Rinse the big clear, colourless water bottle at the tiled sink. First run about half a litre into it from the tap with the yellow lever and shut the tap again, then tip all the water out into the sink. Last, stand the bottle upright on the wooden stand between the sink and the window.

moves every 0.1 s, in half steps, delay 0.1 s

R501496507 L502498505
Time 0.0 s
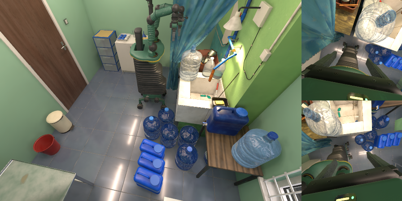C550 R555669607500600500491500400110e496635647 L584696694500600500491500400110e521636739

L504502502498502499500
L507506494495504498500
L513512482490508493500
L518520469485512489500
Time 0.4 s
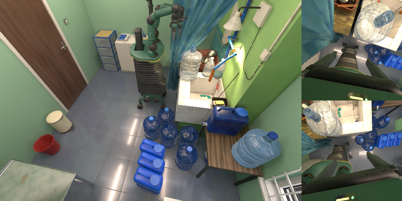C550 R554669608500600500491500400110e496635647 L586698691502600497487497401110e521636739

L525530454482518487500
L531536446477520483500
R502498505 L533540440474520480500
L534540439475518478500
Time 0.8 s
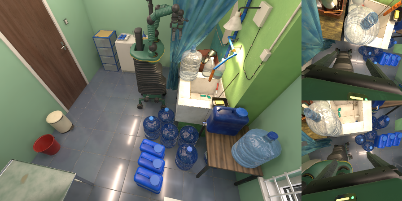C550 R555669608500600500491500400110e496635647 L591705679512597481473485405110e521636739

L533538440476518476500
L535538441474516475500
L535536446475514473500
L536534450476512471500
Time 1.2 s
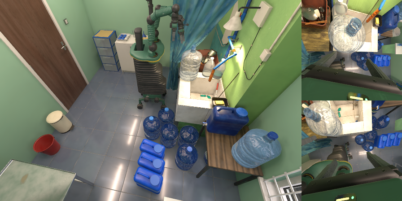C550 R555669608500600500491500400110e496635647 L599714666525590463459475412110e522636739

L535530456476510470500
L534528463479508469500
L534524469480506467500
L534518478481502465500
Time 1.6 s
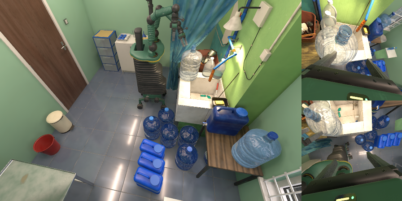C550 R555669608500600500491500400110e496635647 L606721656540576449448473419110e523636737

L531518490485500469500
L525514503492498474500
L519512511496496480500
L517506510495496482500
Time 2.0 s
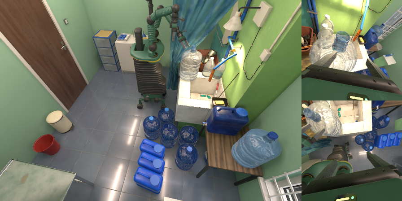C550 R555669607500600500491500400110e496635647 L611724655554563445444478420110e530638741

L519498511494496475500e557516543
L523498517492494468500
L523496526494492464500
L519494531496490465500
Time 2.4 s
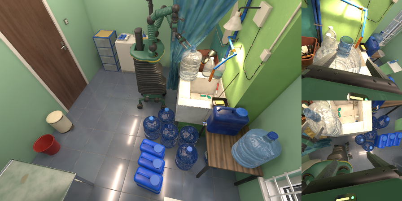C550 R555669607500600500491500400110e496635647 L616725658568548445444487418110e541641748

L517494536499488469500
R499496506 L512494536500490471500
L508494530501492478500
L505494522499494487500
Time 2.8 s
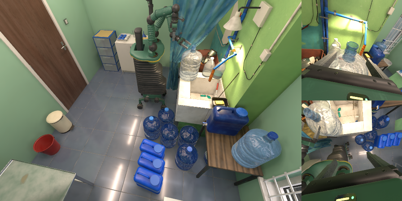C550 R555669607500600500491500400110e496635647 L618724663580533450448498415110e546644748

L503494517501496494500
hold
L499498506
hold
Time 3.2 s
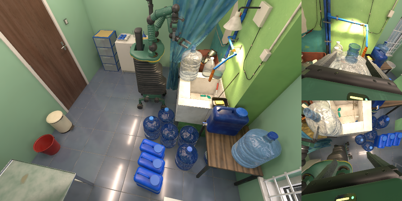C550 R555669607500600500491500400110e496635647 L618723665582531452449500414110e546644747

hold
L508502501500500500484
L515506496
L528508486
L538512480
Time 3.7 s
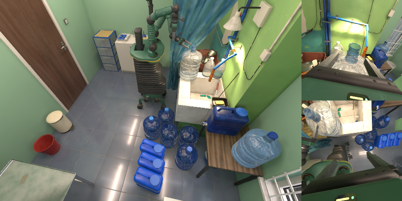C550 R555669607500600500491500400110e496635647 L621725663582531452449500414094e550646747

L546516477
L546516475
L544516476
L540516479e541536488
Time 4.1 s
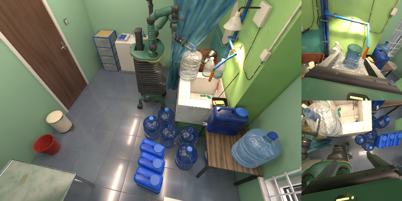C550 R555669607500600500491500400110e496635647 L630728657582531452449500414094e560653744

L529510484
L519504493
hold
hold
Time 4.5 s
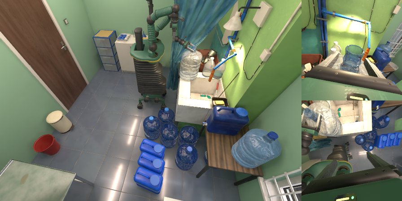C550 R555669607500600500491500400110e496635647 L636731653582531452450500414094e564657742

hold
hold
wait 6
L500496504497500501460
L500496504497500501460
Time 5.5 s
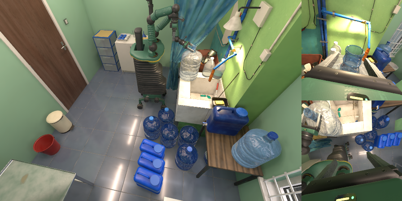C550 R555669607500600500491500400110e496635647 L636731653582531452449500414094e564657743

L500498504500500500460
L499498506500500500460
L499496506500500500460
L499496506500500500490
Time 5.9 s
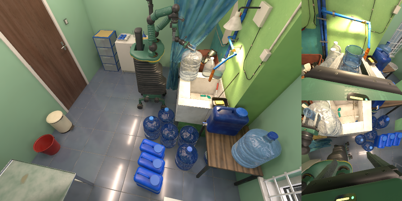C550 R555669607500600500491500400110e496635647 L636731653582531452449500414054e564657742

L499496506500500500490
L499496506500500500490
L499494506
L499488506
L501478507
L501462507
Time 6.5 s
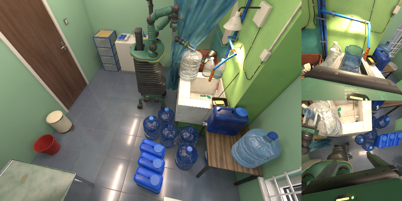C550 R555669607500600501491501400110e496635647 L636731653582532452449500414054e563656743

L501450513497496497500
L500448529497490497500
L502456545497484497500
L504468554497480497500
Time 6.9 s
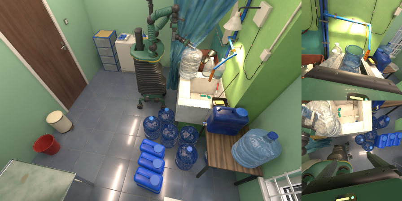C550 R555669607500600501491501400110e496635647 L636723657584533456454500411054e555650743

L504480554498480495500
L503488543499484497500
L502492529498490499500
L501492518
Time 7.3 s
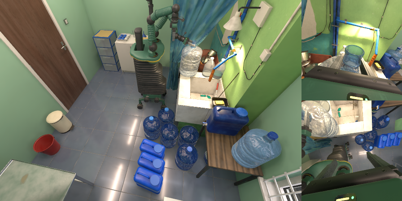C550 R555669607500600501491501400110e496635647 L637721665589532468466500406054e552647743

hold
hold
hold
hold
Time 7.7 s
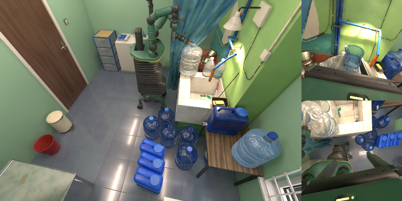C550 R555669607500600501491501400110e496635647 L637721667589532468466500406054e552647743

hold
hold
hold
hold
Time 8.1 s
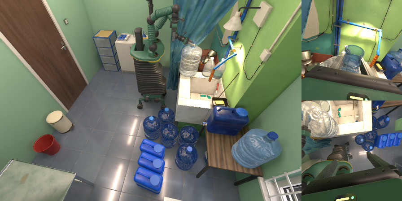C550 R555669607500600501491501400110e496635647 L637721666589532468466500406054e552647743

hold
hold
hold
L499490506497498497500
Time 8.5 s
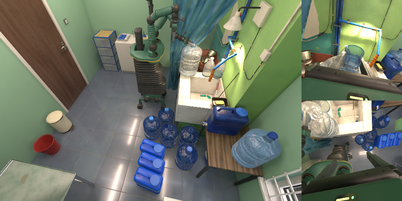C550 R555669607500600501491501400110e496635647 L637721666589532468466500406054e552647743

hold
L498496505501500503500
L498492505
hold
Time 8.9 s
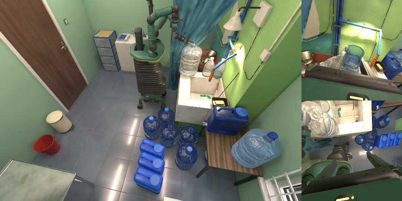C550 R555669607500600501491501400110e496635647 L637721666589532468467500406054e552647743

hold
hold
hold
hold
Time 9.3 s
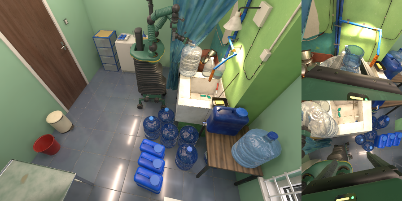C550 R555669607500600501491501400110e496635647 L637720666589531468467500406054e552647743

hold
hold
L499490506499500497500
B502498497
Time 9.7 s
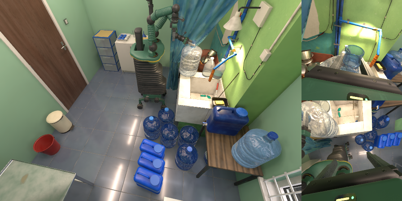C550 R555669607500600500491501400110e496635647 L637720666590531468467499406054e552648743

B503498496
hold
hold
hold
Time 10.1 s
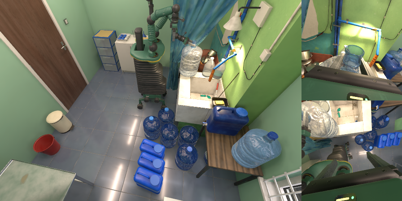C550 R555670606500600501490501401110e497635647 L638720665590530467466499406054e553648742

hold
hold
hold
hold
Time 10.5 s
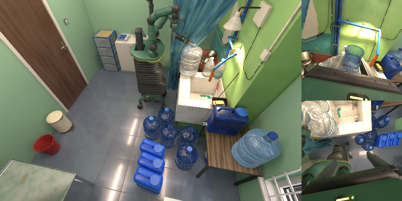C550 R555669606500600500490500401110e496635647 L638720665590530467466499406054e553648742

hold
hold
hold
L498494505500500500500
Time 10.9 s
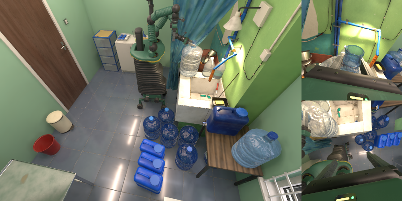C550 R555669606500600500490500401110e496635647 L638720665590530467466499406054e553648742

hold
hold
hold
hold
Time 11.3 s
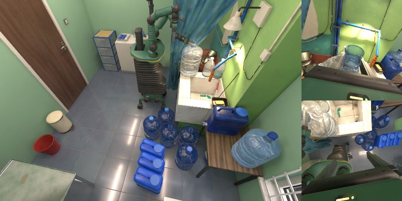C550 R555669606500600500490500401110e496635647 L638720665590529467466499406054e553648742

hold
L498490505497500497500
hold
L497496507501500503500
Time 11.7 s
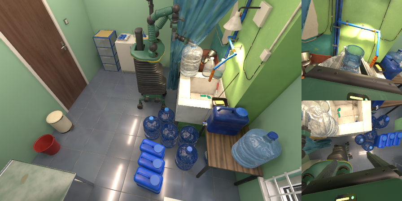C550 R555669606500600500490500401110e496635647 L638720665590529467466499406054e553648742

hold
L498494505498500499500
L496498505500500500500
hold
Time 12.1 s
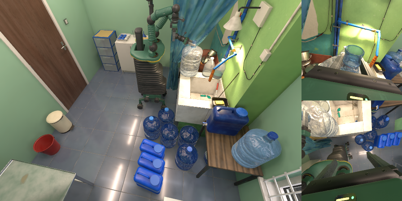C550 R555669606500600500490500401110e496635647 L637721665590530467466499406054e553648742

hold
hold
hold
L497494507501500503500
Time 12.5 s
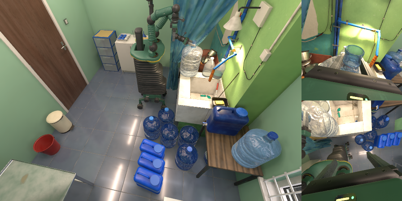C550 R555669606500600500490500401110e496635647 L637721665589530467466499406054e553647742

hold
hold
hold
hold
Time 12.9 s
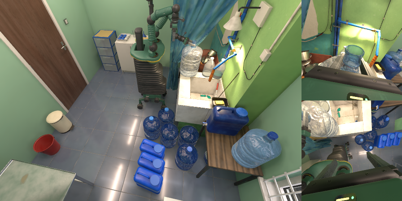C550 R555669606500600500490500401110e496635647 L637721665589531467466499406054e553647742

hold
hold
hold
hold
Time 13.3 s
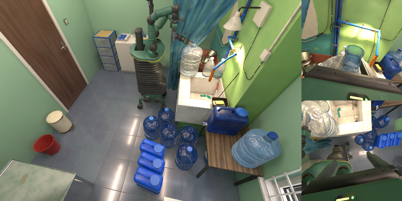C550 R555669606500600500490500401110e496635647 L637721665589531467466499406054e553647742

hold
hold
hold
hold
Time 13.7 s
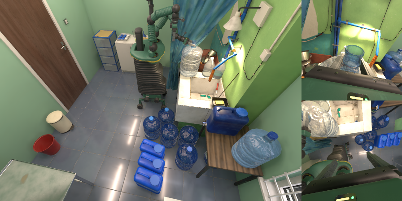C550 R555669606500600500490500401110e496635647 L637721665589532467466499406054e552647742

hold
L498496505
hold
hold
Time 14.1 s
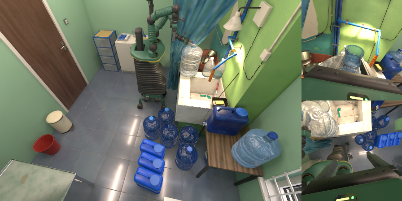C550 R555669606500600500490500401110e496635647 L637721665589532467466500406054e553647742

hold
hold
hold
hold
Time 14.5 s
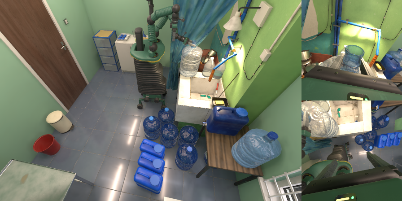C550 R555669606500600500490500401110e496635647 L637721665589532467466500406054e553647742

hold
hold
hold
hold
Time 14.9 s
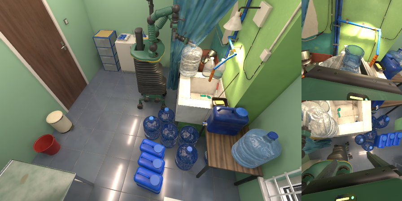C550 R555669606500600500490500401110e496635647 L637721665589532467466500406054e553647742

hold
hold
hold
hold
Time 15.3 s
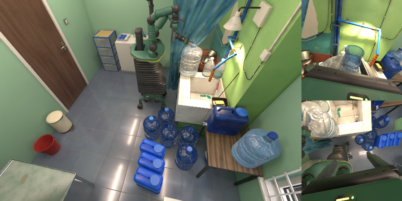C550 R555669606500600500490500401110e496635647 L637721665589531467466499406054e553647742

hold
hold
hold
hold
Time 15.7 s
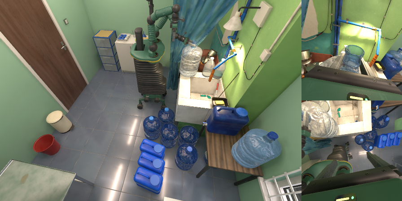C550 R555669606500600500490500401110e496635647 L637720665589531467466499406054e553647742

hold
hold
hold
hold
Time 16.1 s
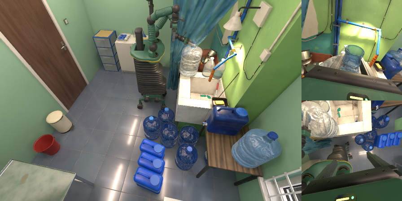C550 R555669606500600500490500401110e496635647 L637720665589530467466499406054e553648742

hold
hold
hold
hold
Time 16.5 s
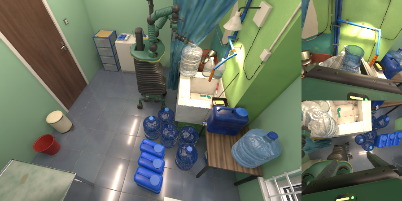C550 R555669606500600500490500401110e496635647 L637720665589530467466499406054e553648742

hold
hold
hold
hold
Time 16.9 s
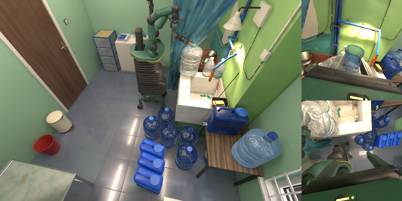C550 R555669606500600500490500401110e496635647 L637720665589530467466499406054e553648742

hold
hold
hold
hold
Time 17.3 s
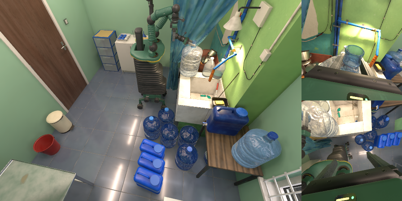C550 R555669606500600500490500401110e496635647 L637721665589530467466499406054e553647742

hold
hold
hold
hold
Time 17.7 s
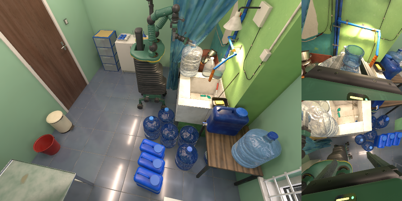C550 R555669606500600500490500401110e496635647 L637721665589531467466499406054e553647742

hold
hold
hold
hold
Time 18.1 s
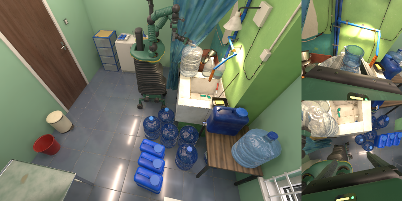C550 R555669606500600500490500401110e496635647 L637721665589531467466499406054e553647742

hold
hold
hold
hold
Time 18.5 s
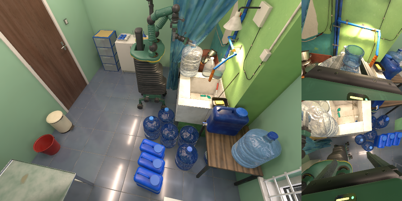C550 R555669606500600500490500401110e496635647 L637721665589532467466499406054e553647742

hold
hold
hold
hold
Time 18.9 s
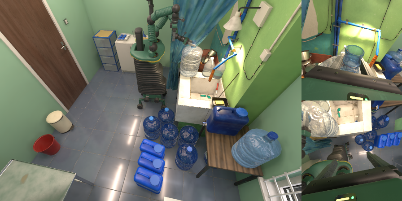C550 R555669606500600500490500401110e496635647 L637721665589532467466500406054e553647742

hold
hold
hold
hold
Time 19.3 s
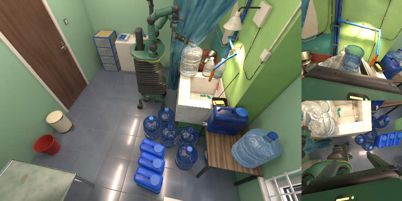C550 R555669606500600500490500401110e496635647 L637721665589532467466500406054e553647742

hold
hold
hold
hold
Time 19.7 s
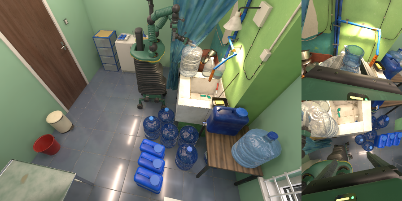C550 R555669606500600500490500401110e496635647 L637721665589532467466500406054e553647742

hold
hold
hold
hold
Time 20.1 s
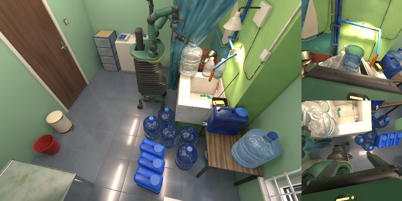C550 R555669606500600500490500401110e496635647 L637721665589532467466500406054e553647742

hold
hold
hold
hold
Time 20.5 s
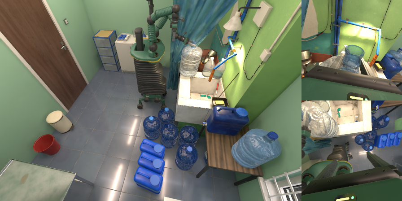C550 R555669606500600500490500401110e496635647 L637720665589531467466499406054e553647742

hold
hold
hold
hold
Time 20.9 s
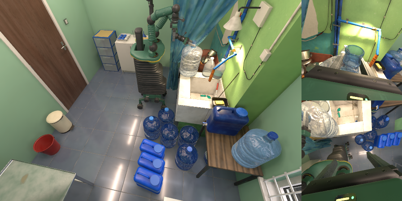C550 R555669606500600500490500401110e496635647 L637720665589531467466499406054e553648742

hold
hold
hold
hold
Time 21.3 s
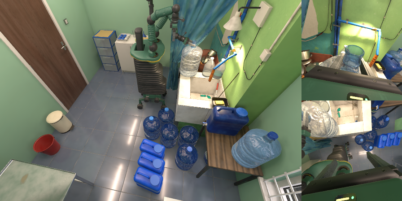C550 R555669606500600500490500401110e496635647 L637720665589530467466499406054e553648742

hold
hold
hold
hold
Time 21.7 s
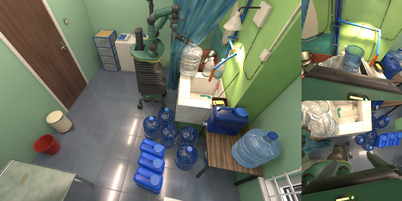C550 R555669606500600500490500401110e496635647 L637720665589530467466499406054e553648742

hold
hold
hold
hold
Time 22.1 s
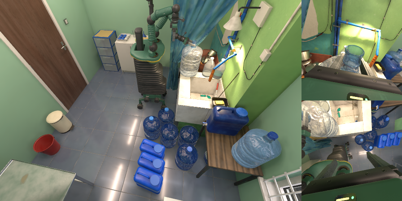C550 R555669606500600500490500401110e496635647 L637721665589530467466499406054e553647742

hold
hold
hold
hold
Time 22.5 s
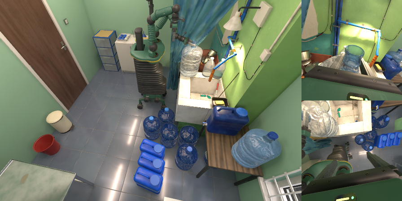C550 R555669606500600500490500401110e496635647 L637721665589531467466499406054e553647742

hold
hold
hold
B499496499
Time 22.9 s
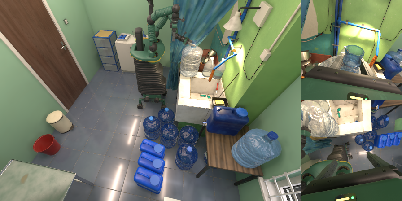C550 R555669606500600500490500401110e496635647 L637721665589531467466499406054e553647742

B498484496
B497471494
B496466493
B497473495
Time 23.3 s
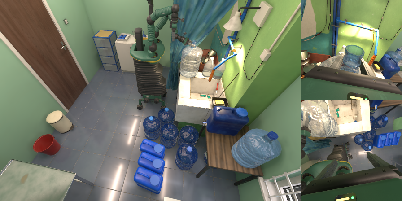C550 R553669601500600499489499401110e493635636 L636721658589532466464499407054e551647730

B500487496
B509496487
B523496471
B536493456
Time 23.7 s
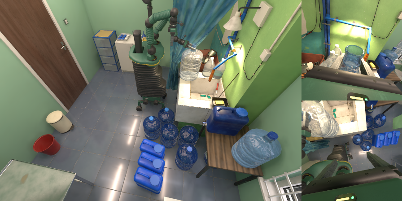C550 R548670586501600501485501401110e494635631 L633720640587532463461500408054e556647722

B543489447
B543487447
B536488456
B524492472
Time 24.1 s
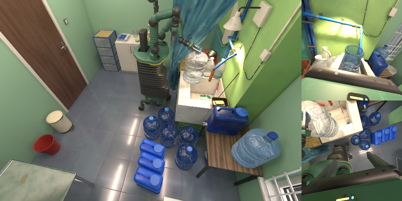C550 R555669575499600500470500405110e503635623 L647721615580532450447499415054e579648703

hold
hold
hold
hold
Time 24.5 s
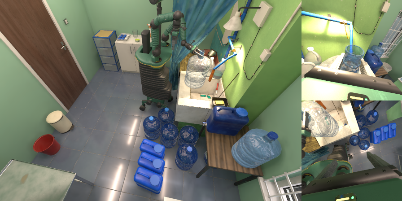C550 R551670567500600501467501406110e503635622 L644721605579532448445500417054e580647701

hold
hold
hold
hold
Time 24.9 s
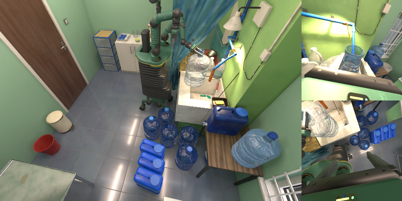C550 R553669570500600500467500406110e504635622 L647721608579532448445500417054e581647701

hold
hold
L498494505498500499500
R501496507500500500460 L500496504
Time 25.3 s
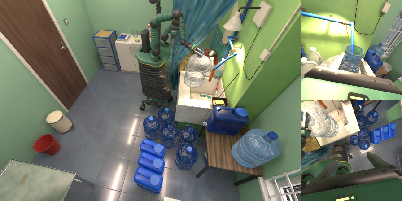C550 R551669569500600500467500406110e504635622 L645720607579532448445500417054e581647701

R509500500498500499460 L507498510497498501500
R517502492495498498460 L516494514501494503500
R536508483492496494460 L530490520498488499500
R558514473487496490460 L549492528492482499500
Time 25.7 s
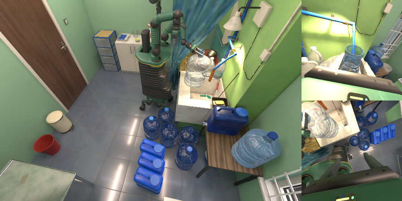C550 R555670568501600498468499405073e506635621 L648721608580532450447498415054e582648701

R581518466484496486460 L569494537490478502500
R598522463481494483468 L581498545493474506500
R604522463480492480500 L577500543496474505500
R603518465480492480500 L565504536494478499500
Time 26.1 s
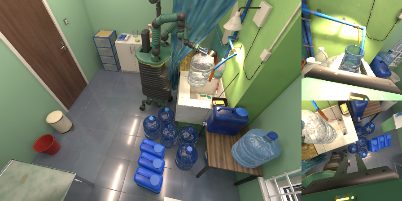C550 R573675559511599487471491405019e512635618 L664722616587532463463493407054e587651700

R605516471481492478500 L541518525493484501500
R608516474481492478500 L524532515495490502500
R610516479479492478500 L508544506e535536490
R610514484480490476500 L498552499
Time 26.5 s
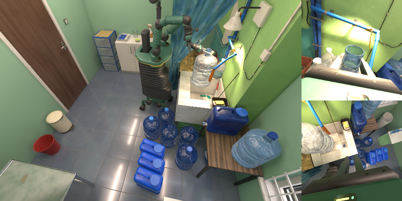C550 R596680552525594476474482405019e520636615 L673728619591530471473489404054e594658697

R612510491483490475500 L493562497501500503500
R611510497483490475500 L492570494
R613508503481490474500 L493584492
R615506508482490472500 L493594492
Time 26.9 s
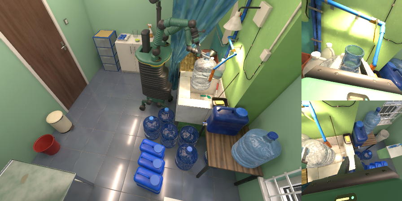C550 R621683550542585467478474406019e527637614 L673743618591530472474489404054e601669692

R614506514484490473500 L494600493e535578470
R611504521484488471500 L494602493e533584471
R610500530484488471500 L493604492
R609498536485488469500 L493604492
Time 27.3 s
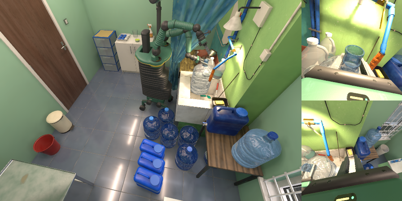C550 R645686552559571462479468408019e535640613 L673766615591530472474489404054e608687684

R606498543486486467500 L492594488501504503500
R602498550486486467500 L494578480504508502500
R597496561486486467500 L495552467507514499500
R594494569486484467500 L496526456510522498500
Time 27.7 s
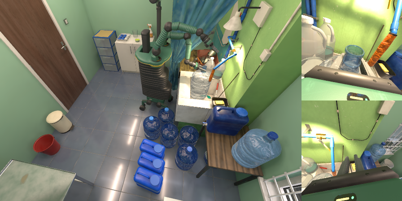C550 R668686560576553462480463409019e544643615 L672786611590530469470491405054e609703678

R588492577487484466500 L497504453510526498500
R581492583490484465500 L498492455508524497500
R570490584491484467500 L499486469504516495500
R557490578492486470500 L498488484502510496500
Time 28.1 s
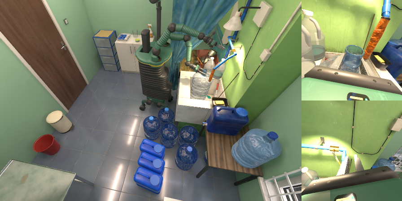C550 R687686575590531468481461410019e554649624 L673788601584531455454499411054e608703676

R540490562493488477500 L496492494
R522490543496492485500
R506492520498496490500e514512504
R498494510e508508497
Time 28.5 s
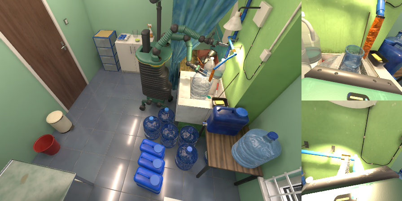C550 R696685587595517474482460410019e558653630 L673788599583531453451500413054e608703676

hold
hold
hold
hold
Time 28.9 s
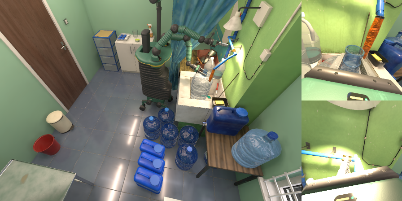C550 R696685587595516474482460410019e558653629 L673788599583531453451499413054e608703676

hold
R494494504 L497490503
R491492505 L494488504
R492492503
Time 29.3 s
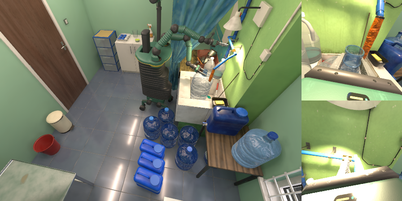C550 R696685587595516474482460410019e558653629 L673788599583531453451499413054e608703677

hold
hold
hold
hold
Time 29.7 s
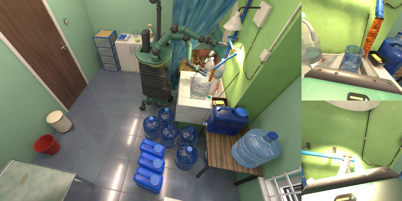C550 R695685587595516474482460410019e558653629 L672788600583530453451499413054e608703677

R494500504 L497498503e503508503
R494512504e505520498 L496508500e503520503
R496526505e505536498 L495524502e502538501
R497542503e507546499 L497538501e500544500
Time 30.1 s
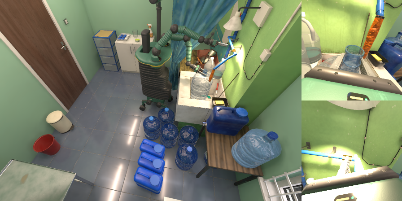C550 R695687587595516474482460410019e558656629 L672790599583530453451499413054e608707677

R497548501e507550499 L499544502e500550500
R497546503e507550499 L497540501e501550498
R495542502e505548498 L495538502e500546500
R494538504e505546498 L495538502502500501500e500542500
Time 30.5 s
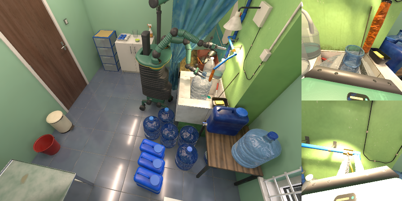C550 R695698587595516474482460410019e558666630 L672801599583530453451499413054e608717677

R495536502e505546498 L497534503e500542500
R497536503e505546498 L497532501e500544500
R497534503e505546498 L497532503e500542500
R497528503e502544496 L497526503e501534503
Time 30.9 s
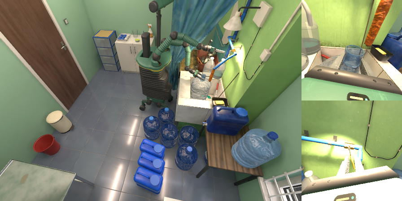C550 R695707587595516474482460410019e558675630 L672810599583530453451500413054e608726677

R494514504e500532496 L497510503e501520503
hold
hold
hold
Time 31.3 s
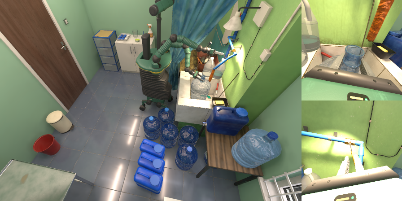C550 R695710587595516474482460410019e558678629 L672813599583530453451500413054e608729677

hold
R497496501
L498494499
R503496499 L501496494500502500500
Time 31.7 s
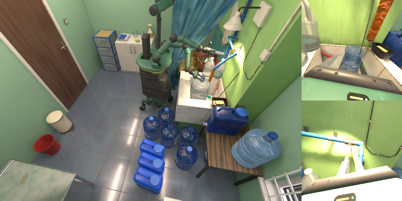C550 R695710587595516474482460410019e558678629 L672813599583531453451500413054e608729677

R512500497 L505494485500504500500
R524502491 L511494470499506497500
R534506489 L515498456500510496500
R536506488 L518498451501512498500
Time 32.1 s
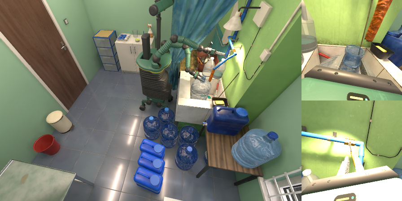C550 R700711585595516474482460410019e563682627 L674814594581530450448500415054e607732675

R533504491 L518496451500512500500
R527500493 L517494453500510500500
R525500494 L516492455499510497500
R524500495 L514492458501510498500
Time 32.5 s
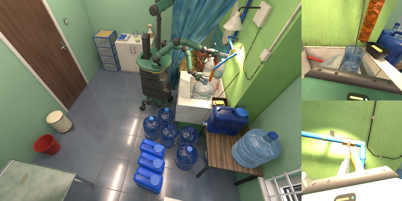C550 R708713583595516474482460410019e568689623 L679814583577530443441499420054e606738672

R521500496 L514492460501510498500
R514498498 L510492467501508498500
R506496501 L506488476499506497500
L501486492
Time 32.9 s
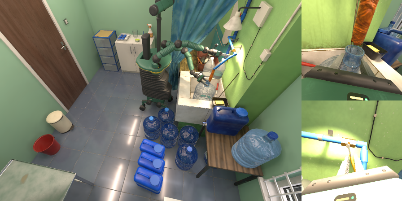C550 R713714581595516474482460410019e572693620 L682814575573529438435500424054e604743670

R496494505 L497484501
L497478503
R496494505 L497476501496502498500
L498478504
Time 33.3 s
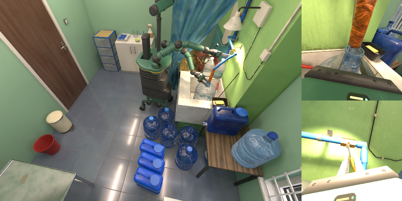C550 R713714581595516474482460410019e572693620 L683812574572530437435500424054e604741670

L498484504
hold
hold
hold
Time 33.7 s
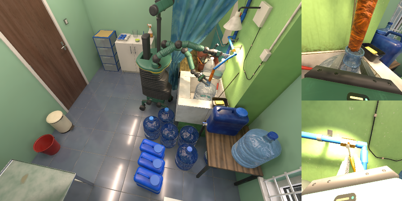C550 R713714581595516474482460410019e572693620 L683811574572529437434500425054e604740670

hold
hold
L497490503
hold
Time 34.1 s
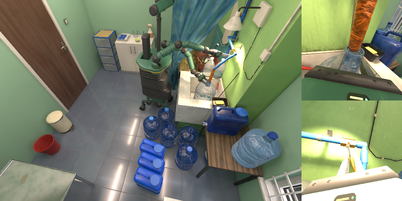C550 R713714581595516474482460410019e572693620 L683811574572529437434500425054e604740670

hold
R493494506
hold
hold
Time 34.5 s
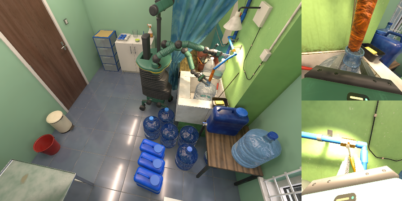C550 R713714581595516474482460410019e572693620 L683811574572529437434500425054e604740670

hold
R497496503500500500480
hold
hold
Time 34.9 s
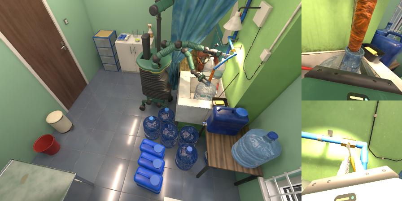C550 R713714581595516474482460410010e572693620 L683811574572529437434500425054e605740670

hold
hold
hold
hold
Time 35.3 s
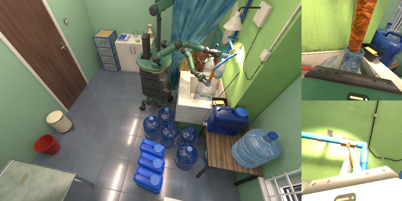C550 R713714581595516474482460410010e572693620 L683811574572529437434500425054e604740670

hold
hold
hold
R495496506507500499500
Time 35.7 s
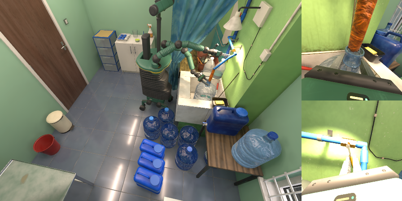C550 R713714581595516474482460410010e572693620 L683811574572529437434500425054e604740670

R496496509514500498500
R498498514524500495500
R498498519532500492500
R497498521536500492500
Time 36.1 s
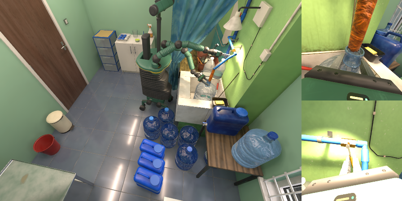C550 R713714583596517476481471406010e571693618 L683811574572529437434500425054e604740670

R497496521538500493500
R497496521538500493500
R497494521536500492500
R497494521536500492500
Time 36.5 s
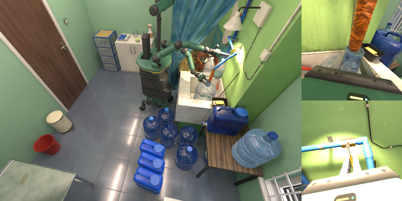C550 R714715586596517480480498402010e571692615 L683811574572529437434500425054e604740670

R497492521538500493500
R497490521538500493500
R498490519536500492500
R498488519536500492500
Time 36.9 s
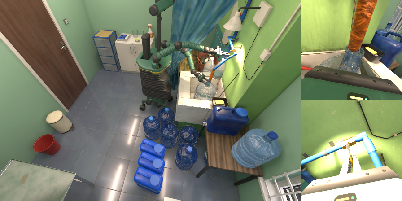C550 R714715589597517485481525405010e570692612 L683811574572529437434500425054e604740670

R498488519536500492500
R496486518537500490500
R497486516535500491500
R496486514527500493500
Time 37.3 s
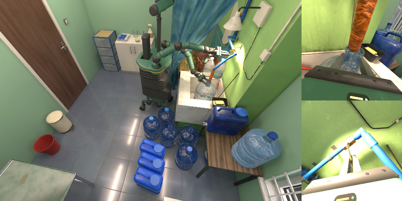C550 R715713593598515489482549415010e570692609 L683811574572530437434500425054e604740670

R496488509520500496500
R495490506511500496500
hold
hold
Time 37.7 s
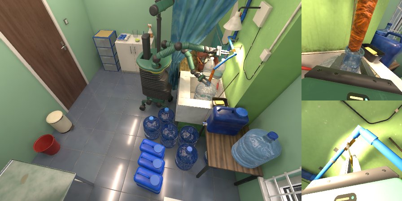C550 R715713594599514490484559421010e569692608 L683811574572530437434500425054e604740670

hold
hold
hold
L494492504502500501500
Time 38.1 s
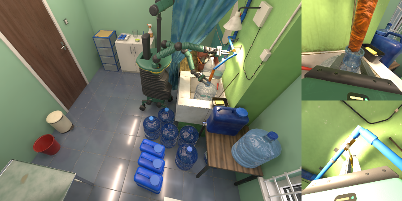C550 R715713594599514490484559421010e570692608 L683811574572530437434500425054e604740670

hold
hold
hold
hold
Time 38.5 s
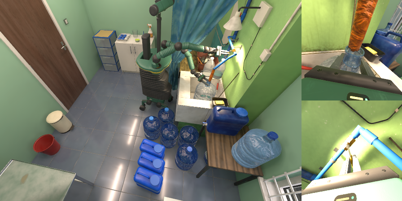C550 R715713594599514490484559421010e569692608 L683811574572530437434500425054e604739670

hold
L497488501
hold
hold
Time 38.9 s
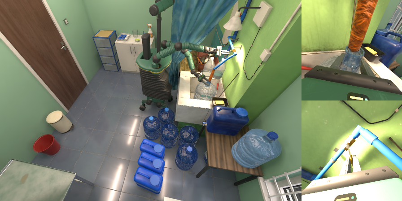C550 R715713594599514490484559421010e569692608 L683811574572529437434499425054e605740670

hold
hold
hold
hold
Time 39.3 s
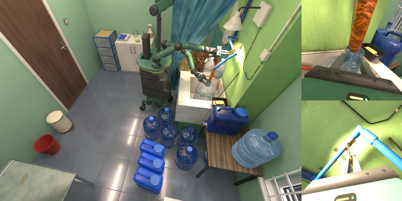C550 R715713594599514490484559421010e569692608 L683811574572529437434499425054e605740670

hold
hold
hold
hold
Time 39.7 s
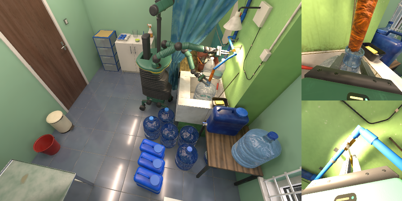C550 R715713594599514490484559421010e569692608 L683811574572529437434499425054e605740670

hold
hold
hold
hold
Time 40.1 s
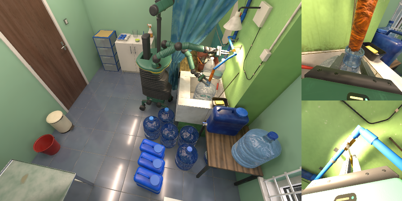C550 R715713594599514490484559421010e569692608 L683811574572530437434500425054e605740670

hold
hold
hold
hold
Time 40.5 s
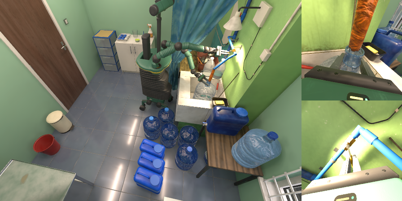C550 R715713594599514490484559421010e570692608 L683811574572532438434501425054e604739670

hold
hold
hold
hold
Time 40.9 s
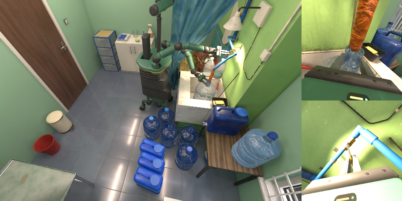C550 R715713594599514490484559421010e570692608 L683812574572532438434501425054e604739670

L496488500495500498500
hold
hold
hold
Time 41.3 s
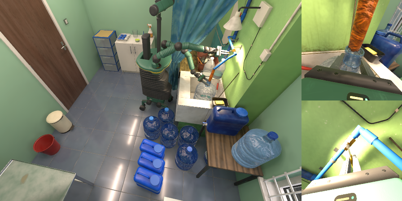C550 R715712594599514490484559421010e569692608 L683812574572531437434500425054e604739670

hold
hold
hold
hold
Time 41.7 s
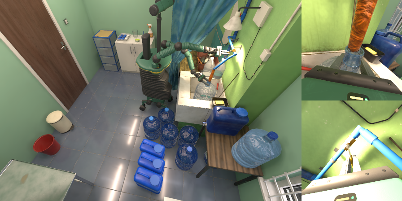C550 R715712594599514490484559421010e569692608 L683811574572529437434499425054e605740670

hold
hold
hold
hold
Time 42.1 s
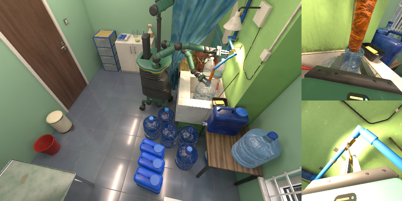C550 R715712594599514490484559421010e569692608 L683811573572528436434499425054e605741670

hold
hold
hold
hold
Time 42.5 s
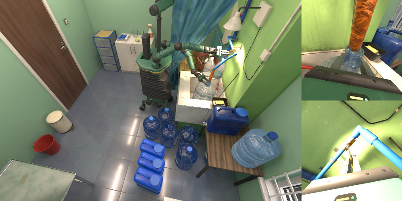C550 R715712594599514490484559421010e569692608 L683811574572530437434501425054e604740670

hold
hold
hold
hold
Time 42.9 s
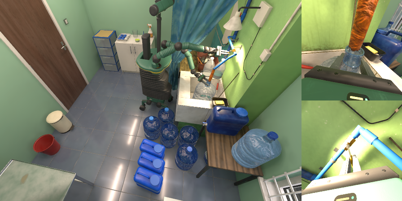C550 R715712594599514490484559421010e570692608 L683812574572532438434501425054e604739670

hold
hold
hold
hold
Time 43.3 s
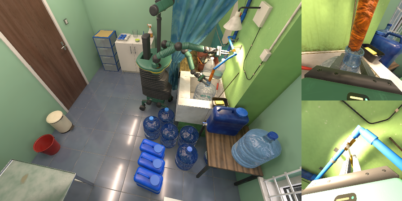C550 R715712594599514490484559421010e569692608 L683812574571531437434499425054e604739670

hold
hold
hold
hold
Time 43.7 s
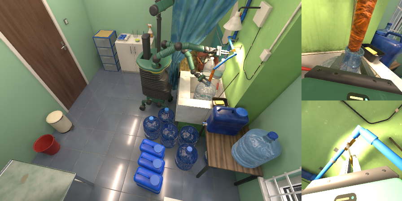C550 R715712594599514490484559421010e569692608 L683811574572529437434498425054e605741670

hold
hold
hold
R493494501497500501500
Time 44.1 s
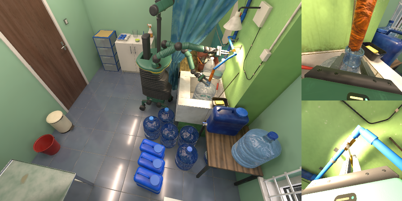C550 R715712594599514490484559421010e569692608 L683811574572529437434501425054e604740670

R494496499490500502500
R492500494479500504500
R492502490467500505500
R491502487462500507500
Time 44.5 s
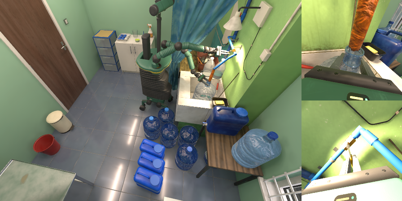C550 R715713593598515489483551416010e570692609 L683812574572532438434502425053e604739670

R491502485459500508500
R491500485459500508500
R491498485461500509500
R490498484461500509500
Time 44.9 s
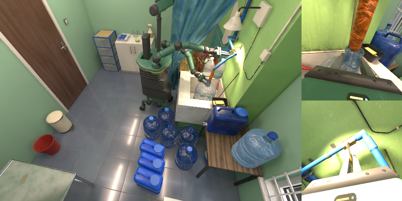C550 R715714590597517485481525405010e570692612 L683812574571531437434498425054e604740670

R490496484459502508500
R490494484459502508500
R491494485460500506500
R491492485460500506500
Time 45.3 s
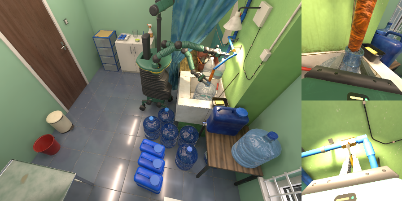C550 R714715586596518480481496402010e571692616 L683811573572529436434498425054e605741670

R491490485462502507500
R491490485462502507500
R491488487462502507500
R492490490469500506500
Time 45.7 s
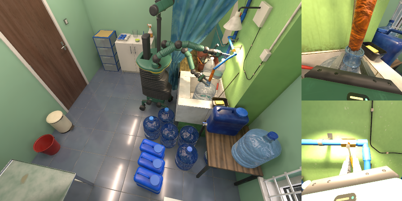C550 R713714582596517476482469407010e571692619 L683811574572530438434502425054e604740670

R492490494479500504500
R492492499488500501500
R494492499
hold
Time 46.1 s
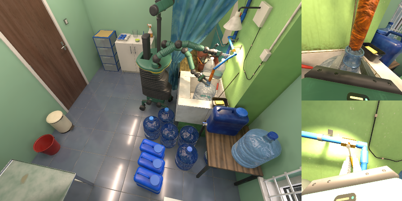C550 R713714581595516474483458411010e572693620 L683812574572532438435501424054e604739669

hold
hold
R494492499494502499510 L496494509
R494492499494502499509 L493494515508496497500
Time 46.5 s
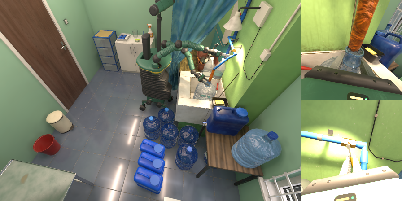C550 R713714581595516474483458411010e572693621 L683811574571529436434497425054e605740670

R492494503496500500500 L490490522502492496500
R489494506 L484486530494490499500
R476492509 L479486546492486503500
R465490515 L477486562498478504500
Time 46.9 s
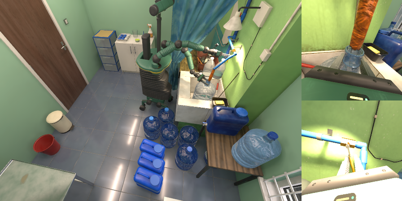C550 R712713581595516473482456412019e571691622 L681811579576529441439499421054e605736671

R446486517 L478474573504472500500e503460508
R429484516503498499500 L475456574502470496500
R413484513504498500500 L475440574490470498500
R404484509504498500500 L474432572484466502500
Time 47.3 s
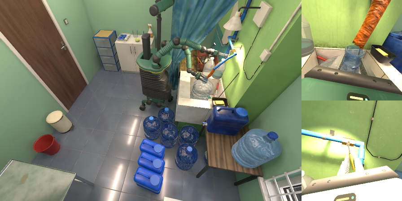C550 R701712583595516474483457411019e560680626 L677807594586531460457501410054e605726673

R394484507507496499500 L476426573488466503500
R389486503509494500500 L479420572494468499500
R388492500511494500500 L483410562497474497500
R391500499513492501500 L486402546495480498500
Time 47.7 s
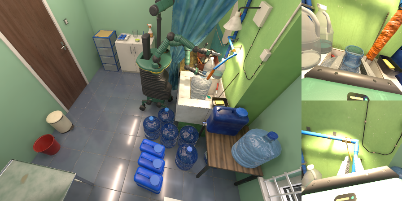C550 R679710583596516478485462409019e541668623 L673793609593530480481494402054e603713676

R401518495515490500500 L490392528489490500500
R410538490519486502500 L493384516491496500500e486430540
R421560486523482504500 L496378514e480432539
R425576482525480503500 L500378515e470434533
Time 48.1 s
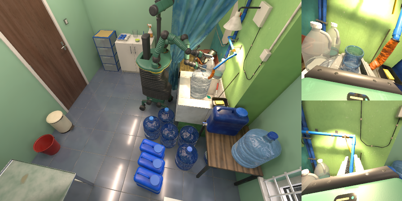C550 R659716581597519487493473404019e530663617 L671772614594531485487490401054e599697684

R428584481525480503500 L499378513
R428582481525480503500 L497376512
R426582480527480503500e549522459 L496376514
R427580482527480503500 L496376514
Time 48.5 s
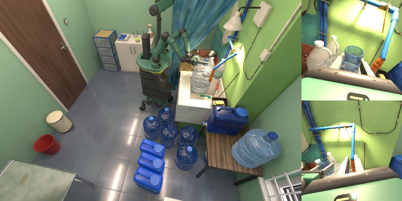C550 R645734576598521505507491401019e536666610 L672748617594532486488492401054e591683692

R434580490527480503500 L497378512
R443578501530482502500 L496378509495504496500
R456574520532486501500 L495376506494508495500
R468570538534488502500 L493378506496510494500
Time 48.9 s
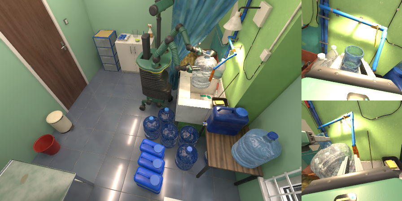C550 R632751574596520522519513403019e547674599 L672725618593533483485492401054e580673699

R475566550536488503500 L491390505496512494500
R480566555536490503500 L492406503499512493500e474482523
R483566558536490503500 L493432501496510494500
R483564558536492503500 L495456502
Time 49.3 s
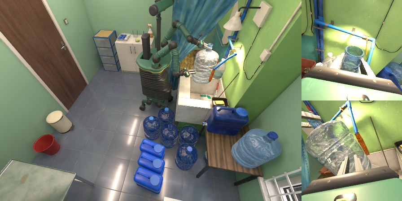C550 R628766585593514534526538411019e556686590 L670705618591532475476493403054e573668705

R485554557534494502500 L496474500493502497500
R485544557534496502500
R486530566532500501500
R488518576531506503500
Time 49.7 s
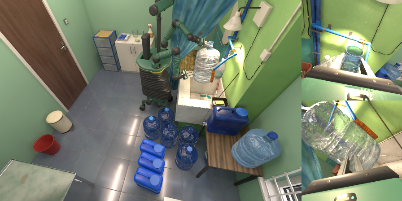C550 R625778596592506540528560425019e563698585 L671702617591531472474491404054e572667705

R492510586533510504500e529530513
R492506591533512504500
R494504592533514504500
R497504589534516502500 L495494506
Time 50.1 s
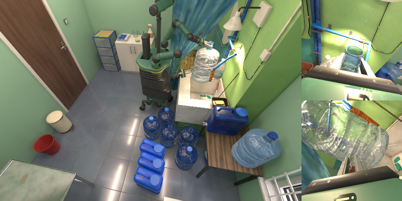C550 R624781614594500533521577440019e570705588 L670702617591529471473489404054e572667706

R504502583530518501500 L489494504
R512498576525522503500 L487490501498502499500
R520496568523528504500 L484486497490504498500
R524496563521532503500 L482488496492504499500
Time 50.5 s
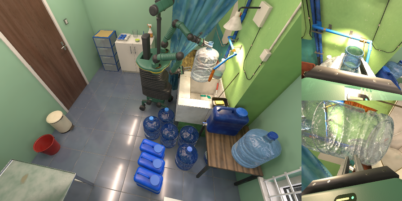C550 R627782630598496517511589456019e576715592 L670702617591531472473493404054e571667705

R526496560521532503500 L481490498498504499500
R529494557521532503500 L481492498506504501500
R532494552519532502500 L479492497
R533496543517532501500e522540554 L476488494494504499500
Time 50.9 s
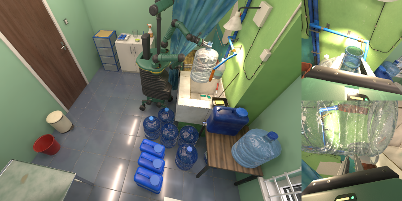C550 R634782643600498493500595469019e582726601 L667703616590532470471495405054e570666705

R541496525516534498500e519512574 L473488492489506500500
R549496509515536496500e514508566 L468490494494506499500
R554494496513536495500e509520543 L462494496503504499500
R560496483511534494500 L460496495504504500500
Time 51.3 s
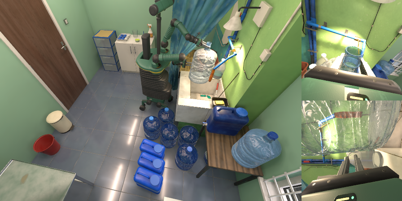C550 R644782647594498467495598481019e586731614 L662702614589529465467489406054e566665706

R562496475509532495500 L458492490497508501500
R558494469509530495500 L457490489492508503500
R549492465506522496500 L453492492498506504500
R540492459503512497500 L453494492504506502500
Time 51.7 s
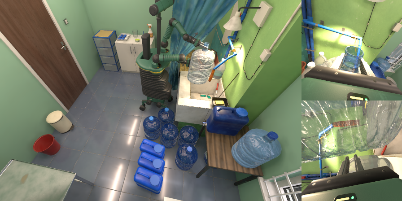C550 R657782642584499445495599489019e586736618 L654702611587530460462487408054e560663707

R527492451499506497500 L459492493499506497500
R515494447496500500500 L470490493490506498500
R500500447492500503500 L481490498486502502500
R489504451489500506500 L487494501490500508500
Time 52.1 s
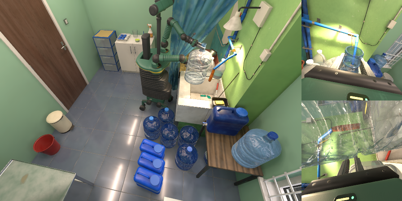C550 R663782631581498442495599488019e586735613 L648703610585528455457486411054e554661708

R484504462489500504500 L492494503494498508500
R485502474492500503500 L494492504492498503500
R489500486495500502500
L496490505
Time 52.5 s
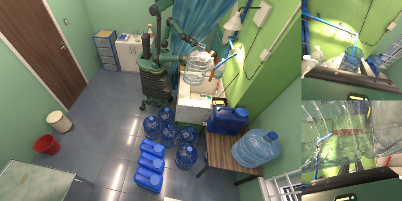C550 R660784624582497442491598482019e585734609 L647703610584530454459479411054e554661708

hold
hold
R497494501
Re498516486
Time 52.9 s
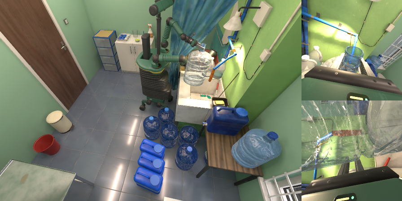C550 R660784624582497442491598481019e585734609 L647703610583530454459479411054e554661708

Re494544464 L494492504500500500500e500506500
Re489564451 Le506498501
Re484576453
Re479578458
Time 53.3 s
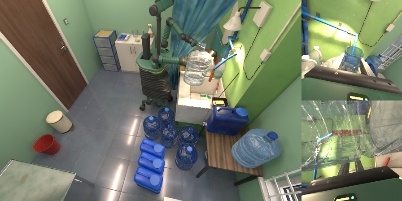C550 R660784624582497442491598482019e583745601 L647703610583530454458479412054e554661708

Re476580465
Re471584472
Re468584479
Re465584486 L494490504
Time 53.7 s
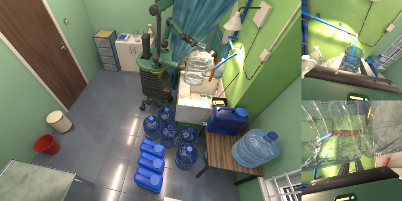C550 R660784624582497442490598482019e577762595 L647703610583530454459479411053e554661708

R494498495496500498500e466568487 L494492504497500501500
R488500483493500501500 L494492504493500501500
R480504467488500503500 L494494504487498505500
R469508447481500507500 L494496504481498509500
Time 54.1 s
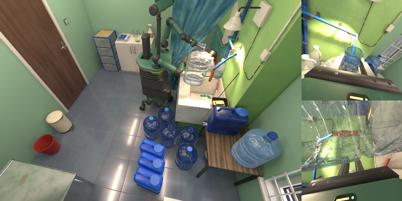C550 R659785621582496443489597478019e572770590 L647703610583530453459476412054e553661708

R461512426475500511500 L495500502475500513500
R454514411469500515500 L495506502469500515500
R451514404467502514500 L495514502468498517500
R453512400467502514500e450470427 L495520502468496518500
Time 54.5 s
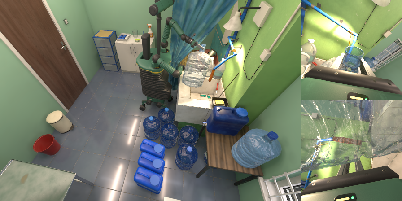C550 R651789605583492445481590460019e564764575 L647705609580526446460456419054e553661709

R453510400467502516500e446466430 L497526503468496518500
R453508400467502516500 L497532503466496518500
R453506400467502516500 L497538501465498519500
R455502401467502514500 L499542502467498520500
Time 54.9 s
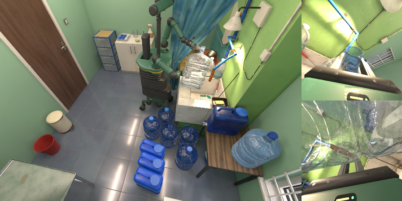C550 R642792584584489447472575440019e553756561 L646712607578521440466434433054e562663711

R457500402466502513500 L500548500466498522500
R457500402465504515500 L498554499464498521500
R459500405465504515500 L500562500464498521500e610558508
R461498410465502515500 L500568500466498522500
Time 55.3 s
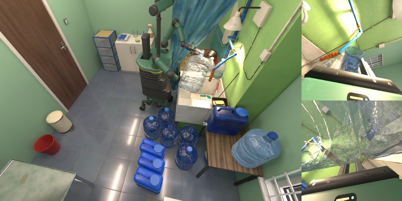C550 R633795563585486450464555424019e544745553 L646723605575514435474416452054e582672713

R463496416465502515500 L499574502466498522500
R463492422463502514500e472466485 L497578503466498522500
R465492427463502514500 L496582505466500522500
R469490433463502514500 L495588502466500522500
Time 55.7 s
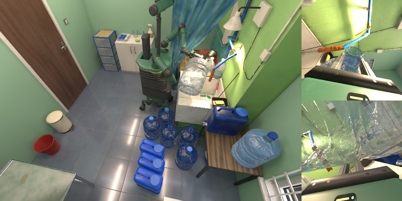C550 R625796546587484454459530414019e538738550 L647739603574506433485405474054e601690711

R472488439463502514500 L495592502466500522500
R474488445465500515500 L496594500466502522500
R477482453465500515500 L496592500466502522500
R480476461463502514500 L494588499468502523500
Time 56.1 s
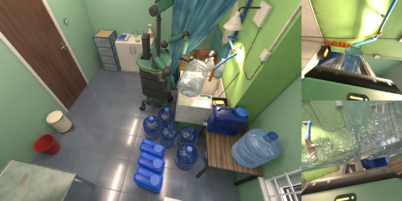C550 R619796532589483458458502409019e536732550 L647759602573497432496400500054e615714707

R483470468465502515500 L494582499466502522500
R487462475465500515500 L494578499466502522500
R492454483465500515500 L493570501467504520500
R494446493466500513500 L493560501467504520500
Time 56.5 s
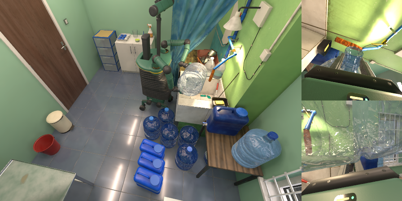C550 R616791525591484462459474413019e536724551 L647777601574489434508404525054e618738704

R497438501466500513500 L495550502467504520500
R500432509466500513500e503440517 L497542503467504520500
R506426516466502513500e503432523 L496536505467504520500
R509422524466500513500 L494530504468504518500
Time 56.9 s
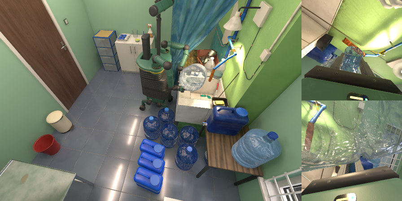C550 R615780524593486466464448423019e536711555 L647789601575482437520415548054e616754702

R511416529467500514500 L494522504468504518500
R516408538467500514500 L496512505468504518500
R519404546466500513500 L498506505466504518500
R522404554465500515500 L498502505466504518500
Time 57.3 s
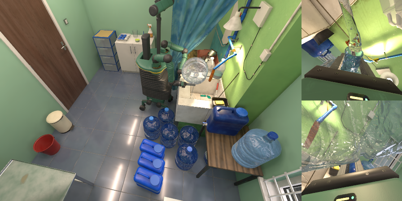C550 R618763529594489469471427438019e537692566 L647795602578476442530432567054e613765701

R526406560467498516500 L499498506466504518500
R528410565467498514500 L501496507467502516500
R530414570466500513500 L500494509467502516500
R532418576466500513500 L500496509467502516500
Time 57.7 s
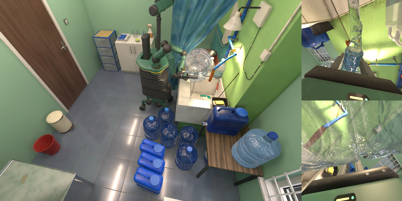C550 R624745541596493471481411459019e535676584 L647796603581472448537455581054e610772701

R532426576470498513500 L502494510469502515500
R530436570473498512500 L502494510473500512500e491512491
R523452556478500510500 L501494507478500510500e494504489
R513468539486500507500 L500496504486500507500
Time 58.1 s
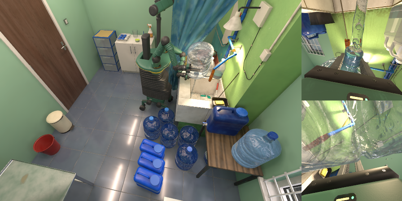C550 R631730555596496473490403479019e530667600 L648796604583469454541478589054e608776699

R505480522492500503500 L500494504494500504500e502494495
R501488512
hold
L497494501
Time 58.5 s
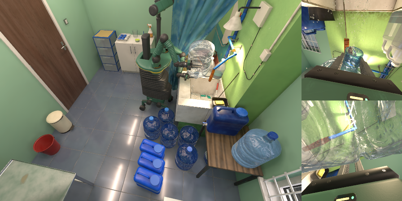C550 R632728559596497473492402484019e529665603 L648797605584469455541483589054e608775698

hold
hold
hold
hold
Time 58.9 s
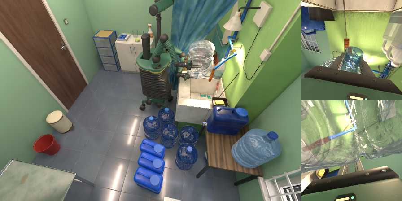C550 R632728559596497473492402484019e529666603 L648797604584469455541483590054e608775698

hold
hold
hold
hold
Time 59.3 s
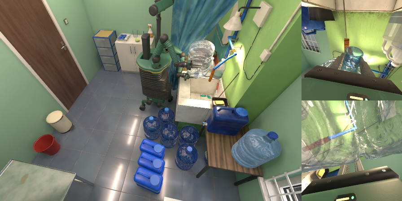C550 R632728559596497473492402484019e529666603 L648797604584469455541483590054e608775698

hold
hold
hold
hold
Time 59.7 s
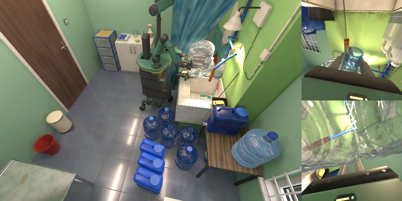C550 R632728559596497473492402484019e529666603 L648797604584469455541483590054e608775698

hold
hold
hold
hold
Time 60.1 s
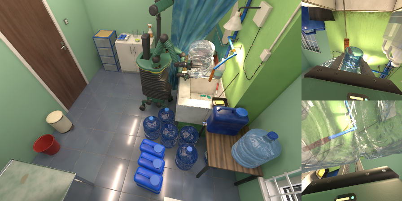C550 R632728559596497473492402484019e529666603 L648797604584469455541483590054e608775698

hold
hold
hold
hold
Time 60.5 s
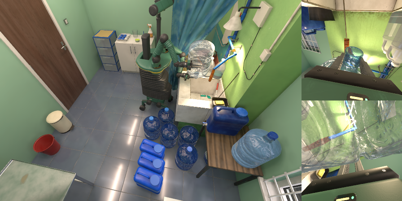C550 R632728559596497473492402484019e529666603 L648797604584469455541483590054e608775698

hold
hold
hold
hold
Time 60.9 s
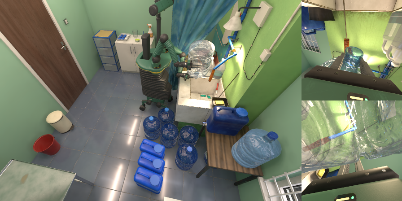C550 R632728559596497473492402484019e529666603 L648797604584469455541483590054e608775698

hold
hold
hold
hold
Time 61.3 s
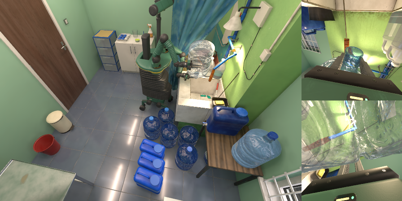C550 R632728559596497473492402484019e529666603 L648797604584469455541483590054e608775698

hold
hold
hold
R494502495503500499500 L497494501503500499500
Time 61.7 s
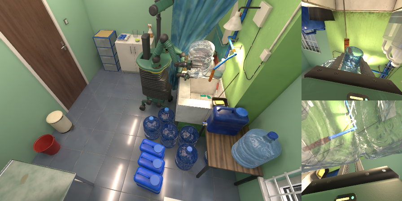C550 R632728559596497473492402484019e529666603 L648797604584469455541483590054e608775698

R488512483508500497500 L498492499508500497500
R479528464517500492500 L496492498515500491500
R472540450523500488500 L495492496522500490500
R467556437526500485500 L494492493527500488500
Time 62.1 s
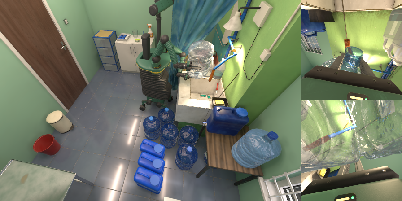C550 R630732553596496473489404476019e532669595 L648797604583470453540474588054e609773699

R465566432531500485500e522556407 L494492493531500485500
R464574433533500484500 L494490493532500483500
R465576441534500482500 L493488492532500483500
R468580448533500484500 L495488496532500483500
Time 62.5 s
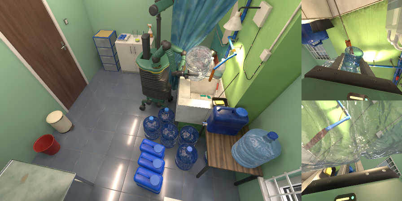C550 R623748538596491472479413455019e536683575 L647796602580473446536450579053e612766699

R474582455533500484500 L495486498533500486500
R480582462533502484500 L496482498533500486500
R481580469533502484500 L497478501532500483500
R486574478533500484500 L497472501532500483500
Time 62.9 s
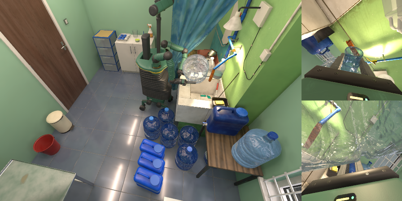C550 R618767528594487469469431435019e538701560 L647794601577479440529428562053e615757700

R488568483534500482500 L496466500531500485500
R493562490534500482500 L496458500531500485500
R495556498533500484500 L497450503532500483500
R499548506535498485500 L497444503532500483500
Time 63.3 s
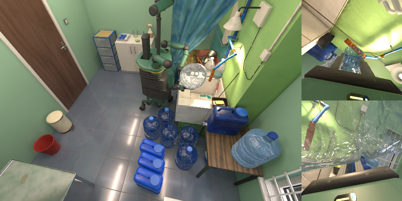C550 R615783524592484465461453420019e537718553 L646787601575486435520411542053e618743702

R503540512533500484500 L498438504529500484500
R506532520533500484500e494548489 L498430505529500484500
R510524526533500484500e497544492 L498422505530500483500
R513516534533500484500e500534496 L497416507530500483500
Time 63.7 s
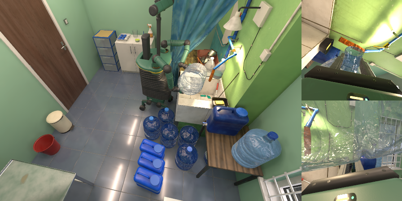C550 R616793526590483461458480412019e536729550 L646774602573494432509402518053e617724704

R516508542533498484500 L498412510532500483500
R519500550533498484500 L497406512531500485500
R521494556534500482500 L497404512530500483500
R524492563534500482500 L498402510530502483500
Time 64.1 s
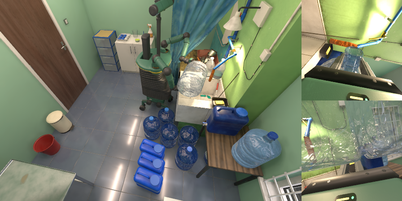C550 R620796534588483456457508410019e537735550 L646755603574504432498400492054e608698708

R527488567533498484500 L500404511530502483500
R529486572533498484500 L500406511530500483500
R531486578533498484500 L500412511531500481500
R535486584532498482500 L500416511531500481500
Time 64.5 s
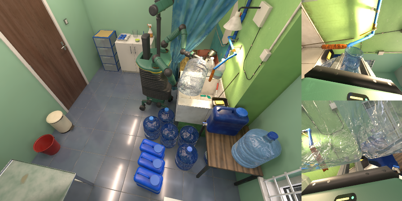C550 R627795549586484452459535416018e541740552 L646736604574512433486406467054e589677711

R535486588532500482500e528546517 L499422513530498483500
R537486593533500484500e530546520 L500428515532498483500
R537484598533498484500e538546528 L497432516530500483500
R540482601532498482500e544548535 L499438517531500481500
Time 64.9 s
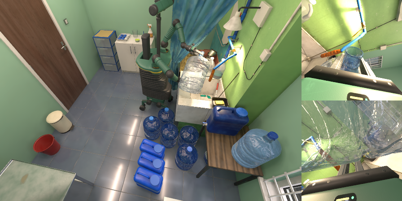C550 R635794567584487448465559428018e548750556 L646721606575520437476420446054e567665711

R541482604532498483500e548552545 L501444518531498481500
R541482604532498483500e548548550 L500452515530500483500
R543480605532498483500e549546557 L501456513532500483500
R544478603532498483500e548544563 L499460513530500483500
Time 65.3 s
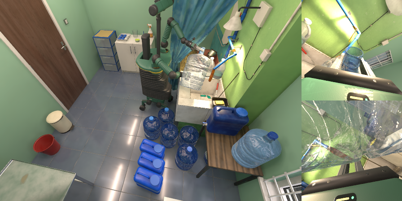C550 R644792588583489445473579445018e559761567 L646711608578525443467439428054e554661709

R542476602532500483500 L500464511530500483500
R542476602532500483500 L499470508530500483500
R542476602532498483500 L501474507530500483500
R538476600529498484500 L501480507527500484500
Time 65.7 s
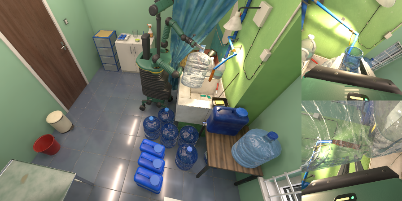C550 R653788610581493442483592466018e569768584 L646705609581530449461462416054e551661708

R533478598525498487500 L502482505524500485500
R519480599522496490500 L510484507519498487500
R503482596519494491500e521514571 L519484506514496489500
R485488587511490494500 L529486509510494492500
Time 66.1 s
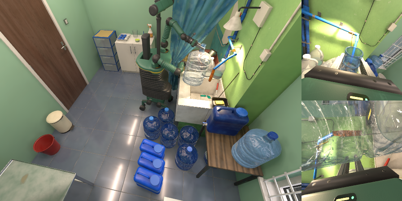C550 R660784630581497442492598484019e576771600 L648704611584532456460483410054e555662707

R469490574506486496500 L537486510505492494500
R454492554500478500500 L539488511501494494500
R442494537494470504500 L535490509499494497500
R436494526489466504500e477500439 L530494511501494503500
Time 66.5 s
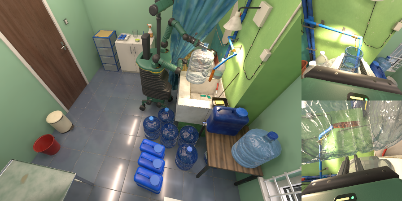C550 R653783644588498452495599487019e575771599 L657702613588529462464489407054e562664706

R435496519489464506500e465510432 L526492510502494501500
R437496509487464505500e462500424 L525490509495494496500
R442496498486466502500 L520492509497494497500
R450496480483466499500 L516496509
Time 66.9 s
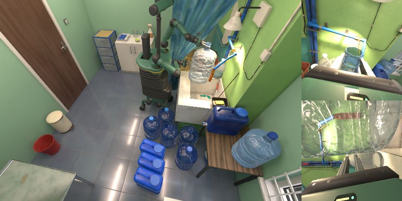C550 R639782647597499477496597477019e568770584 L664702615590528467469490406053e567665705

R457498463481466498500 L513494510501496503500
R462498452479468497500 L512490508
R466500445479468497500 L508492506496496498500
R466500443479468497500 L507496510499496502500
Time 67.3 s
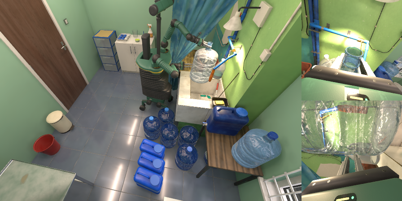C550 R631782639600496501504593464019e557754564 L668702616591529469471490405053e569666704

R465500441478468499500 L506492511500496500500
R471498439477470498500 L507490510
R478496433472474498500 L503492508498498499500
R486496424468480499500 L499496506
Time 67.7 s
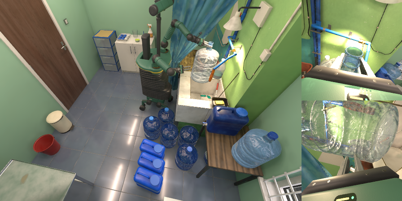C550 R625782626597496524515587452019e542731552 L670702617592528471473490404053e570667704

R493492418466484498500 L499492506
R498490416467486496500
R501488415464486497500
R495488412464488497500 L490498507503500503500
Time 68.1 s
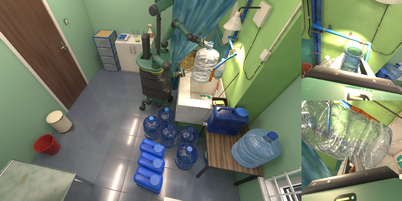C550 R624781608593501536524572435019e531712553 L670702617591529472474490404053e570667704

R487490413465492500500 L483498508501502498500
R471492413468500503500 L472500509501504494500
R460494414470504504500 L461508513507506499500
R454496422473506506500 L459510514510506502500
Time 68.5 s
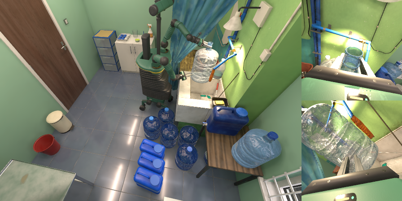C550 R620780589592512538526555420019e524699557 L667704618591528471471493404053e566665705

R457496435478508505500e466468513 L461506513507506499500
R470498456485506504500 L472502509502504495500
R481498474492504503500 L483502508
R492498490 L491500505
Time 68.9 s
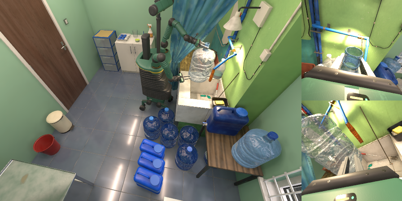C550 R613780576593520532521544412019e519694559 L660706620590529469468499405053e561663706

L497492503500500500500
hold
hold
hold
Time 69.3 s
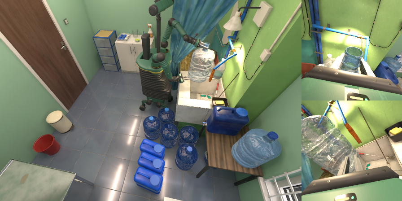C550 R612780575593521531520543412019e518694559 L660707620590530469468500405053e561663706

hold
hold
R501496503 L495494506
hold
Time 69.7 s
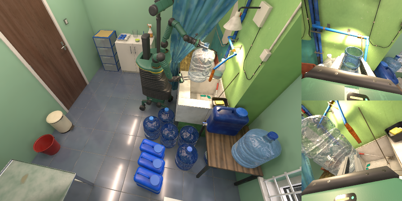C550 R612780575593521531520543412019e519694559 L660707620590531469468500405053e560663706

hold
R497496503498500499500
hold
hold
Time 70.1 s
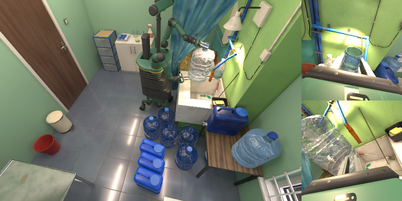C550 R613780575593521531520543412019e519694559 L660707620590532469468500405053e560663706

L498490504 B498499499
B491495496
B481490491
B471485486
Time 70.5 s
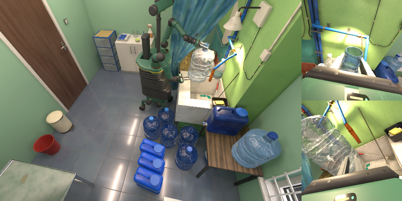C550 R610781574593521530519543412019e512694558 L658707619589532469467500406053e556663705

B462481482
B455478479
B449476476
B445474474
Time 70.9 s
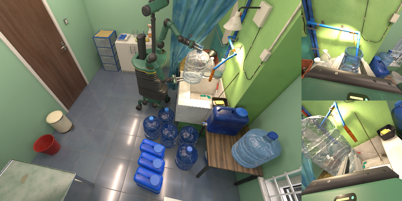C550 R583780566595521525514543411019e483694556 L633706608587532463461500408053e536663700

B443473473
B442473472
B443474473
B446475475
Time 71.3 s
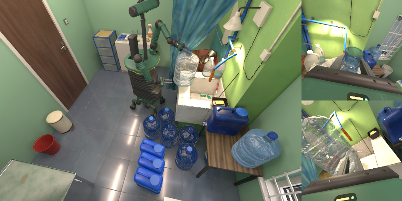C550 R544780557596521516506543410019e445694557 L598706594584531456454500411053e510663695

B451477477
B458479479
B466483483
B475488488
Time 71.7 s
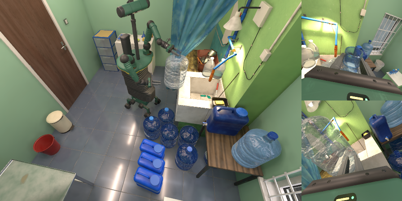C550 R513780553597520510500543410019e416694559 L569706586581530450448499415053e490663693

B484492492
hold
B501495494
L505496504 B504486484
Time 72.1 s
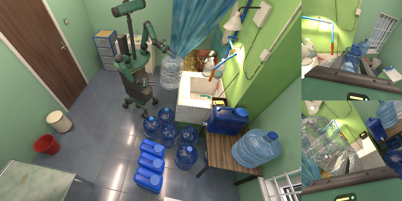C550 R504780552598521508498543410019e409694559 L561705584580529448446499416053e486663692

B505475473
B506465463
B507456453
B508449444
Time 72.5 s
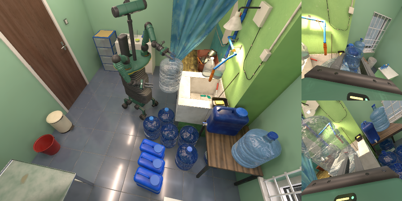C550 R489780535598521498489542410019e390694549 L549706562575529440438499422053e482663671

B509444438
B509440433
B509438430
B509437429
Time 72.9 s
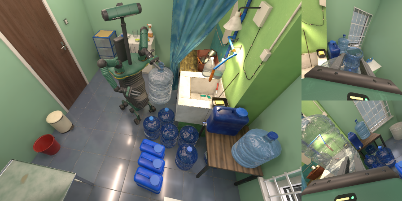C550 R447780501595521479471543414019e353694535 L511706515561529427423499436053e467663637

B509437429
L495488506495502498500 B509438431
L497494507 B508442435
B508448441
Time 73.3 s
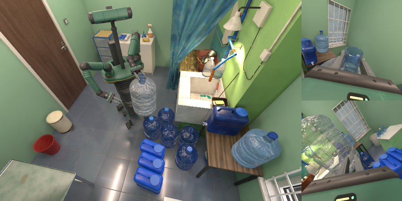C550 R396780476589521459454543422019e312694530 L461706476543529415411499455053e446663605

B508454449
B506462458
B505472468
B504482479
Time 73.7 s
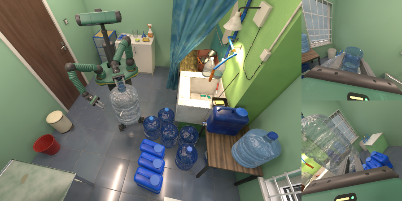C550 R357781466582521446443543430019e287694532 L421706456530530409405500468053e429663589

B502491490
B504497494
B512498490
B522495480
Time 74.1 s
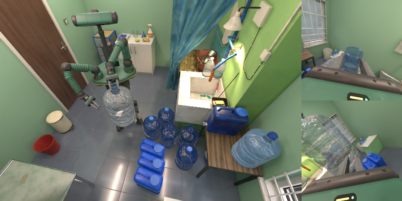C550 R350780465579521443440543432019e283693531 L415706453527530409404500472053e426663583

B533491471
B542487463
B550485456
B555484450
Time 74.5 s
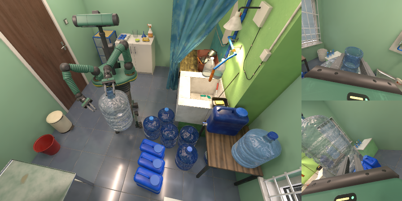C550 R337780451573521435433542439019e274694523 L400707432518531407402500482053e424663557

B559484447
B561483445
B561483444
B559484446
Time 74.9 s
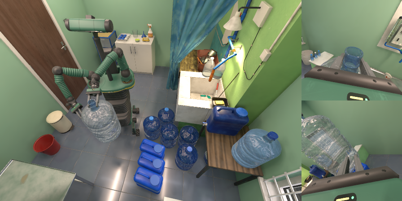C550 R310780431561521424424543451019e261694512 L369706402502532405400500498053e414663521

B556485450
B550486454
B543487461
B535490469
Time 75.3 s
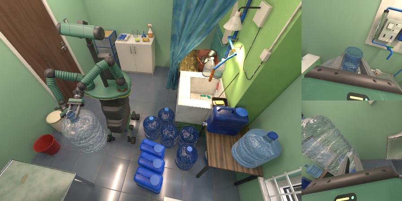C550 R284781416549521415418543463019e248694506 L337707379487531406401500513053e401663493

B526494477
B515497486
B506499495
L513488510495500502500 B507501500
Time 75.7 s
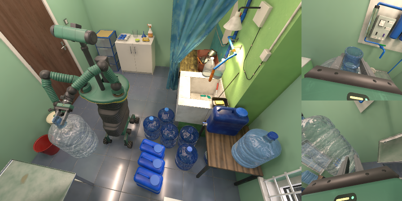C550 R272781412544521413416543468019e244694503 L323706371481530407402500519053e396663484

B516503501
B527505500
B537507500
B546508500
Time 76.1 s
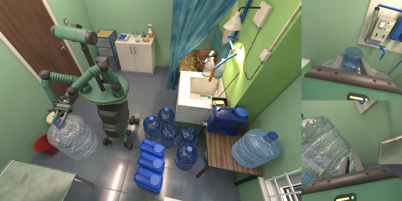C550 R273780404544520412415542468019e244694492 L324705364481529406402499519053e396663472

L503500497503500497500 B553509500
B559511500
B562512500
B563512500
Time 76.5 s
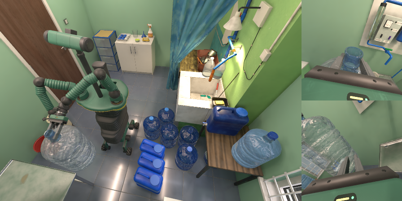C550 R272780379544521413416543468019e244694466 L324706338481530406402500519054e395663446

B563511500
B561511500
B557510500
L502492510 B551509500
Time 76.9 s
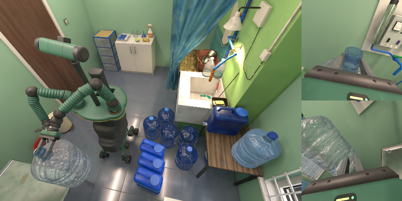C550 R272780350544521413416543468019e243694438 L323706309481529406402499519053e395663418

B544508500
L504488511497500503500 B536507500
B526505500
B516503500
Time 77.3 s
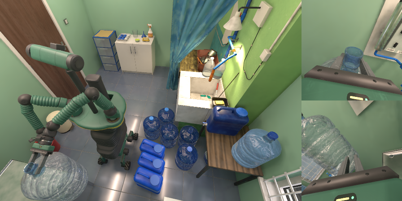C550 R272780331544521413416543468019e243694421 L323706290481528406402499520054e395663402

hold
hold
hold
hold
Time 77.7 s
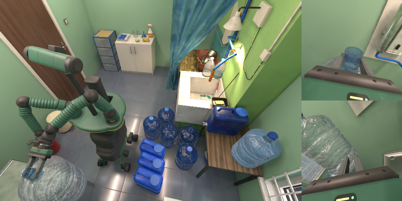C550 R272780329544521413416543468019e243694420 L323706288481528406402499520053e395663400

L503496497
hold
hold
hold
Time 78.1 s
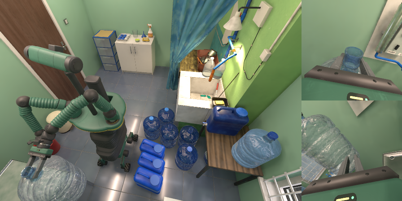C550 R271780328544521413416543468019e243694420 L323706288481529406402499519053e395663399

hold
hold
L503494503500500500500
hold
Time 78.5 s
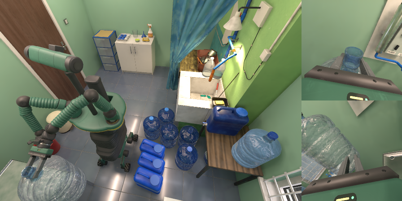C550 R272780329544521413416543468019e243694420 L323706288481530406402500519053e395663400

hold
hold
L505496504501500498500
hold
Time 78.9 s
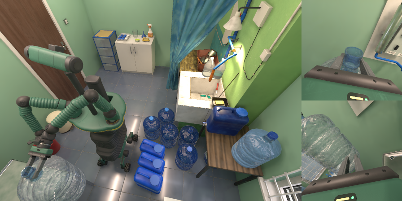C550 R272780329544521413416543468019e243694420 L323706288481530406402500519053e395663399

hold
L506496505
L519496502503498499500
L531490494497494501500
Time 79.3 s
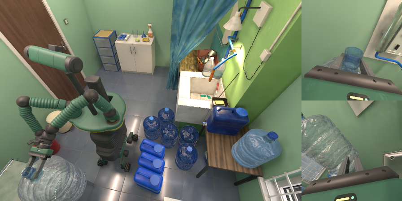C550 R271780329544521413416543468019e243694420 L323706288481531407402500519053e395663400

L558492484498490499500
L582498478503486497500
L604494474501482498500
L614490475497480501500
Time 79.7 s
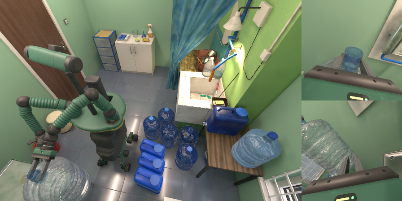C550 R271780329544521413416543468019e243694420 L336706284489531406401500512053e396662403

L620494477501478498500
L622496482503478499500
L620494486497478501500
L620494491497478501500
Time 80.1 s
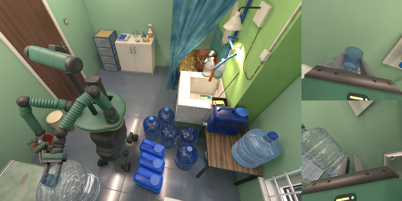C550 R272780329544521413416543468019e243694420 L361706278503531405400499497053e397661408

L622498498503476499500
L622494502498476499500
L620494506496478500500
L623500509501478498500
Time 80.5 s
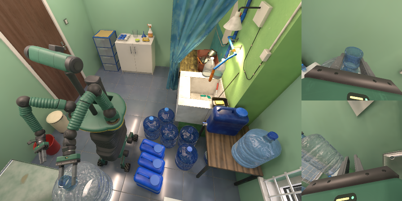C550 R272780329544521413416543468019e243694420 L386706277518529406402499481054e398661412

L622500511503478499500
L621494508497478501500
L620496510497476501500
L621500513503476499500
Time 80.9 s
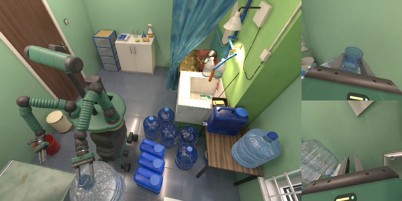C550 R272780329544521413416543468019e243694420 L412707278533530410406499466053e399660412

L620496517498478499500
L620496521496478500500
L618502531502478501500
L616502535503476499500
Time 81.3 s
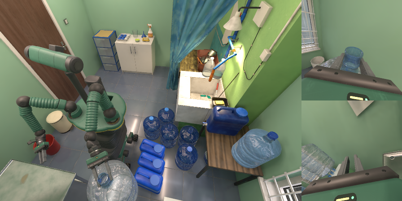C550 R272780329544521413416543468019e243694420 L437709281547530417413499450053e401661411

L613498537498478499500
L611498541496478500500
L611502550502478501500
L610502554502478501500
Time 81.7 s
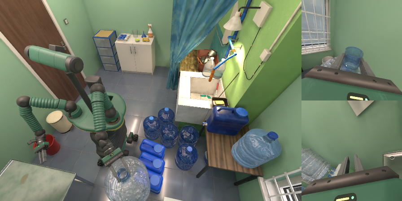C550 R272780329544521413415543468019e243694420 L462710288560531426422499437053e404661410

L606498556498478499500
L604498558496478498500
L605504558502478501500
L605502554502478501500
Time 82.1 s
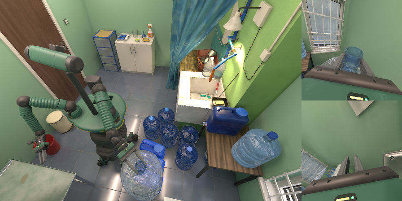C550 R272780329544521413415543468019e243694420 L485711299571531436433499426053e407661409

L607500550498478499500
L607500550497480497500
L604506556503482499500e538508484
L602502561502480501500
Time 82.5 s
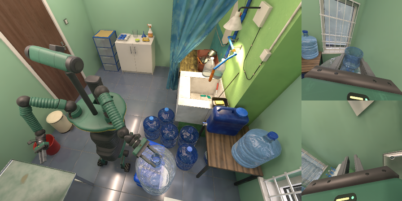C550 R272780329544521413415543468019e243694420 L508713309580530447445499416053e414663405

L600500565499480502500
L594498564498482499500
L591502570501482498500
L590504578502482501500
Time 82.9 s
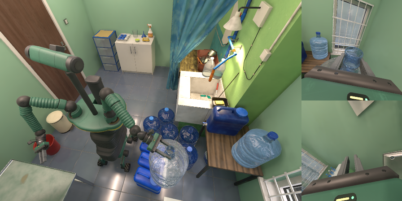C550 R272780329544521413415543468019e243694420 L530715322586531459457499410053e421665402

L587502579500482500500
L584500582499482497500
L579502588501482498500
L575504591502482501500
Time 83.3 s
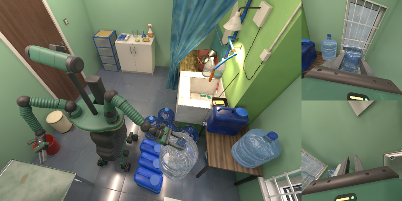C550 R272780329544521413415543468019e243694420 L549717338591530470469499405053e429668401

L571502591500482500500e538516504
L570498593499482497500e541516507
L568500597500484500500
L566504598501486503500
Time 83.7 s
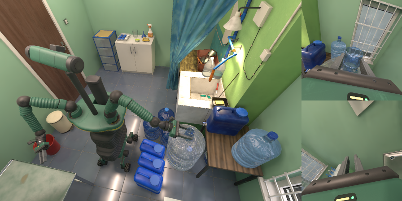C550 R272780329544521413415543468019e243694420 L566719357594531482482499402053e437671402

L566500593501488498500
L568496592500490496500
L566504598
L561504598500496500500
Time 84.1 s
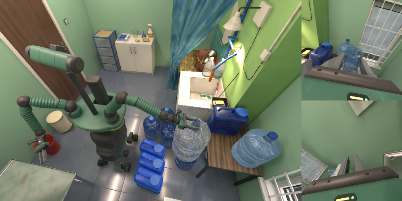C550 R272780329544521413415543468019e243694419 L582720376594531489489499401053e447676406

L561502593
L562504587
L561506569
L557502548
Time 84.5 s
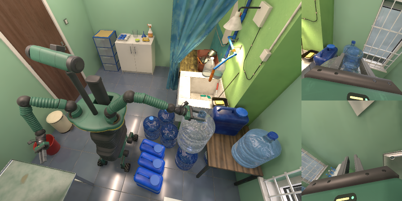C550 R272780329544521413415542468019e243694419 L596723394594532490489499401053e458685412

L545498522
L527498508
L508496501
hold
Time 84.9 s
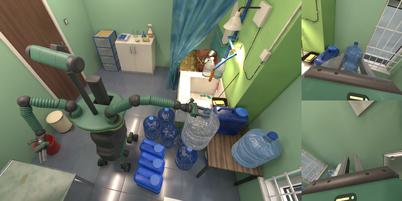C550 R273780329544521413415542468019e243694419 L606725399594532490490499401053e463692409

L495486502
hold
hold
hold
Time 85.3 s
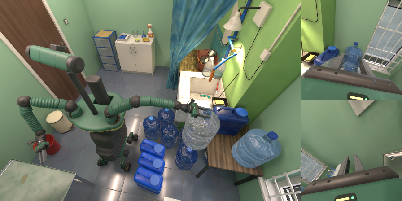C550 R272780329544521413415542468019e243694419 L606725399594532490490499401053e463692409

hold
hold
hold
hold
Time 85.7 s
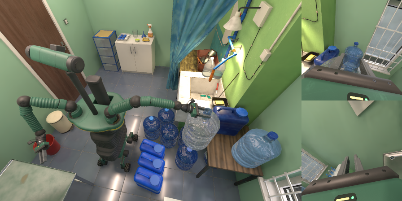C550 R272780329544521413415542468019e243694419 L606725399594532490490499401053e463692409

R495502502 L497492501e504512491
R497510503e502512501 L494506504e501518487
R497522501e500524500 L492518503e499526488
R497536501e501536498 L495524502e503536499
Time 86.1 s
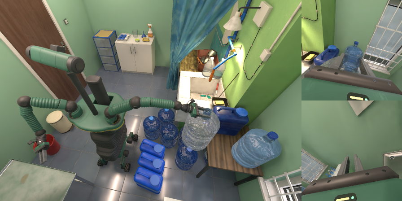C550 R272782329544521413415542468019e243697420 L606727398594532490490499401053e463696407

R497546503e499546497 L497536503e504546506
R497552503e495552498 L491550505e502546505
R495548502e496548498 L491544505e500544500
R495542502e501542498 L494532504e503544499
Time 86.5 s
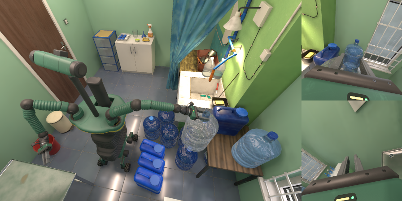C550 R272792329544521413415542468019e242708419 L606737398595531490490500401053e464705409

R497540503e503540499 L494532504500500500500e501544498
R497540503e502540501 L492536503e499544497
R497542503e500544500 L495534502e502546501
R497542501e500544500 L497532501e503546503
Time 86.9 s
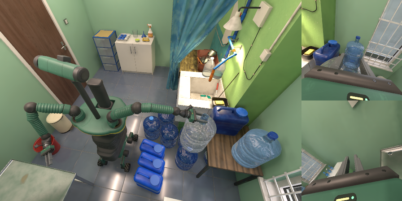C550 R272801329544521413415542468019e242717419 L606746398594531491490500401053e464714409

R497540501e500542500 L495536506e501544498
R497538503e502540501 L491534505e499542493
R497542503e501542498 L496532500e501544498
R497542503e501542498 L498530499e503544503
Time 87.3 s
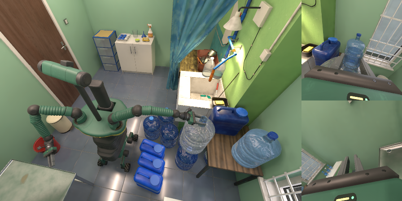C550 R272811329544521413415542468019e242726419 L606756398594532490490500401053e464724408

R497538501e501540498 L494534504e500542500
R497536501e504538502 L491532505e498540495
R497530503e505532502 L495522502e499544493
R497520503e507522503 L497508501e502536496
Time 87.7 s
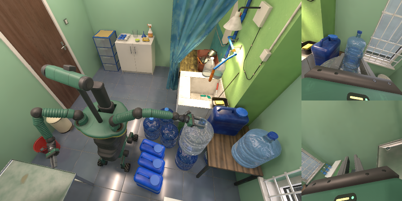C550 R272819329544521413415542468019e242734419 L606764399594532490490500401053e464732408

L497502503e502520496
Le502504496
R495500502 L496490500501500498500
L497490503
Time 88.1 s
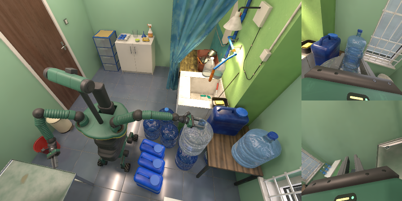C550 R272821329544521413415542468019e243735420 L606766398595531491490500401053e464734407

hold
hold
hold
hold
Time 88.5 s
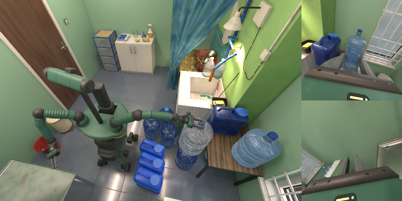C550 R272821329544521413415542468019e243735420 L606766398595531491490500400053e464734408

hold
hold
B500501500
B500502500
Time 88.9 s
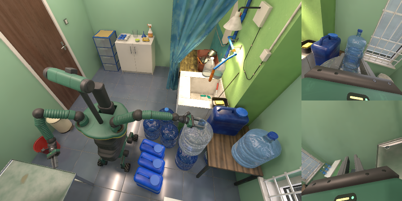C550 R272821329544521413415542468019e243735419 L606766398595531491490500400053e464734408

B500504500
B500505500
B500505500
B501506501
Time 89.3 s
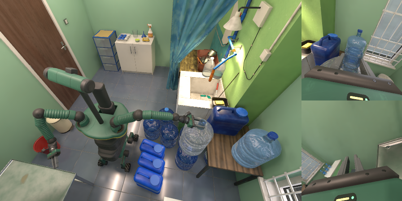C550 R274821328544521413415542468019e245735419 L608766398595531491490500400053e466735407

B501507501
B500508500
B500509500
B501509501
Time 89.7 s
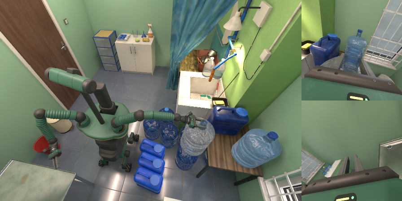C550 R277821327544521413415543468019e248735418 L611766397595531491490500400053e469735406

B501509501
B500510500
B500510500
B501510501
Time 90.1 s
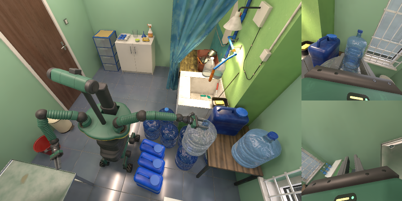C550 R282821326544521413416543468019e252735417 L615765396595530491490500400053e473735406

B501511501
B500511500
B500510500
B501509501
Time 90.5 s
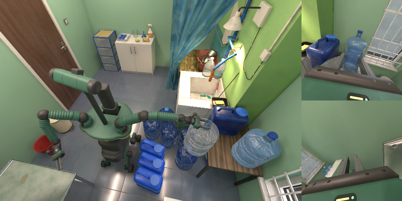C550 R286821325544521413416542467019e257735415 L620766396595531491491500400053e478735405

B501509501
B500508500
B500507500
B500507501
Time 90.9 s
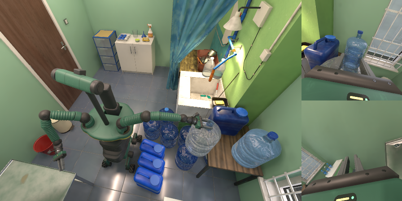C550 R290821324544521413416542467019e261735414 L624766395595530491491500400053e482734404

L493494506 B501506501
B501505500
B500504500
B500503500
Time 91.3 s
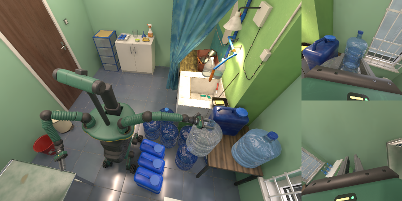C550 R293821323544521413416542467019e263735414 L627766395595530492491501400053e484735403

hold
B500501500
hold
B500501500
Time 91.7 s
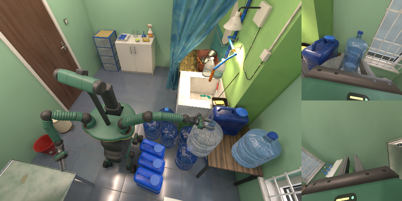C550 R294821323544521413416543467019e263735413 L627765395595530492491500400053e485735403

B500502500
B500503500
B500504500
B500505501
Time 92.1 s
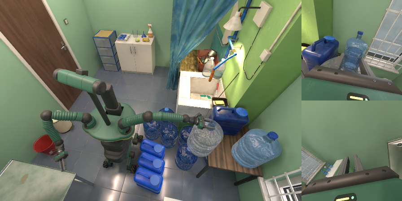C550 R294821323544521413416543467019e265735413 L628765395595530492491500400053e486735403

B500505501
B500505500
B501504500
B501504500
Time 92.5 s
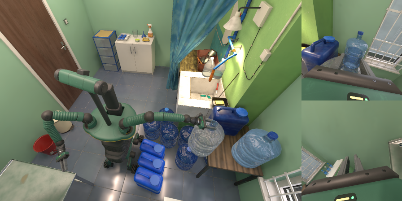C550 R297821322545521413416542467019e267735412 L631766395595530492491500400053e488735403

B500504500
B500504500
B500503500
L497492503500500500500 B500500500
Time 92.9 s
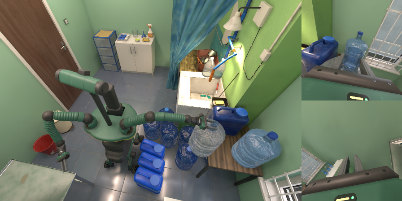C550 R299821322545521413416542467019e268735412 L632766394595530492491500400053e490735402

hold
hold
hold
hold
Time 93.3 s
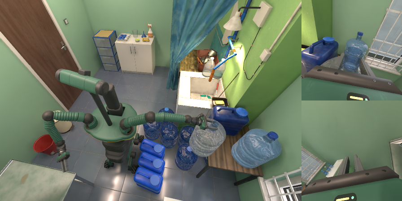C550 R298821322545521413416543467019e268735412 L632765394595530492491501400053e489735402

L494496504
hold
hold
hold
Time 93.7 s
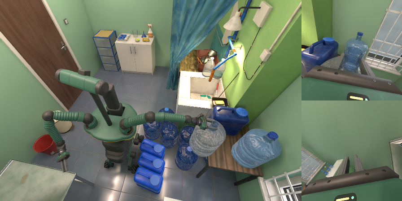C550 R299821322545521413416542467019e268735412 L632765394595530492491501400053e489735402

hold
L495492502500500500500
hold
L491496505
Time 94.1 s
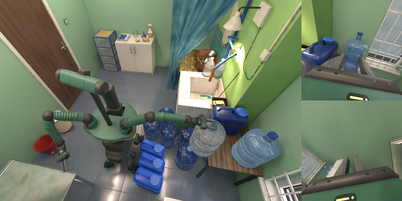C550 R299821322545521413416542467019e268735412 L632766394594532491491500400053e489735401

hold
L497488501500500496500
hold
B500499500
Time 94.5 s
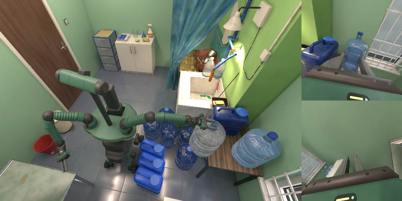C550 R299821322545521413416542467019e268735412 L632766394594532491491500400053e489734402

B500497500
B500495500
B500495500
L492490503500500500500 B500500500
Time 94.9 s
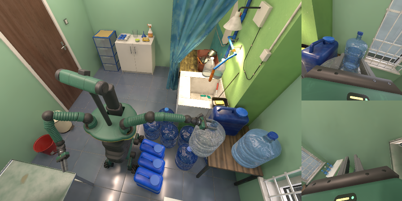C550 R297821322545521413416542467019e266736412 L631766394594532491491500400053e487734402

hold
hold
hold
hold
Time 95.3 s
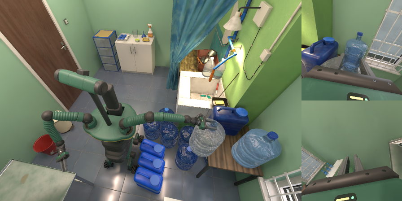C550 R298821322545521413416542467019e267735412 L631767394595531491491500400053e488735402

hold
L495486502500500496500
hold
hold
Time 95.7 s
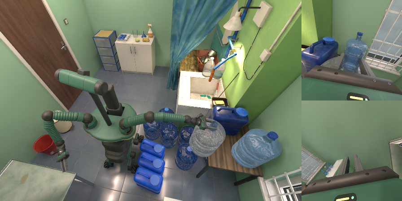C550 R297821322545521413416543467019e267735412 L631766394595530492491500400053e488735403

hold
hold
L500492500499500497500
L501494498498502499500
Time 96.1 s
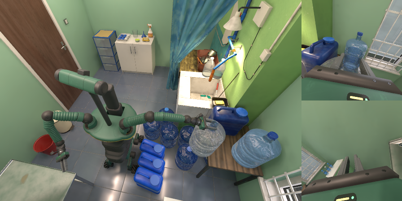C550 R297821322545521413416542467019e267735412 L631766394595530492491500400053e488735403

L508490488499502493500
L517488481499502487500
L520496480499502488500
L520496480497504488500
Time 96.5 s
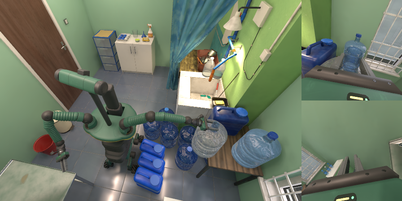C550 R297821322545521413416542467019e267735412 L635766391597524491490501400054e492740406

L518496480497504488500
L518494484496504489500
L519500487499504493500
L522508495498502495500
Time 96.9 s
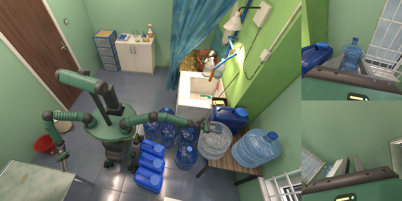C550 R297821322545521413416542467019e267735412 L641766386598515488488500401054e497750409

L521516507500498496500
L516508498501498494500e517568462
L507502490e512556468
L498496484502502496500e507538479
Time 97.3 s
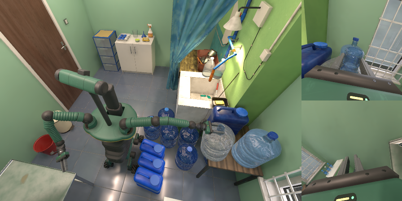C550 R298821322545521413416542467019e267735412 L646771386598513487487500401053e500762403

L497500497e507530494
L497500501502500495500e506520501
L496500505e505508504
L497502503
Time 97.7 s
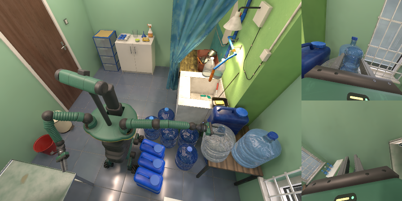C550 R297821322545521413416543467019e267736412 L646772384598512487487499401054e501764402

hold
hold
hold
hold
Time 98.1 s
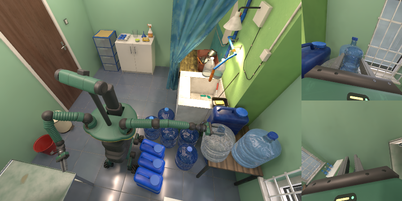C550 R297821322545521413416543467019e267735412 L646772385599512487487499401053e501765403

L500502500
L500504500502500501535
L500502500
L500498500
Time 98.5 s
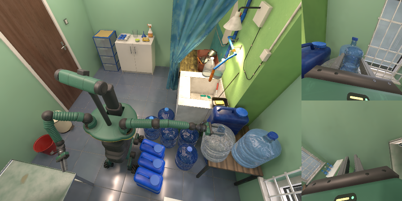C550 R297821322545521413416543467019e267735412 L646772385598512487487499401063e501765403

L499492502
hold
hold
hold
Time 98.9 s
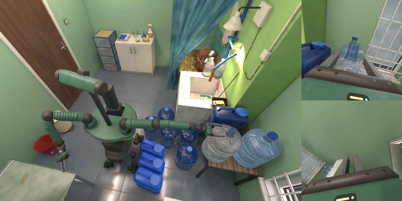C550 R297821322545521413416543467019e267735412 L646772385598512487487500401088e501765402

hold
hold
hold
hold
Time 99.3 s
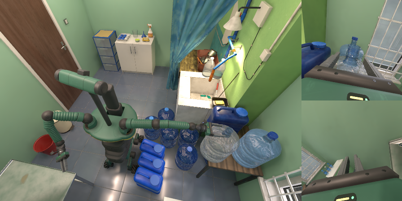C550 R297821322545521413416543467019e267735412 L646772385598512487487500401088e501765402

hold
hold
hold
hold
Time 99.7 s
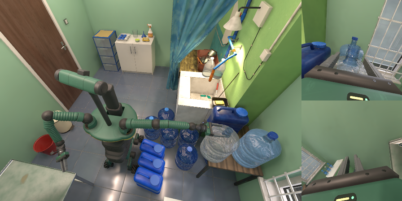C550 R297821322545521413416543467019e267735412 L646772385598512487487500401088e501765402

hold
hold
hold
hold
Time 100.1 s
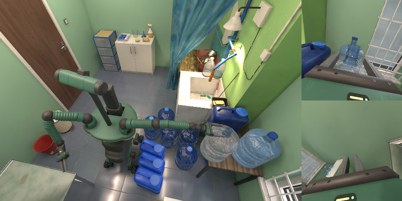C550 R297821322545521413416543467019e267735412 L646772385598512487487500401088e501765402

hold
hold
hold
hold
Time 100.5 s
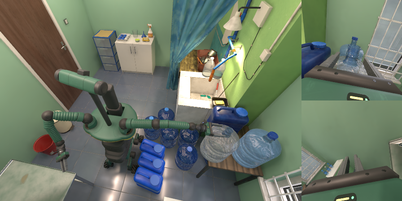C550 R297821322545521413416543467019e267735412 L646772385598512487487500401088e501765402

hold
hold
hold
hold
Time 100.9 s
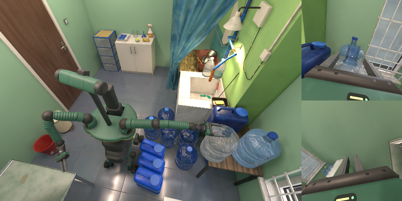C550 R297821322545521413416543467019e267735412 L646772385598512487487500401088e501765402

hold
hold
hold
hold
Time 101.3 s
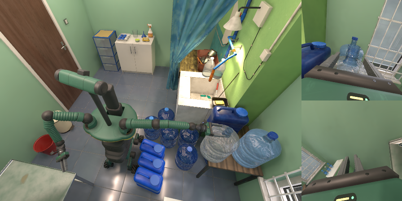C550 R297821322545521413416543467019e267735412 L646772385598512487487500401088e501765402

hold
hold
hold
hold
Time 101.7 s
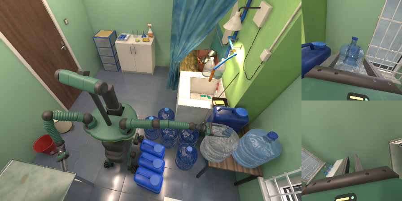C550 R297821322545521413416543467019e267735412 L646772385598512487487500401088e501765402

hold
hold
hold
hold
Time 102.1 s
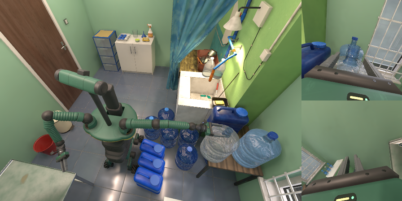C550 R297821322545521413416543467019e267735412 L646772385598512487487500401088e501765402

hold
hold
hold
hold
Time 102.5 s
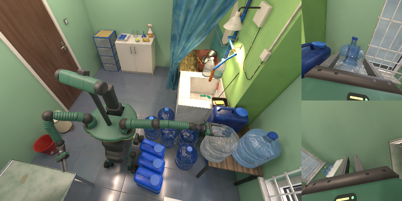C550 R297821322545521413416543467019e267735412 L646772385598512487487500401088e501765402

hold
hold
hold
hold
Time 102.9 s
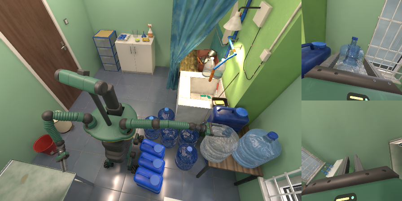C550 R297821322545521413416543467019e267735412 L646772385598512487487500401088e501765402

hold
Le502502510
hold
hold
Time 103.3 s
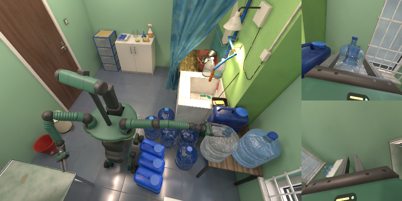C550 R297821322545521413416543467019e267735412 L646772384598512487487500401088e501765403

L494496508
L486496507e489448515
L464490506e478408525
L441488504
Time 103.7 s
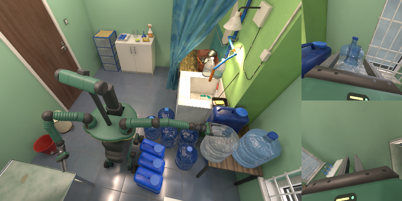C550 R297821322545521413416543467019e267735412 L645772386599512488488500401088e499755406

L424496508501502503500
L414508510501502507500
L414530512502500514500
L417552513504500521500
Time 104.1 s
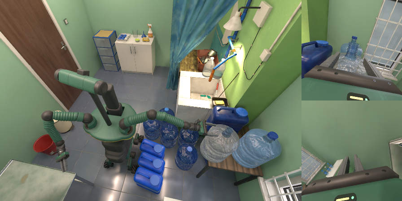C550 R297821322545521413416543467019e267735412 L628773386598514486486500401088e489734412

L428572514505500524500
L442588511505498524500
L460600511502498521500
L479606508502500514500
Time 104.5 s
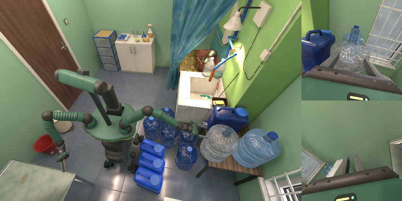C550 R297821322545521413416543467019e267735412 L614789388595530487487500401088e485729412

L495608506503500508500
L504610502e543560506
L506610501499500502500
L507608503499500502500
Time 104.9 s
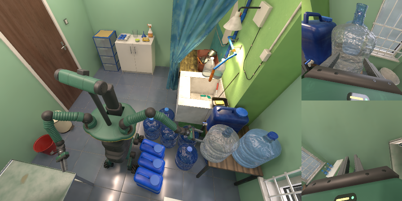C550 R297821322545521413416543467019e267735412 L613813388593535488487500401088e493741414

L507608503
L506608501499500502500
L506608501
L506606501
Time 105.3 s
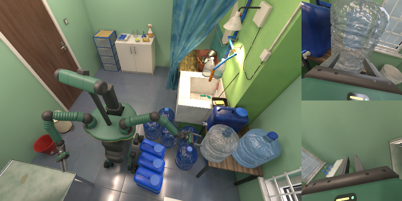C550 R297821322545521413416543467019e267735412 L615837388592536487487500401088e501759413

L504598500501500503500
L504588500e510582498
L503564499
L501542503
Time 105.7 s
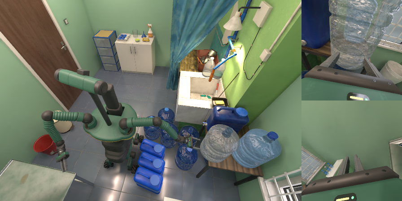C550 R297821322545521413416543467019e267735412 L617858388592538488487500401088e503776412

L499518502
L499504502
hold
hold
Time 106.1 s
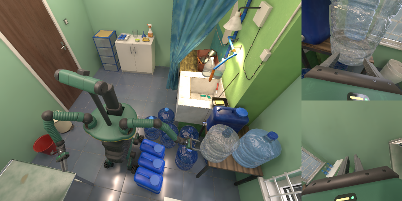C550 R297821322545521413416543467019e267735412 L617862388592537488487500401088e503779412

hold
hold
hold
L496498500
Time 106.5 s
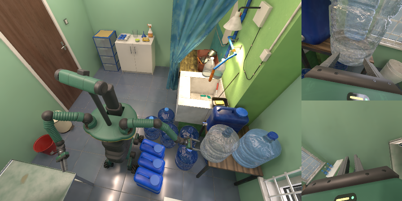C550 R297821322545521413416543467019e267735412 L617862388592537488487500401088e503779412

hold
hold
hold
L504496500
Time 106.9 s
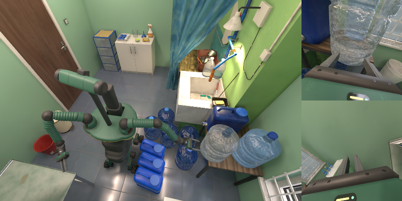C550 R297821322545521413416543467019e267735412 L616862387592537488487500401088e503779412

L512496499
L521496498
L528498497
L532496497
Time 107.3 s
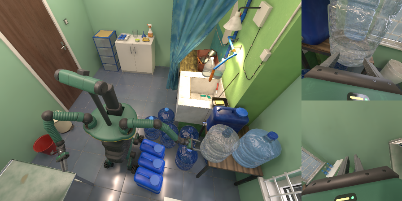C550 R297821322545521413416543467019e267735412 L620862387592537488487500401088e503783410

L530496496
L530496496
L532494497
L532496497
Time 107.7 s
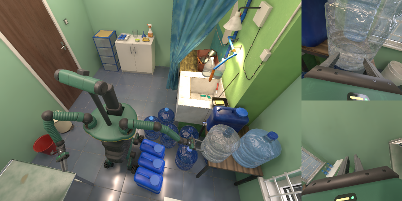C550 R297821322545521413416543467019e267735412 L627862386592537488487500401089e502792408

L528496497
L519494497
L510494498e478562486
Le483546490
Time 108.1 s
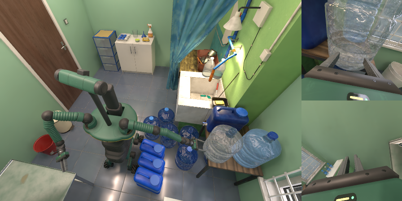C550 R297821322545521413416543467019e267735412 L632862385592538488487500401089e498805404

hold
hold
hold
L496496505
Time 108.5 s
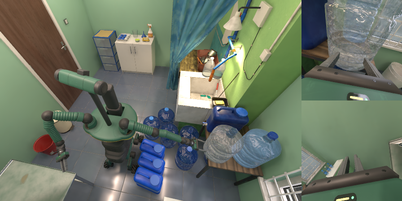C550 R297821322545521413416543467019e267735412 L632862385592537488487500401089e497808404

L485492504e530414522
L464484506e542360539
L446474509e529360542
L432468511e512382536
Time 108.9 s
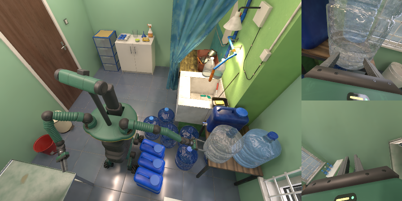C550 R297821322545521413416542467019e267735412 L627861386592537488487500401088e503787410

L423470511e502400529
L418468511e496410529
L420472512e490422522
L433474514e491440516
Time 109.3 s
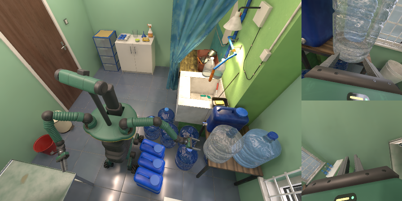C550 R297821322545521413416543467019e267735412 L611855388592537488487500401088e502767416

L445480510e491456511
L462484507e494472508
L479490504
L490494502
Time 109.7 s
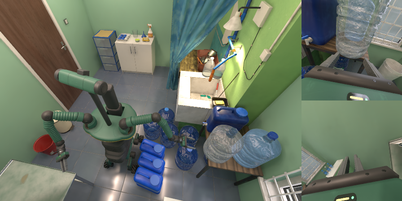C550 R297821322545521413416543467019e267735412 L601851389592537488487500401088e501760418

hold
hold
hold
hold
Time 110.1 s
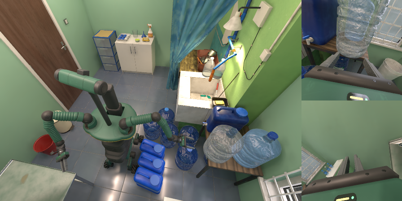C550 R297821322545521413416543467019e267735412 L600851389592537488487500401088e501759418

hold
hold
hold
hold
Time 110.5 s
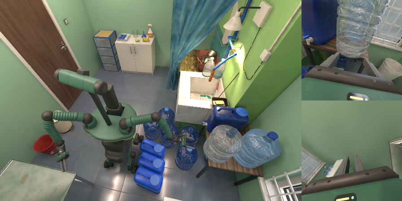C550 R297821322545521413416543467019e267735412 L600851389592537488487500401088e501759418

hold
L499496502
hold
hold
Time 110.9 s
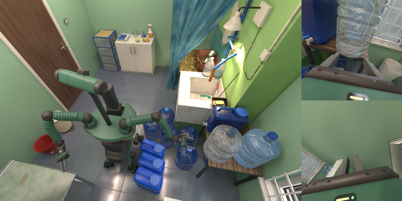C550 R297821322545521413416543467019e267735412 L600851389592537488487500401088e501759418

hold
hold
hold
hold
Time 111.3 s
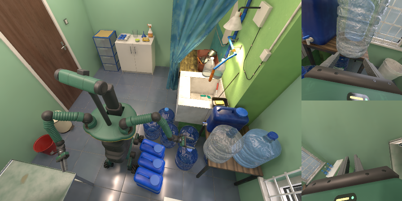C550 R297821322545521413416543467019e267735412 L600851389592537488487500401088e501759418

done
